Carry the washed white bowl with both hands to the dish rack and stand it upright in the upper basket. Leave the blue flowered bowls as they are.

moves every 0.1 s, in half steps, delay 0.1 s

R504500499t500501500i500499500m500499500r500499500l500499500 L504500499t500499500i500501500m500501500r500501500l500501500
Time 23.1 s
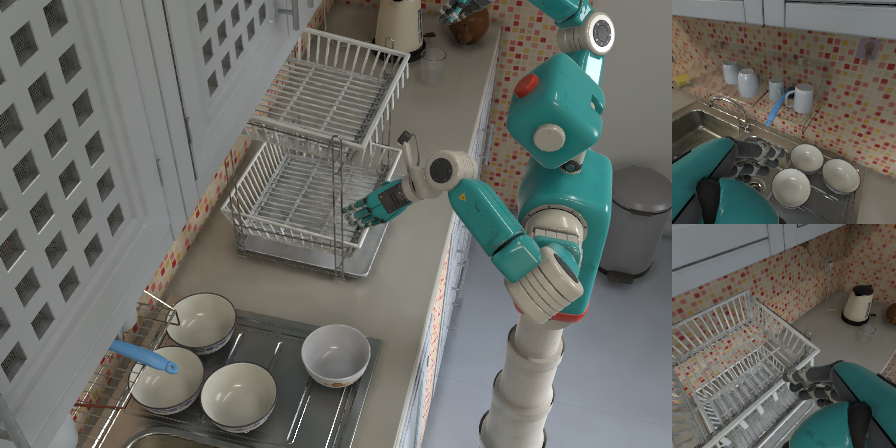C543 R547680586428561469488534593063t510492581i514569582m503570583r492570580l481569568e614687579 L505697476464565567579483559063t510508581i514431582m503430583r492430580l481431568e564693426

R504512499496498501500t500511501i500489501m500489500r500489500l500492504 L501510496498504501500t500489501i500511501m500511500r500511500l500508504
R504534501492496501500t500513503i500493502m500495500r500493500l500495503 L498524492494508502500t500487503i500507502m500505500r500508500l500505503
R503560503487494500500t500505500i500496500m500496500l500498501 L492542488489514506500t500495500i500504500m500504500r500504500l500502501
R503584503482492502500t500501499i500498499m500496500r500497500l501497501 L489558487485520507500t500499499i500502499m500504500r500503500l501503501
R502600499478492503500t500498499i500500499 L487568485484522509500t500502499i500500499
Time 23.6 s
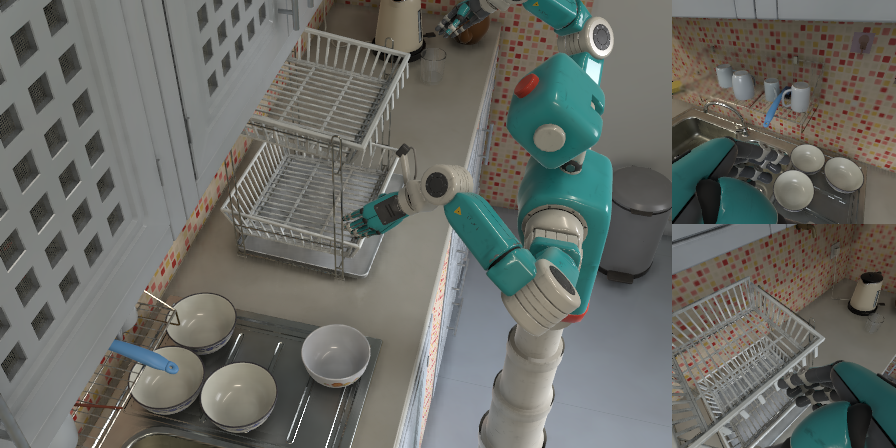C543 R547689586428559462485540590050t510502583i514561584m503563583r492562580l482563571e616692583 L504704474468568566583487554050t510498583i514439584m503437583r492438580l482437571e563697424

R503606495478490503500t500501500i500498500 L487572487483522512500t500499499i500502499
R501610489478488503500t501516499i500492500m500496499 L491570490481522512500t501484499i500508500m500504499
R494608481480486504500t500501500i500499500m500499500e443664533 L491568492482522514500t500499500i500501500m500501500
R490606474480486504500t501514499i500493500m500496500e433662507 L492564496482522516500i500499500m500499500
R488606470483488506500t499493500i500503500m500502501e454642481 L493562498482522516500
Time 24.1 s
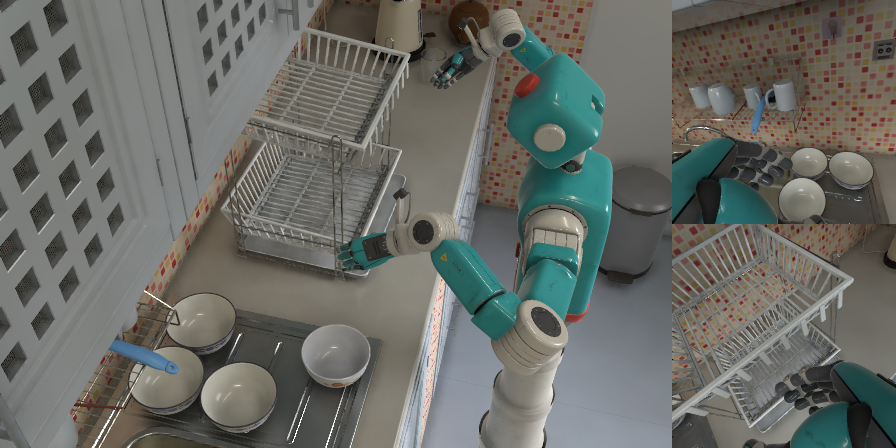C543 R546716583431548445475556579039t510509583i514557583m503557583r492559580l483559572e611724595 L500722471473575561593504536039t510492582i514443583m503442582r492441580l483441572e561712418

R483602461485486507500m500502500l499501500 L496558499483520518500l499499500
R479598454487486506500 L498554501483520518500
R472590446492486507500 L499550504481520519500
R466582440496486508500 L501550508481518519500
R458572434501486508500 L501548510481518519500
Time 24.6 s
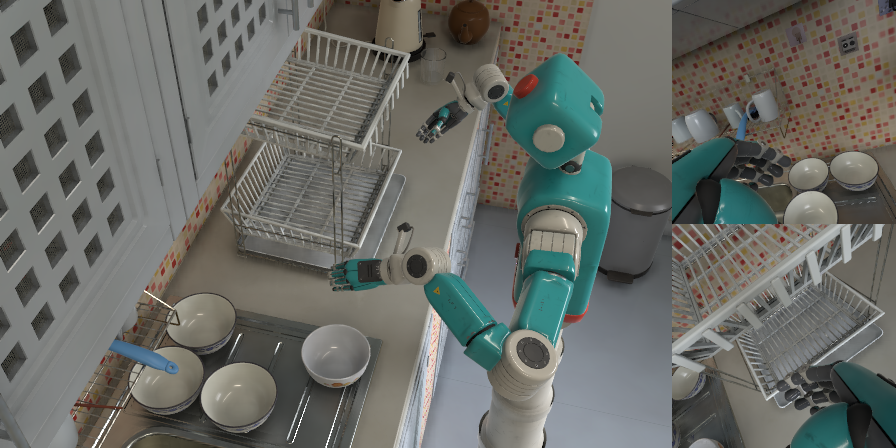C543 R538743570437536431461562568046t509503583i514559583m503559583r492559580l482560572e605757585 L498738473470580552595526515046t510497582i514441583m503441583r492441580l482440572e561728417

R452564429505486509500e477538468 L501546510483518518500
R446556425507486508500e460534469 L502542512483520518500
R443550422511488507500e449530466 L504542513481520519500
R439544423513490506500e440528463 L506542513481518519500
R437538422514488506500e433524456 L509540514481518519500
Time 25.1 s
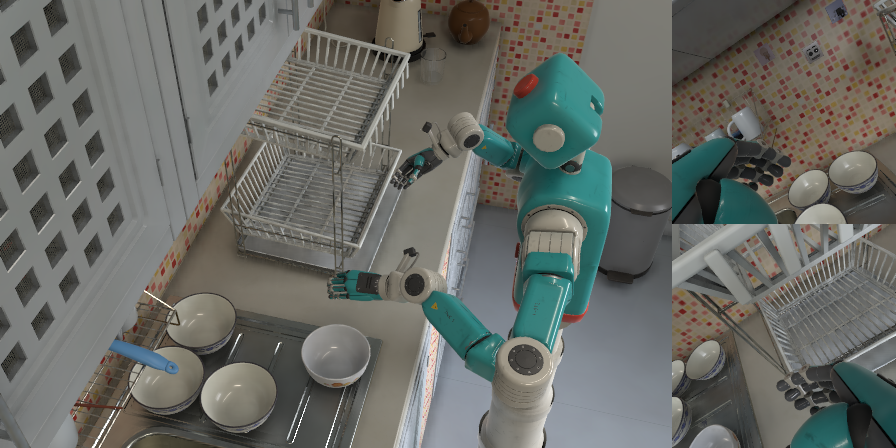C543 R525756553442537427450555567046t509503583i514559583m503559583r492559580l482560572e598764578 L498749475466582545591541495046t510497582i514441583m503441583r492441580l482440572e561731417

R435532422516488505500e428518452 L511538515480520517500e502530506
R434528420518490505500e428512447 L513536515480520517500e502536506
R433526421520490504500e427504444 L516538516482520516500e504532507
R431524423520490504500e429496443 L516538516482520516500
R429522424520490504500e428480452 L518536517482522516500
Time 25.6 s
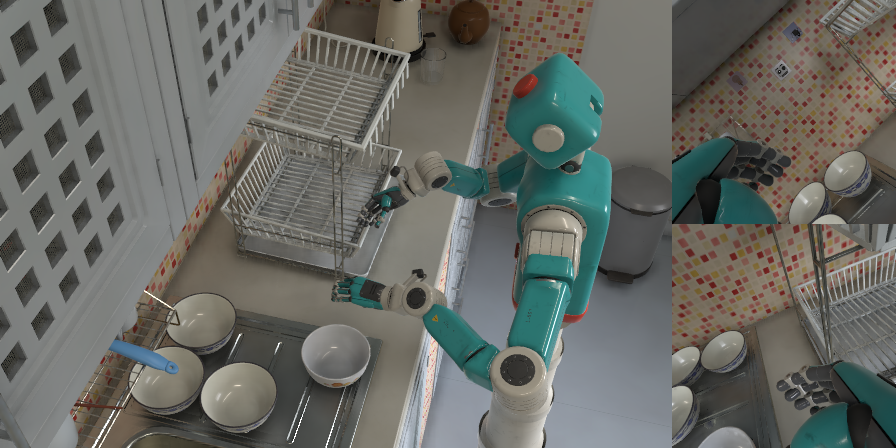C543 R507765532448546428442542570046t509503583i514559583m503559583r492559580l482560572e580768565 L500759479460584537581551472046t510497582i514441583m503441583r492441580l482440572e562738418

R427520425520490504500e420454473 L518536517482522516500
R429518428522492503500e415436479 L520536517482522514500
R432516434522494503500e421436464 L522534516482520514500
R442512443518494503500e438446451 L521528512485518511500
R454508454513494500500e456456449 L518522509488514508500
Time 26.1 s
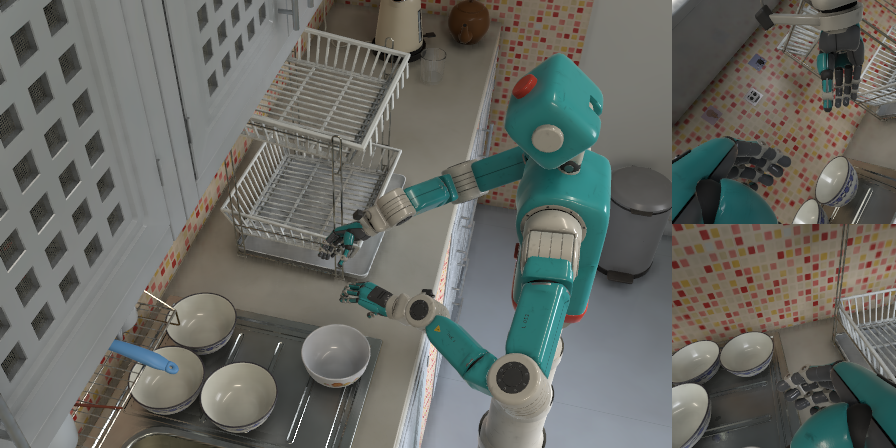C543 R488770513452558434435526571046t509503583i514559583m503559583r492559580l482560572e561757556 L504769483455583532566555449046t510497582i514441583m503441583r492441580l482440572e563743420

R472504473508498499500e473470462 L513514506491510505500
R491502490504500501500 L509506503497504503500
hold
hold
hold
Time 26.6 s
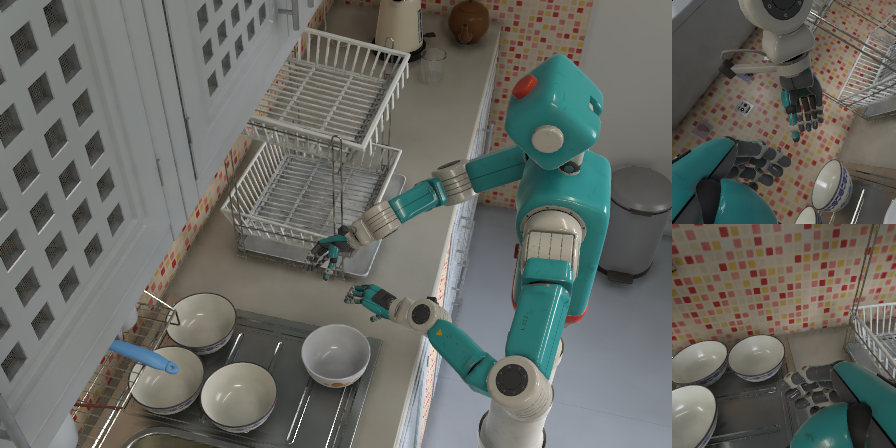C543 R483772508453561437434522571046t509503583i514559583m503559583r492559580l482560572e555751549 L505771484454583531561555443046t510497582i514441583m503441583r492441580l482440572e563744420

hold
hold
R505498503 L506498500
R508496504
hold
hold
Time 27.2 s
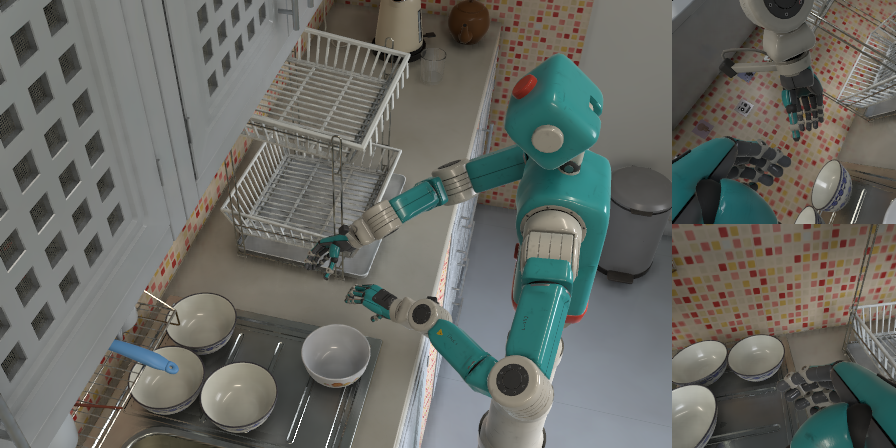C543 R483771508453561437434522571046t509503583i514559583m503559583r492559580l482560572e555751549 L506771484454583531561555443046t510497582i514441583m503441583r492441580l482440572e564744420

L504498501
hold
R504500501
R504506501e496500499 L504506501e498508501
R504518501e493508504 L504518501e501524502
R503532503e491520505 L504532501e501540502
R503544503e493532504 L504544501e503552503
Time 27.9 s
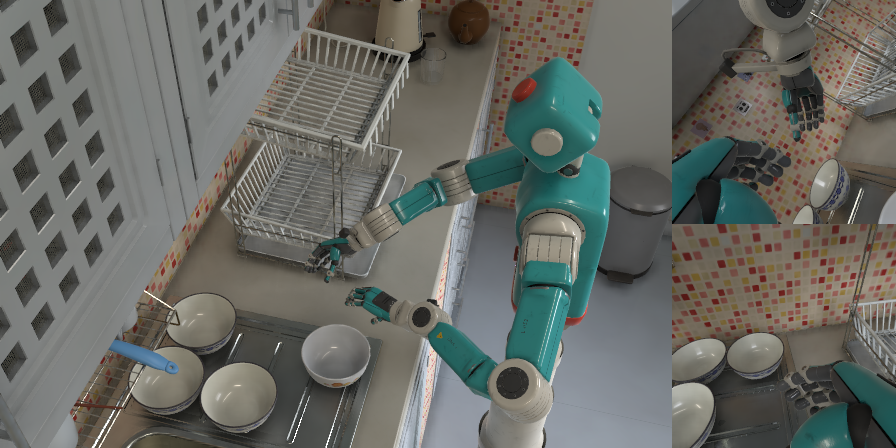C543 R483774508452561437434522572046t509503583i514559583m503559583r492559580l482560572e554752550 L506774484454583531561555443046t510497582i514441583m503441583r492441580l482440572e564746420

R503554501e494538502 L504554501e504560505
R504552501e494540502 L504552501e504558505
R505544503e494540502 L504546501e501552502
R505544503e494540502 L504544501e499548503
R504544501e494540500 L503544501e499548503
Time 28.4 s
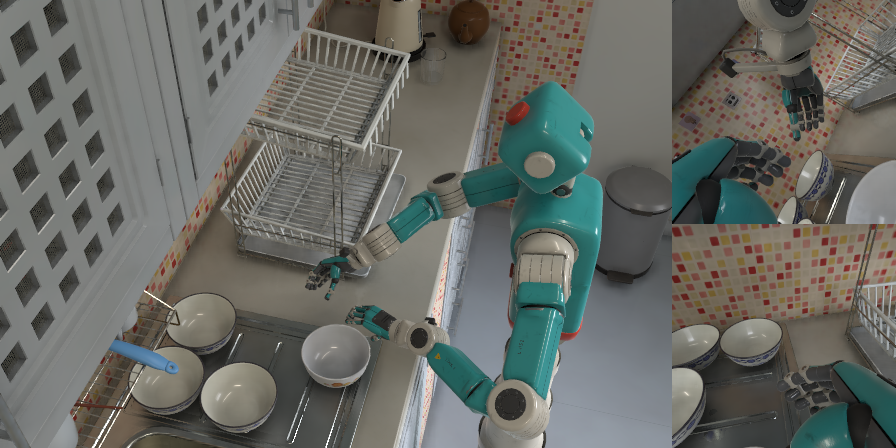C543 R483789508452561437434522572046t509503583i514559583m503559583r492559580l482560572e553764552 L506788484454583531561555443046t510497582i514441583m503441583r492441580l482440572e565763421

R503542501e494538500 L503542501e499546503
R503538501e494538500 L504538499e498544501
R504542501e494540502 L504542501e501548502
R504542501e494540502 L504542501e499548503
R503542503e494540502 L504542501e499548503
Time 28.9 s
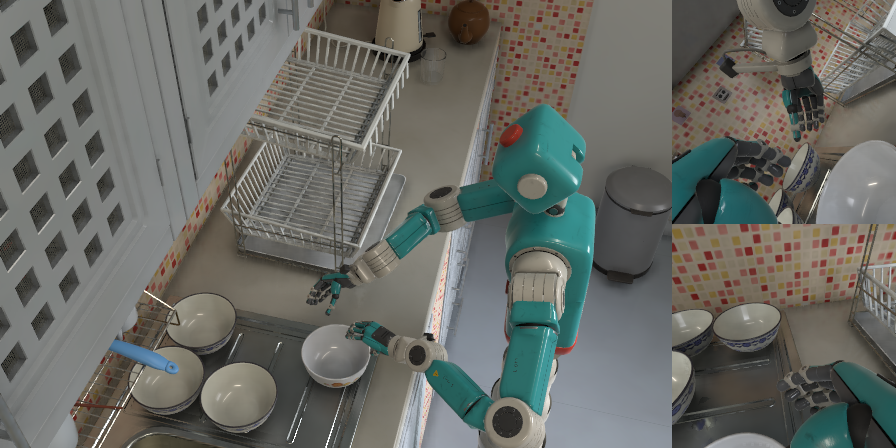C543 R483799508453561437434522571046t509503583i514559583m503559583r492559580l482560572e552773552 L506799484454583531561555443046t510497582i514441583m503441583r492441580l482440572e566773421

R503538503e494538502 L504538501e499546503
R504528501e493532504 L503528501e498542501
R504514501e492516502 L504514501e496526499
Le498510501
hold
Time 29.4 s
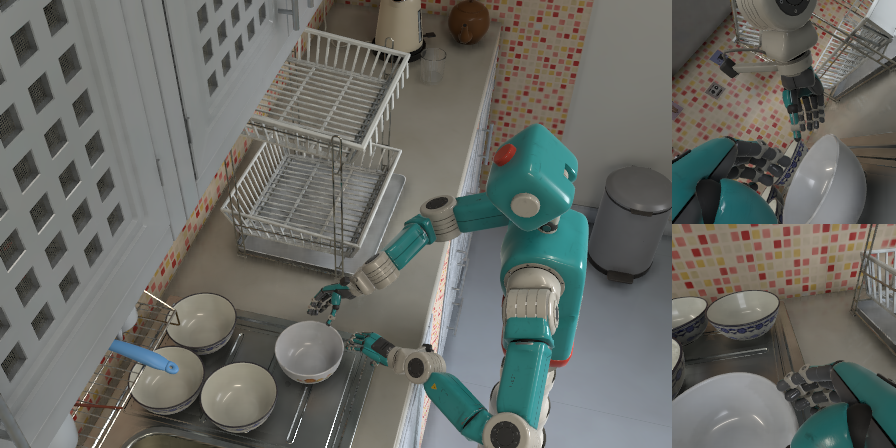C543 R483806508452561437434522572046t509503583i514559583m503559583r492559580l482560572e551781554 L506806484454583531561555443046t510497582i514441583m503441583r492441580l482440572e566784421

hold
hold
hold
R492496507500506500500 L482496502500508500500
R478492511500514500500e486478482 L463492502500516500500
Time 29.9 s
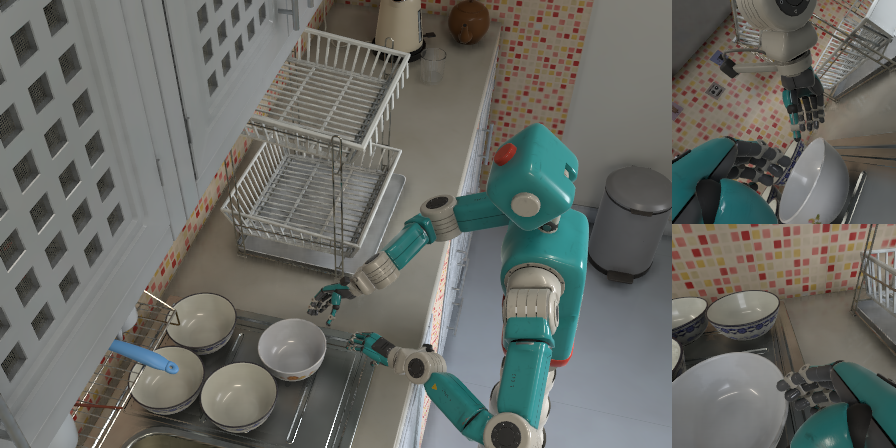C543 R483806508452561437434522572046t509503583i514559583m503559583r492559580l482560572e551781554 L505806484454583531561555443046t510497582i514441583m503441583r492441580l482440572e566784421

R471492514500520500500e483472474 L452490501500518500500
R471492514500520500500e486476471 L454490500500516500500e448466508
R475490514500518500500e488480468 L456490501498516501500e452470513
R479492513500516500500e490482468 L463490502498516501500e456470514
R481492512500516500500e491484467 L465490501500512500500e464478518
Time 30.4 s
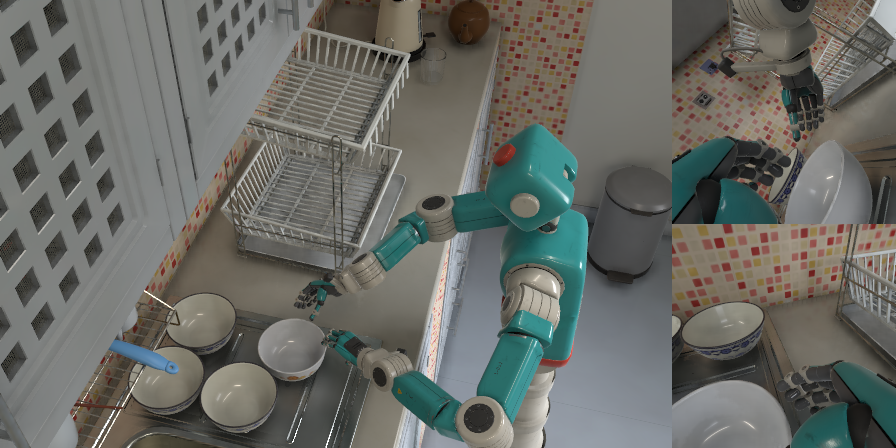C543 R475804511443562445446522581046t509503583i514559583m503559583r492559580l482560572e548775549 L493804484460584537552554434046t510497582i514441583m503441583r492441580l482440572e554775422

R482492510500514500500e492484463 L465490503500510500500e468498519
R482492510500514500500e495484459 L466488507500512500500
R480492511500514500500e496484449 L466488507500516500500
R481492512500514500500e499484439 L468490504501516502500
R490494509501510502500 L480494502501510502500
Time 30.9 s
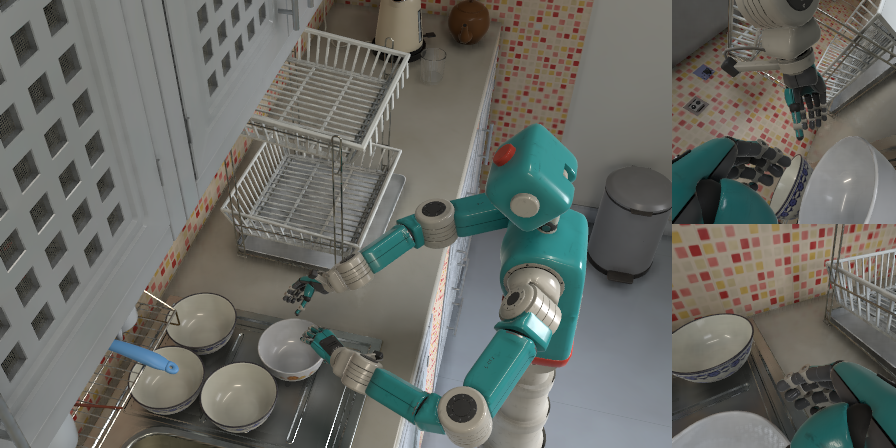C543 R468803514436562454458523588046t509503583i514559583m503559583r492559580l482560572e546770537 L482802484465584542543554428046t510497582i514441583m503441583r492441580l482440572e545776428

hold
hold
L505498503500500500500
hold
hold
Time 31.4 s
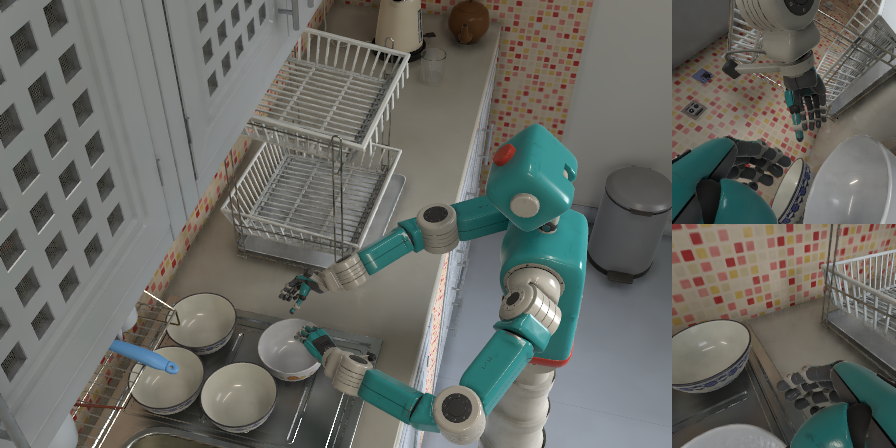C543 R467803514435562455460522589046t509503583i514559583m503559583r492559580l482560572e546770535 L481801484465584542542554427046t510497582i514441583m503441583r492441580l482440572e545777429

hold
hold
L504496505
hold
L505498503
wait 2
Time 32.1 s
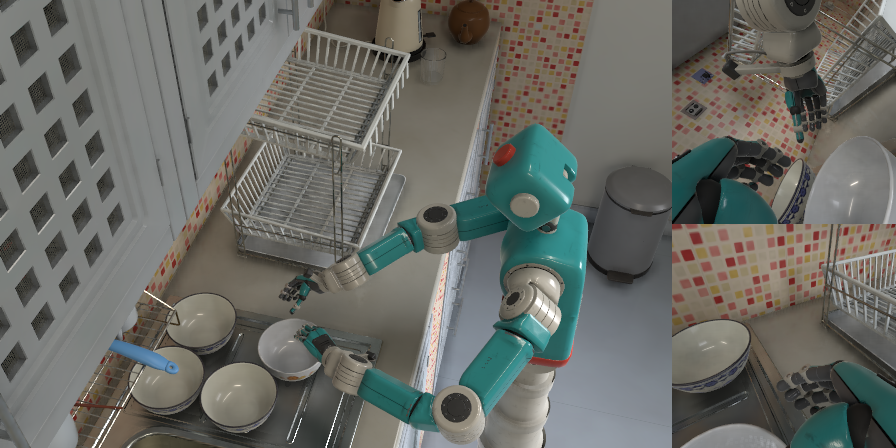C543 R467803514435562455460522589046t509503583i514559583m503559583r492559580l482560572e546770535 L481801485465584543542554427046t510497582i514441583m503441583r492441580l482440572e545777429

hold
R509500503 L503500503
R509512503e499510496 L503512503e499536511
R508530504e497526497 L503530501e503566516
R507544502e496540495 L504548501e504582518
R507550502e496544495 L503552501e504580518
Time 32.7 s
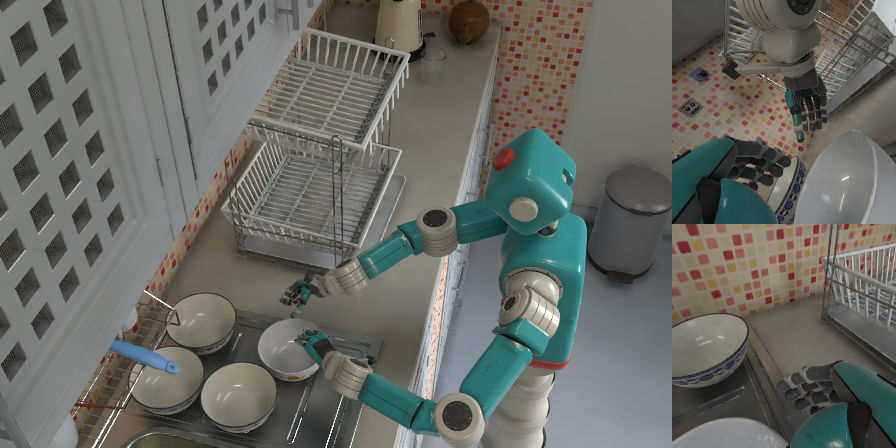C543 R467807514435562455460522589046t509503583i514559583m503559583r492559580l482560572e546772535 L481806485465584543542554427046t510497582i514441583m503441583r492441580l482440572e545783431

R507544502499500498500e496542501 L504544501e501572516
R508540504e494542506 L504542501e500570515
R509534503e494540513 L505536503e499566515
R509522503e494530513 L503522501e496556514
R507504502499500503500e497512503 Le496532514
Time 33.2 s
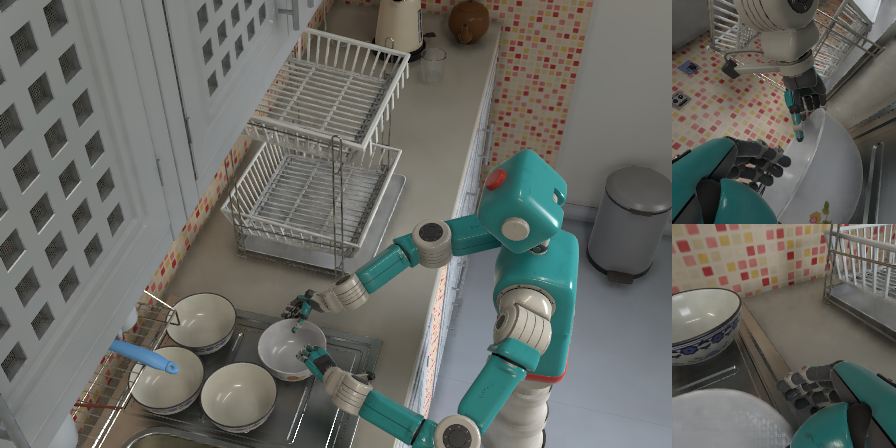C543 R467819514436562455460523589046t509503583i514559583m503559583r492559580l482560572e544783537 L481818485466584543542554427046t510497582i514441583m503441583r492441580l482440572e547802434

L504498501
hold
hold
hold
R507506502t501502500i500497500m500495500r500496500l500497500 L503504503t500497500i500505500m500505500r500505500l500503500
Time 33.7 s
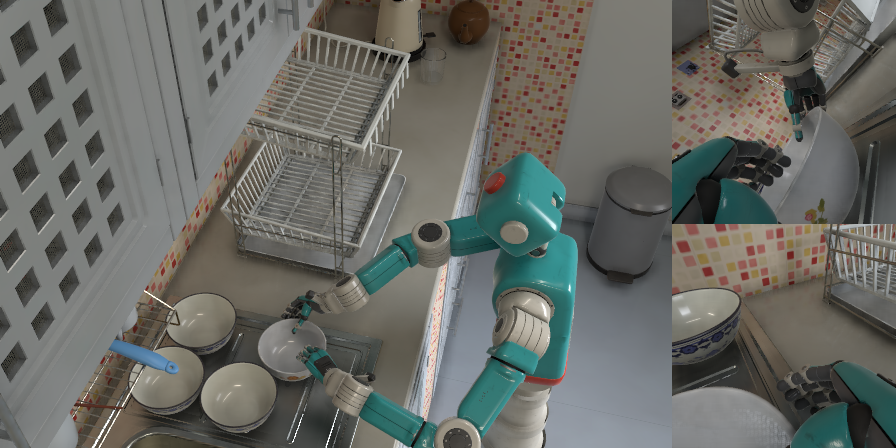C543 R467819514435561455460523589046t509503583i514559583m503559583r492559580l482560572e544784538 L481818485465584543542554427046t510497582i514441583m503441583r492441580l482440572e547806435

R507510502500502500500r500495500l500495500 L501506504t500496500l500505500
Rt500502500i500497500m500495500r500495500l500495500 L503506503i500505500m500505500r500505500l500505500
Rt500502500i500497500m500495500r500495500l500495500 Lt500496500i500505500m500505500r500505500l500505500
Rt500503500i500496500m500495500r500495500l500494500 Lt500496500i500505500m500505500r500505500l500506500
Rm500495500r500495500l500495500 Li500505500m500505500r500505500l500505500
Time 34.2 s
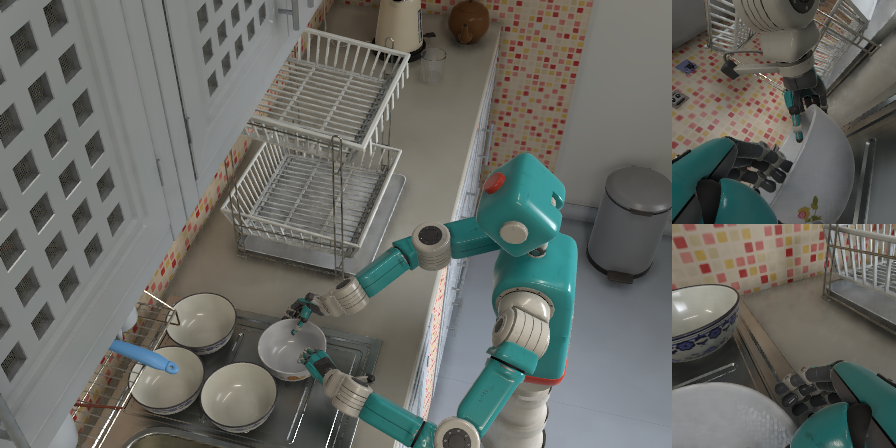C543 R467821514435561456461523589036t510506583i514554583m503551583r492552580l482552572e544785537 L481819485465584543542554427033t510492582i514449583m503449583r492449580l482448572e547806435

Rt500502500i500496500m500495500r500495500l500495500 Lt500496500i500505500m500505500r500505500l500505500
Rt500503500i500495500m500495500r500495500l500495500 Lt500496500i500505500m500505500r500505500l500505500
Rt500504500i500494500m500495500r500495500l500495500 Lt500495500i500505500m500505500r500505500l500505500
Rt500504500i500494500m500495500r500495500l500495500 Lt500495500i500505500m500505500r500505500l500505500
Rt500506500i500493500m500495500r500494500l500495500 Lt500495500i500505500m500505500r500505500l500505500
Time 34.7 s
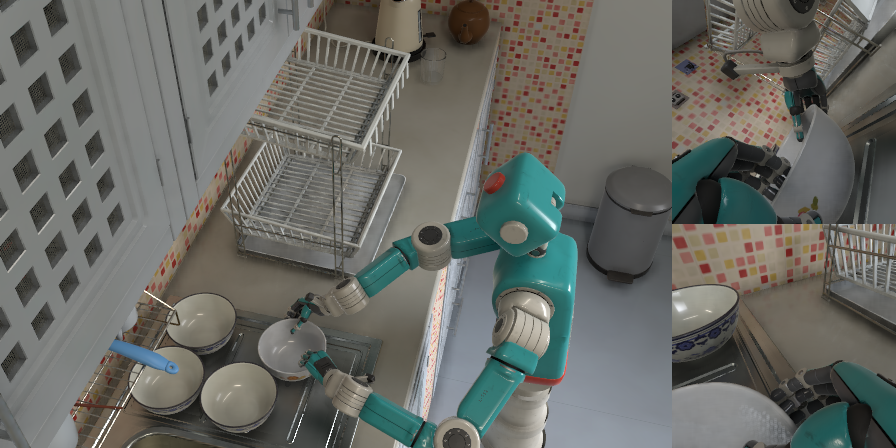C543 R467821514435561456461523589024t510511583i514546583m503543583r492544581l481544572e544785537 L481819485465584543542554427019t510486582i514457583m503457583r492456580l481456572e547806435

Rt500507500i500493500m500495500r500494500l500495500 Lt500494500i500505500m500505500r500505500l500505500
Rt500507500i500493500m500495500r500494500l500495500 Lt500494500i500505500m500505500r500505500l500505500
Rt500507500i500493500m500495500r500494500l500495500 Lt500494500i500505500m500505500r500506500l500505500
Rt500507500i500493500m500495500r500494500l501495500 Lt500494500i500506500m500505500r500506500l501500500
Rt500507500i500494499m500495500 Lt500494500m500505500r500505500
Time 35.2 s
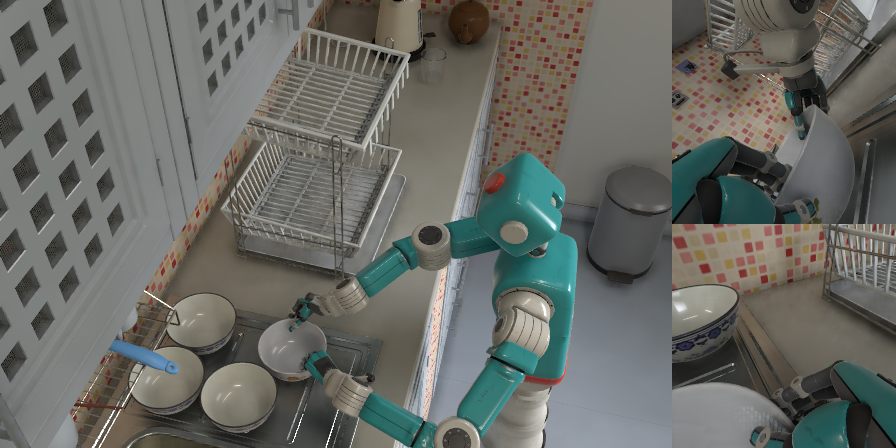C543 R467821514435561456461523589007t510519583i514537584m503536583r492536581l481537572e544785537 L481819485465584543542554427005t510478583i514463583m503464583r492464581l481462572e547806435

Rt500509497i500494498m500499499r500495499l501495500 Li500503499m500502500r500504500l501500500
Rt502518492i499490495m500497497 Lt501483493i499512495m500503498r500505499
Rt502522488i498487493m500496497 L503498501t504470481i498520489m500506495r501505497l500502499
Rt502522488i498486493r500499500 Lt507463469i497524484m501509493r502507496l500503499
Rt503524486i498484491m501495497 Lt506464471i497522486m501508495r502507496
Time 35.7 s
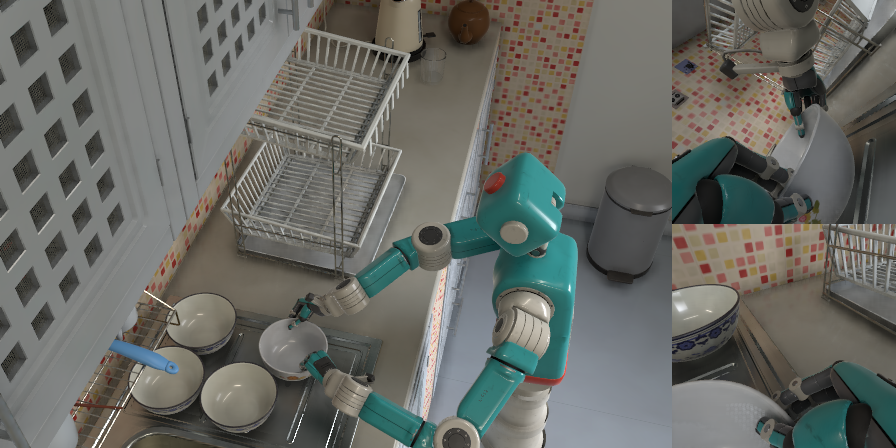C543 R467821514435561456461523589000t511525581i515534583m502533581r492530580l482531572e544785537 L480819485466584542542554427000t511475582i514466583m502468581r491467581l482462572e547806435

Rt502524486 Lt505465472i497522487m502509495
Li497523486m501510495
Rt501523487m500494496 Lt504466473m501510494l501503499
Rt502525485i499483490m499493496
R510490505t503529480i498480488m500491495 L507490502
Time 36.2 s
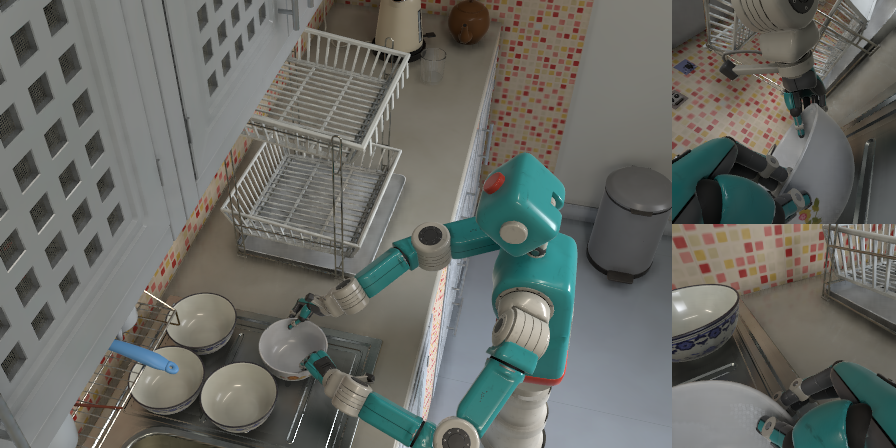C543 R467821514435562456461522589000t511525581i514534583m503534581r492530580l482531572e544785537 L481819485466584542542554427000t512474582i514466583m502468582r492467581l482462572e547806435

R513476508500498500500t505531477i498478486m501491495 L510474505
R523458518t504528481i498480488m502493496r502495497e497484549 L519456515
R535438531t504529479i498479487m502492495r502494497 L532436528
R546428540t504531477i498478486r501495497 L541428535
R550432543t503528481i498480488r500498498 L546432538
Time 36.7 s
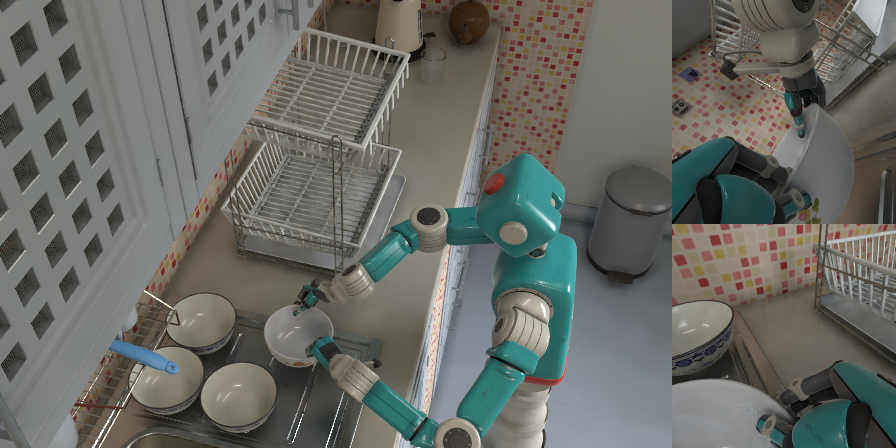C543 R472809519435562456461522589000t512525581i514534583m503533581r493529580l482531572e544779551 L486808490466584542542554427000t511474582i514466583m502468582r492467581l482462572e546802432

R540450533t503531477i498479486m500491494r500497498 L539450530
R523474518 L522474516
Rr500498499 L508490504
Rm500490494
Lt504465473r502508495
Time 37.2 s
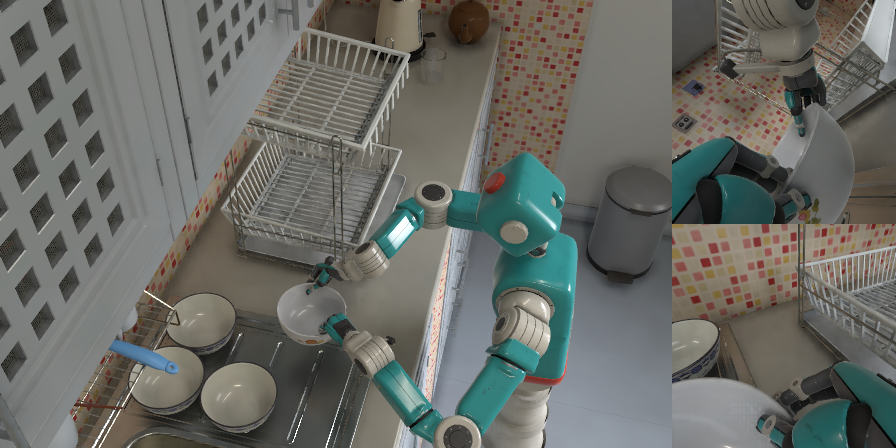C543 R477803523435562456461522589000t512526581i514534583m503533581r492529579l482531572e546775558 L490802494466584542542554427000t511474582i514466583m502468582r492467581l482462572e545800431

hold
R503492503e499494496 L504492501
R503484503e501484496 L504482501r499505496e497490505
R505474503e501474496 L504472499e497480505
R505464503e503468495 L502464499e499470504
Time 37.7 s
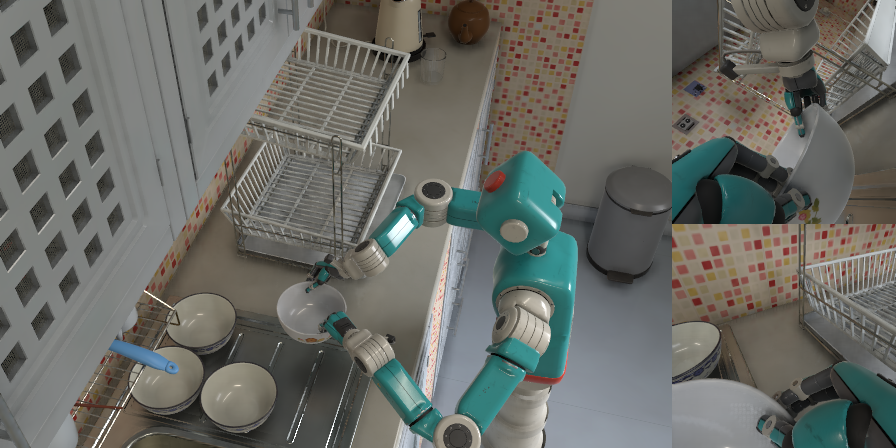C543 R477800523435562456461522589000t511525581i514534583m503533581r492529579l482531572e546772558 L491799494466584542542554427000t511474582i514466583m502468582r494467580l482462572e545797431

R505456503e503462495 L503456501e497462505
R503448503t502530478m501490493r501497499e503458495 L504448501e497458505
R505448503e503458495 L504446501e496458506
R505452503e503460495 L503450501e498460507
R505456503e503460495 L503454501t503465473r499505497e500460506
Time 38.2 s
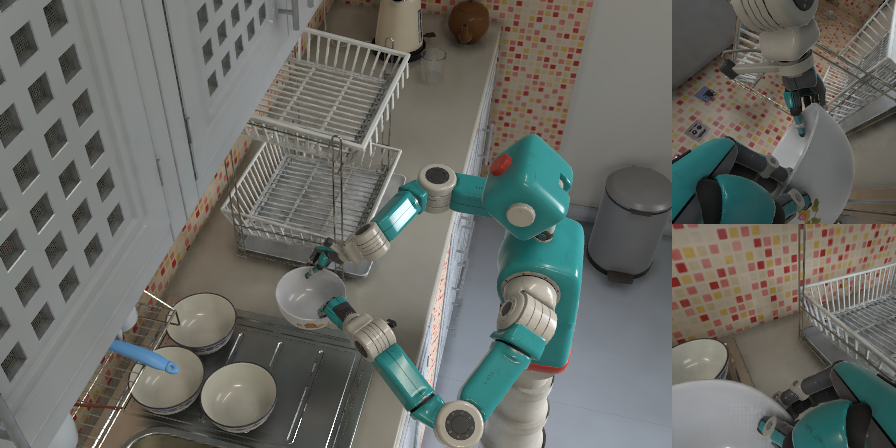C543 R477789523435562456461522589000t511525581i514534583m502533581r492529580l482531572e547763558 L491788494466584542542554427000t511474582i514466583m502468582r493467580l482462572e545788432

R505454503e502458493 L502454499e499458504
R505456503e502460493 L504456499e499460504
R505456503e502460493 L504454501e499460504
R505454503e502458493 L503452501e497458505
R505456503e502460493 L503454501e499460504
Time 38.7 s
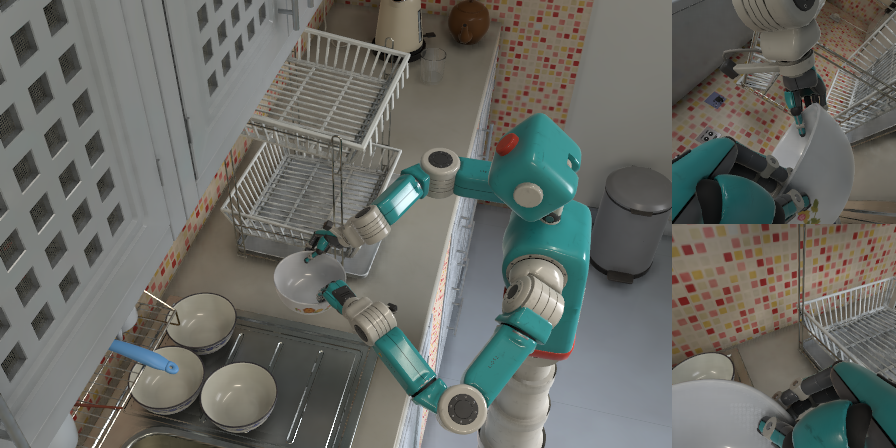C543 R477778523435562456461522589000t511525581i514534582m502533581r492528580l482531572e547752557 L491776494466584542542554427000t511474582i514466583m502468582r491466580l482462572e545777432

R505458503r501496498e502462493 L504458501e499462504
R505460503e500462494 L504460501e499462504
R505460503e500462494 L504460499e499462504
R505456503t503530479r501498499e500462494 L502456499e500462506
R505454503e500458494 L503452501e498458507
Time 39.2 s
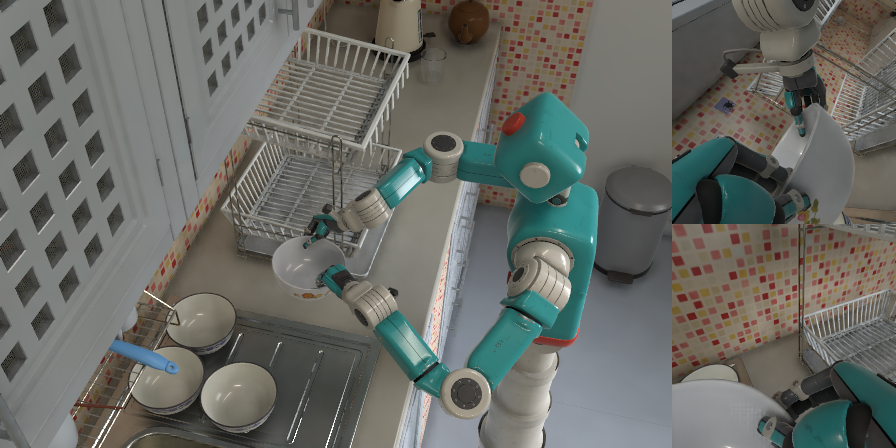C543 R477767523435562456461522589000t511525581i514534582m502533581r492528580l482531572e548741556 L490766494466584542542554427000t511474582i514466583m502468582r491466580l482462572e546766432

R505454503e500456494 L504452501e499456504
R505452503i498479487m501490493r501497498e500456494 L504452501e499456504
R505450503e500456494 L504450501e497456505
R505454503r501496497e501458496 L503454501e497458505
R505458503e501462496 L503456501e497460505
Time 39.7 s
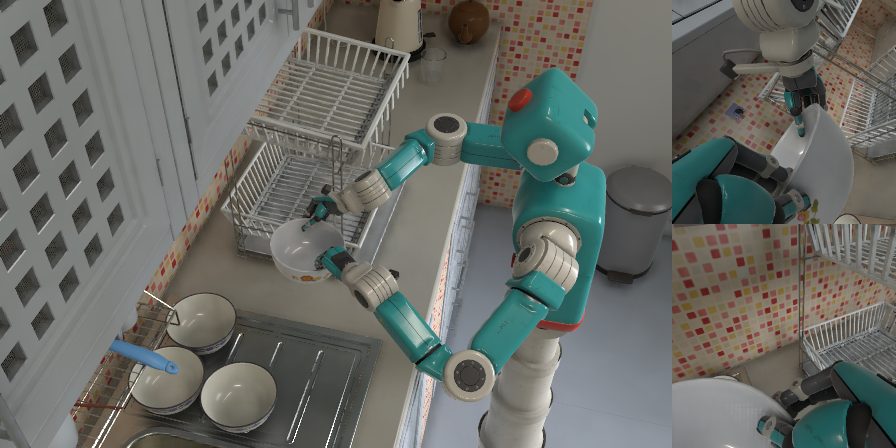C543 R477755523435562456461522589000t511525581i514534583m503533581r492528579l482531572e549729555 L490754494466584542542554427000t510474582i514466583m502468582r491466580l482462572e546755433

R505458503e501462496 L504456501e498462507
R505456503e501460496 L504454501e498460507
R505456503e501458496 L504456501e499460504
R506462504e501462496 L504462501e499462504
R506472504e501470496 L504472501e502468506
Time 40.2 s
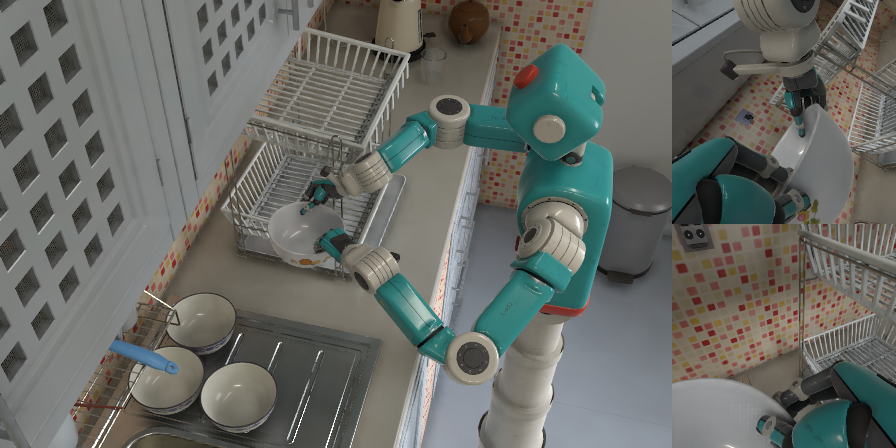C543 R477744523435562456461522589000t511525581i514534583m503533581r492528579l482531572e549716555 L490742494466584542542554427000t510474582i514466583m502468582r491466580l482462572e546742433

R505482503 L503482501e500480506
hold
L504496501
hold
Lt503465474i497524485m502510494l499503499
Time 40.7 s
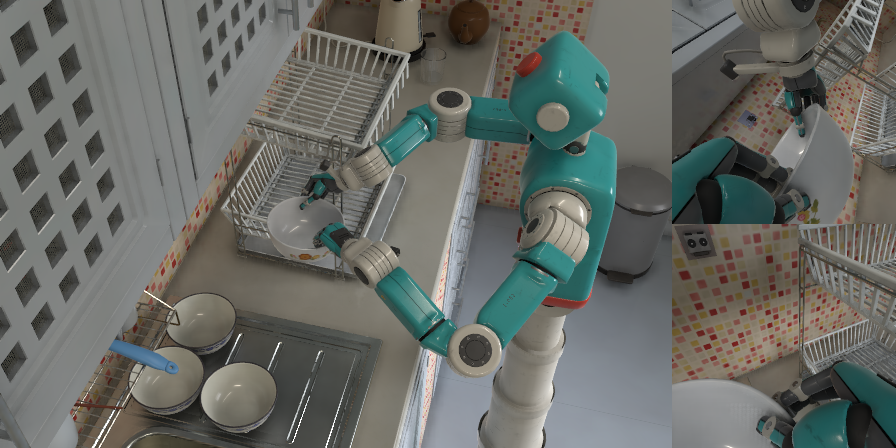C543 R477742523435562456461522589000t511525581i514534583m503533581r492528579l482531572e549714555 L490740494466584542542554427000t510474582i514466583m502468582r491466580l482462572e547739433

hold
L504496501
R507486510 L504484507
R509468522500502500500t501530480i498480487r501497499 L506468517
R512448538 L507448534503502501500
R513432555500502500500 L510432549503504501500t503465473r502505498l501504499
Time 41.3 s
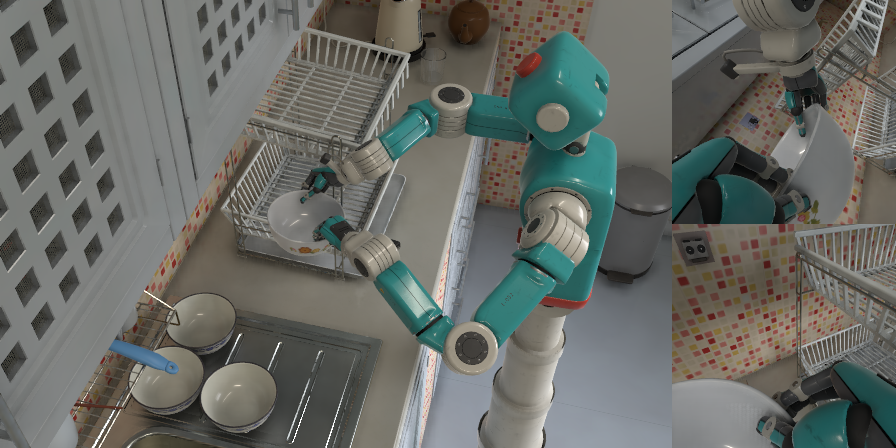C543 R477738525434562457462522590000t511525581i514533582m503533581r492528579l482531572e550712556 L490737496466584542542554427000t510475582i514466583m502468582r491466580l481462572e545739434

R516424568498504501500 L511424561
R518424576498504501500 L513422572503504501500
R518428582500504500500 L512426578503504501500
R520432588500504500500 L512430582501504502500
R519438593501504502500 L513438586501504502500
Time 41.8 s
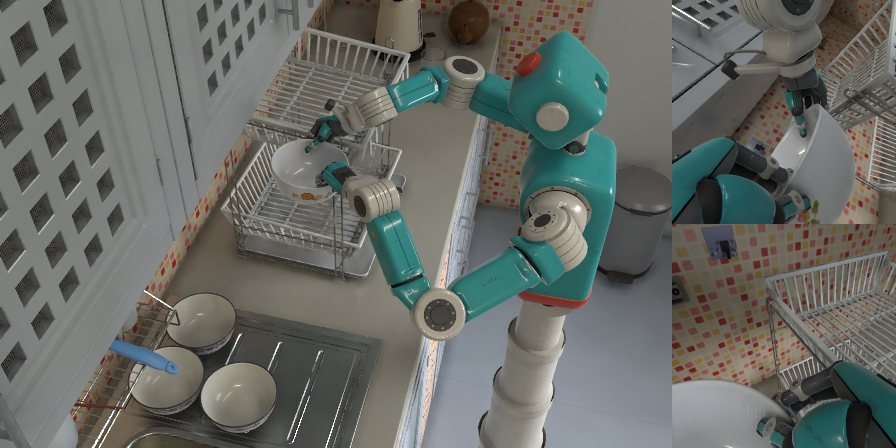C543 R480720543433562460465522591000t510525581i514533582m503533581r492528580l482531572e555704567 L492719514467583545539555426000t510475582i514466583m502468582r492467580l482462572e534733447

R520446596501504502500 L514444590503504501500
R522456600 L516452596503504501500
R521464605500504500500 L515460598503504501500
R522474606500504500500 L515472600503504501500
R522486606500504500500 L516484602503504501500
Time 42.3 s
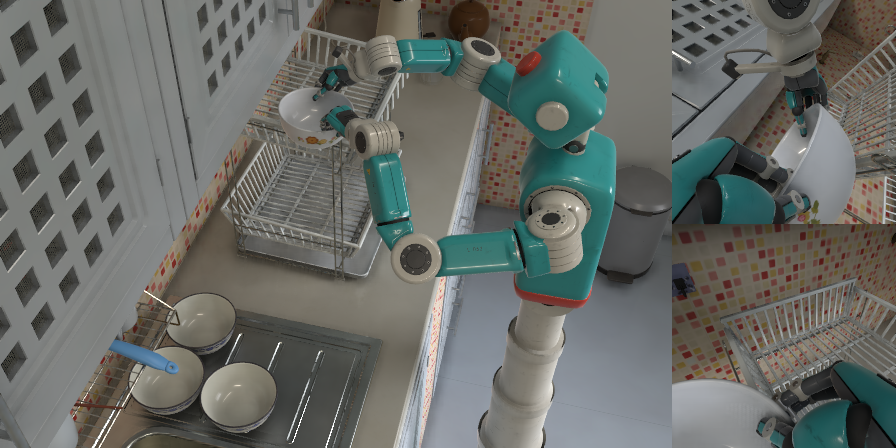C543 R484709568431562463469521593000t510525581i514533582m503533581r492528579l482531572e563700576 L495707538469583546535555424000t510475582i514466583m502468582r492466580l482462572e527723468

R521500605501504502500 L515500600503504501500
R521516605501504502500 L515514598503504501500
R521532598500504500500 L514530594503504501500e523484570
R521548590500504500500 L514546588503504501500e524484562
R518558576502504499500 L511556572503504501500e523486551
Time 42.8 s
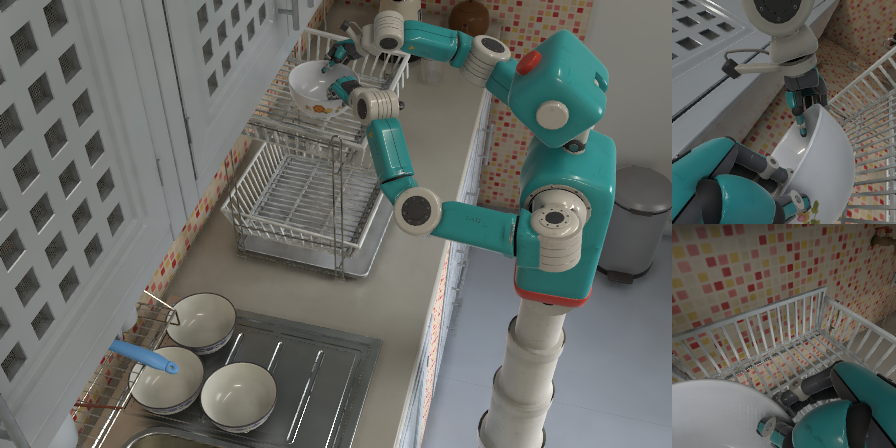C543 R488714598429562466473520594000t510525581i514533582m503533581r492528579l482531572e570704584 L498713567471583548532556423000t510475582i514466583m502468582r492467580l482462572e532717491

R515560560502504499500t501528483i498483490r501498498 L510560556503504501500e522492543
R513552540t500526485i498484491m500491494 L508552537e520496538
R512542524t501528483i498483490r501497498 L507540523503502501500e519500532
R510526511501500502500t502531479i498481488m500490493r501496498 L507522508e513500521
L506508498e508500512
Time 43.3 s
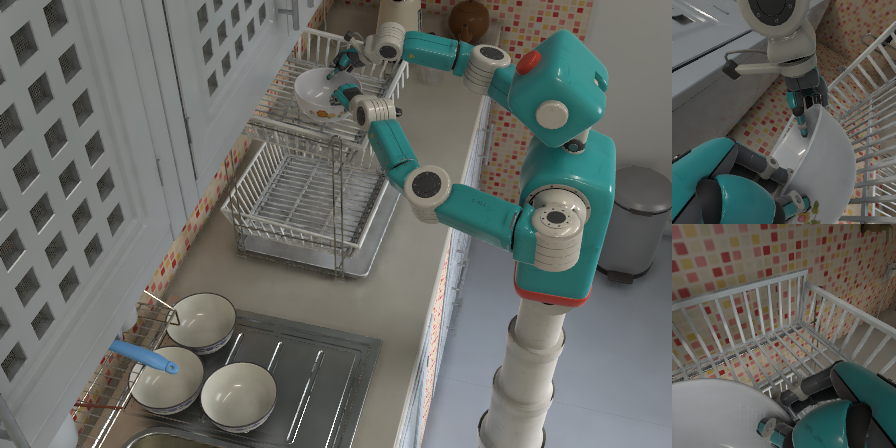C543 R490726609429562468475519595000t510525581i514534583m503533581r492528579l482531572e571709586 L498725578472583549529556423000t510475582i514466583m502468582r492467580l482462572e535716498

R507500496500500500500t500523488i498485492m500492495r500498498 Le504498507
Rt500525486i498484491r500498498
Rt501528483i498482490m500491494
R506502494t502531478i497481488m500490493 L506502492
R506514494t503531479 L508512491
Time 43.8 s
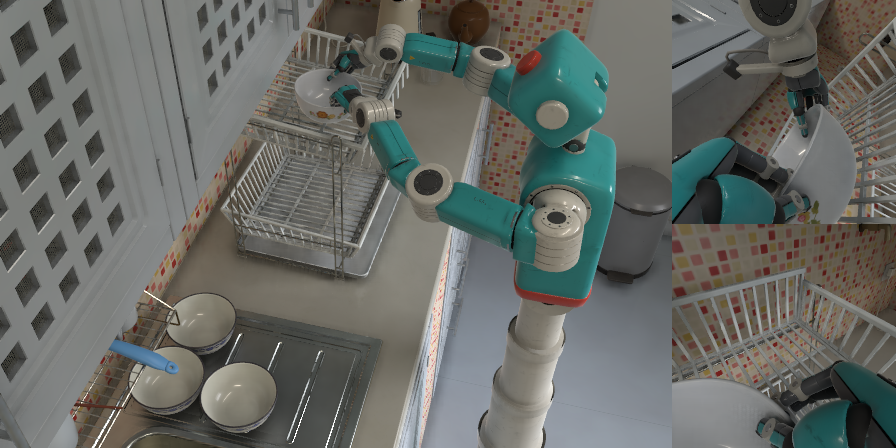C543 R490726609428562469475519595000t510524581i514533583m503532580r492527578l482531572e571710586 L498725578472582549529556423000t510475582i514466583m502468582r492467580l482462572e536716499

R508526491t503531479 L508526491r500504498l501505498e497508499
R508534491m501491494 L508534491e498508494
R508536491 L506534492e500506500
R508532491 L508530491
R508526491 L508524491
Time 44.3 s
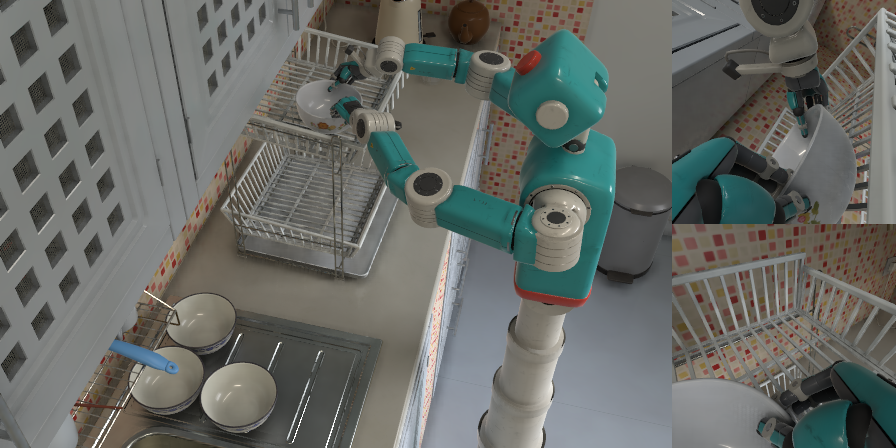C543 R490735609428562469475519595000t510525581i514533583m503532580r492527578l482531572e573714587 L498734578472582549529556423000t510475582i514467583m502468582r491467580l482462572e535718497

R506518492 L508518491
R506512494 L506512492
L506506492e502498506
Rt500523488i498485492m501493496r501499500
hold
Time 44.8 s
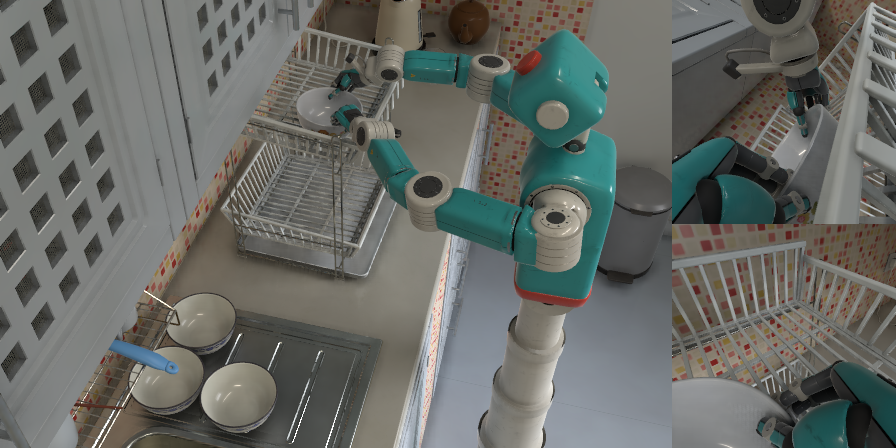C543 R490738609428562469475519595000t511524581i514533583m502532580r492528578l482531572e573715587 L498737578472582549529556423000t510475582i514467583m502468582r491467580l482462572e535719497

Rt501527484i498483490m501492495
Rt502529482i498482489r501498499 Lt504464474i498522487l500503499
Rt500515494i499491496m501496498r500499499 Lt500480491i499511495m501504497r501502499l500502500
Rt500499500i500501500m499500500r500501500 Lt500501500i501500500m500499500r500499500l500499500
Rt499498500i500503500m500502500r499503500l499503500 L506498494t500502500i500498500m500498500r500498500l500498500
Rt499496500i501504500m499505500r500504501l500504500 Lt500504500i500496500m499496500r500496500l500497500
Rt499489500i500515500m499512501r499516501l499515501 Lt500510499i500488499m499489500r499489500l499490500
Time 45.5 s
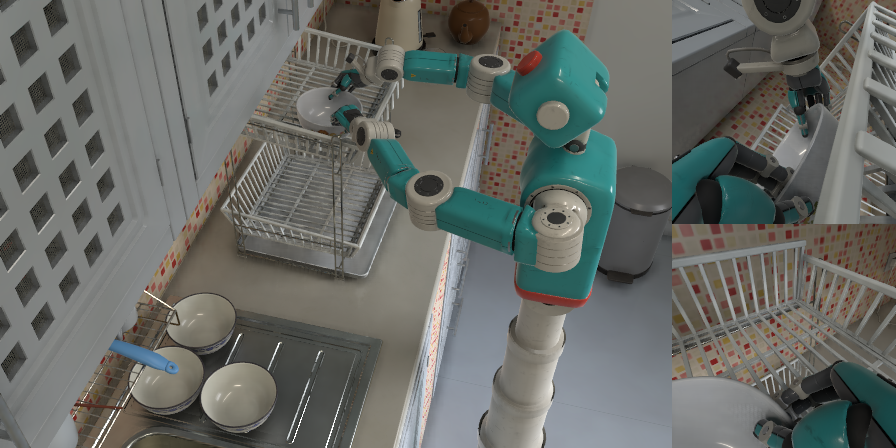C543 R491738609428562469475519595004t511522582i514536583m503534580r492530579l482533572e573715587 L498737578472582549529556423003t510478582i514464583m502466582r491464580l482460572e535719497

Rt499488500i500513500m499513502r499519502l500517500 Lt500514499i500486499m500486500r500486500
Rm500511502r500514501 Lt500509500i500490500m501488501l500493500
Rt500498500r500507500 Lt500502500l500496500
Rt500501500l500503500
Ri500501500m501502500r500502500l500502500 Lm500499500l500499500
R506488492t500492500i500510500m501510500r500511500l500509500 L509490489t500509500i500490500m500490500r500490500l500490499
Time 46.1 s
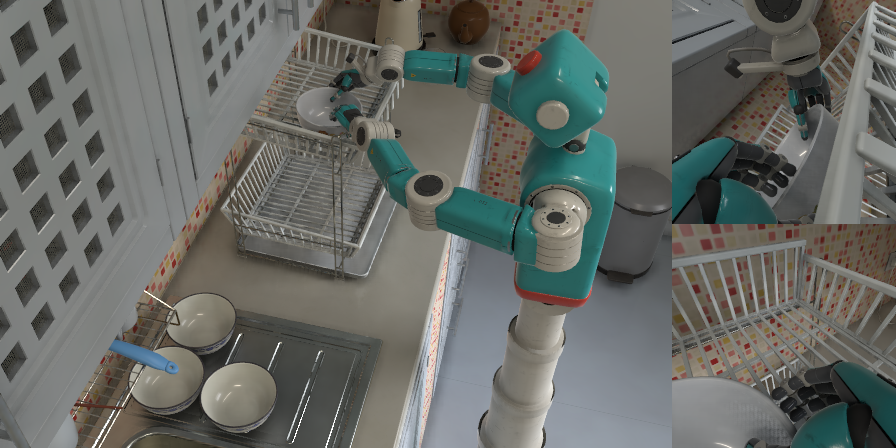C543 R491738609428562468475519595027t510511582i514549583m502548582r492549580l482550572e573715587 L498737578472582550529557423028t510488582i514451583m503451583r491450580l481449572e535719497

R508474491r500510500 L514476485t500509500e492484488
R514454491i500507500 L519456479e486472482
R519438488m500503500l500502499 L524440471e483468472
R532428483 L532432462e481470462
R547424476 L539428452e481466454
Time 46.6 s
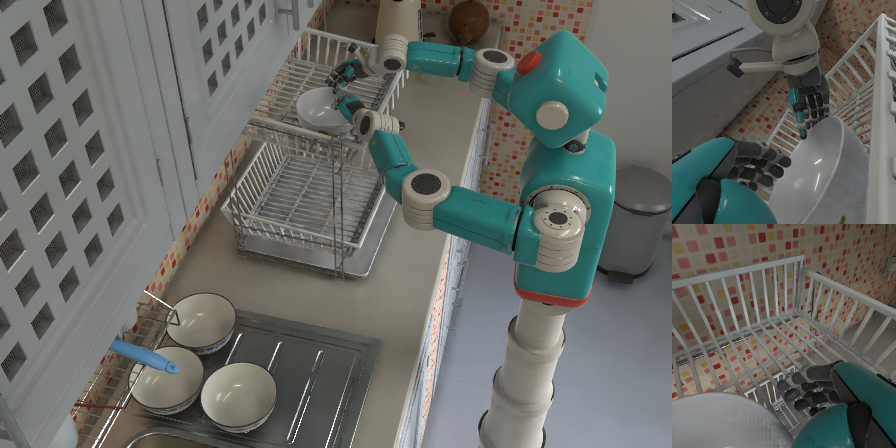C543 R493728608428562468475519595045t510504582i514559583m503558582r492559580l482559572e576711589 L501727575472582550529557423045t510497582i514441583m503441583r491441580l481440571e531712490

R560432472 L545436444
R568444470 L549450438
R564460471 L547466443
R553476475 L539478452
R534488483 L526488469
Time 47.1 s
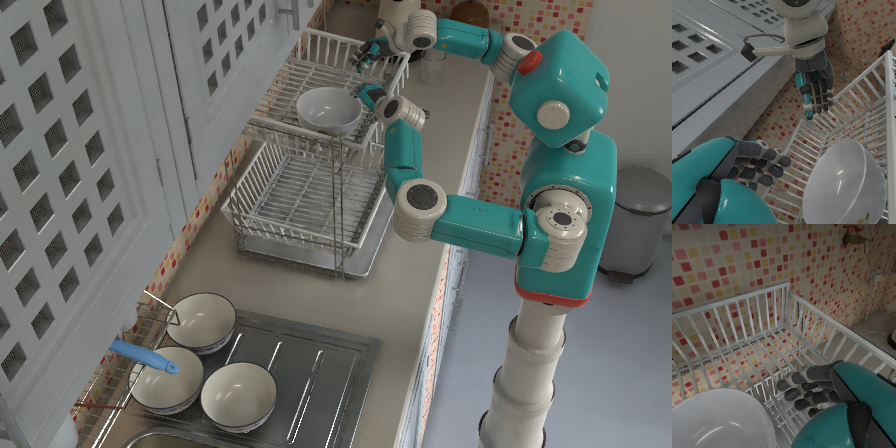C543 R506715602428562469475519595045t510503582i514559583m503559583r492559580l482558572e587707593 L511714562472582550529557423046t510497582i514441583m503441583r491441580l481440571e528708478

R516494491 L512496484
hold
hold
hold
hold
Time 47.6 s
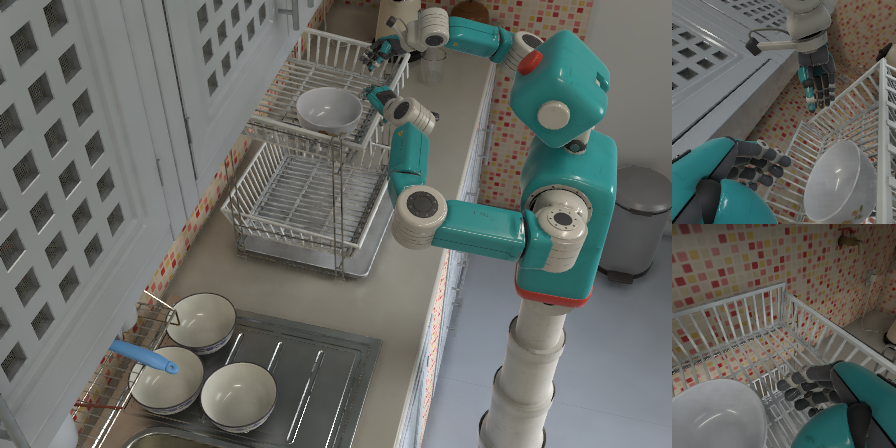C543 R510713601428562468475519595045t510503582i514559583m503559583r492559580l482558572e591707594 L513713559472582550529557423046t510497582i514441583m503441583r491441580l481440571e527707475

R502498493 L504498492
R501498491 L503500491
R501498491 L502500493
hold
hold
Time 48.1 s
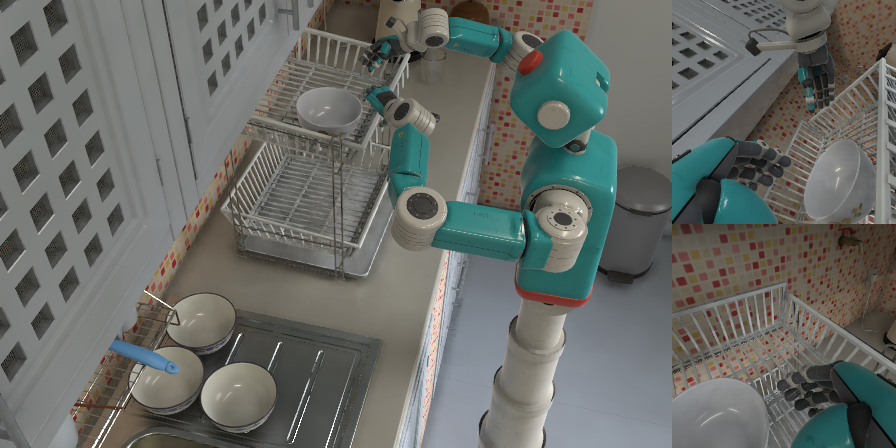C543 R510713600428562468475519595045t510503582i514559583m503559583r492559580l482558572e591707594 L513713558472582550529557423046t510497582i514441583m503441583r491441580l481440571e527707474

hold
hold
hold
hold
hold
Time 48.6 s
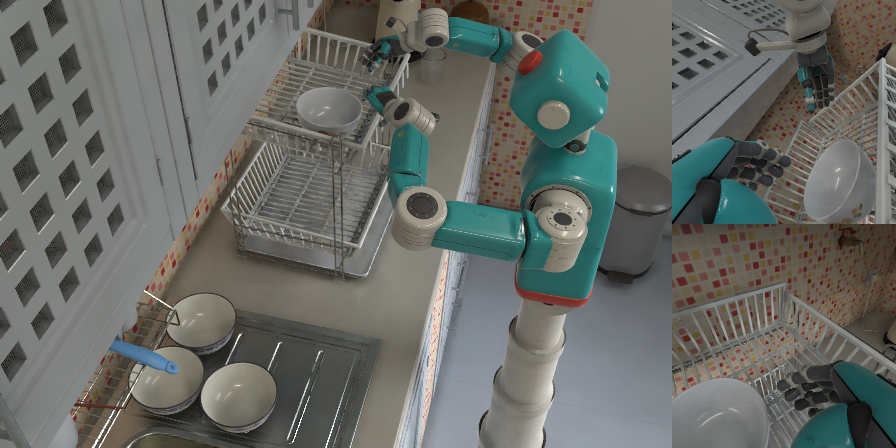C543 R510713600428562468475519595045t510503582i514559583m503559583r492559580l482558572e591707594 L513713558472582550529557423046t510497582i514441583m503441583r491441580l481440571e527707474

hold
hold
hold
hold
hold
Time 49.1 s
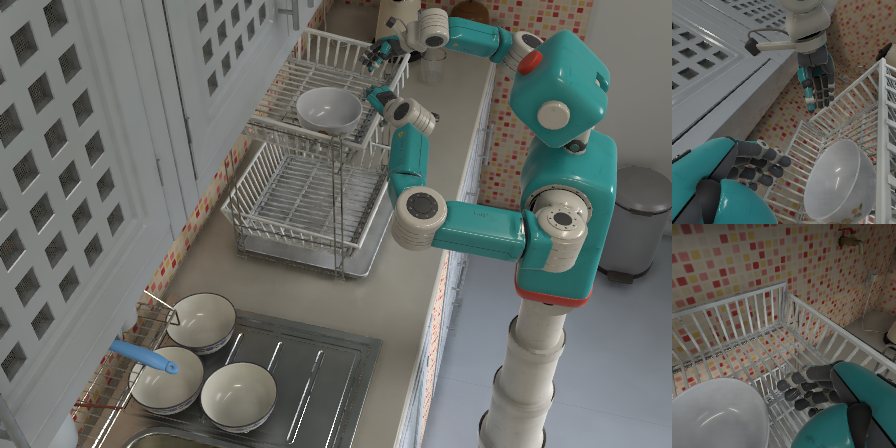C543 R510713600428562468475519595045t510503582i514559583m503559583r492559580l482558572e591707594 L513713558472582550529557423046t510497582i514441583m503441583r491441580l481440571e527707474

done
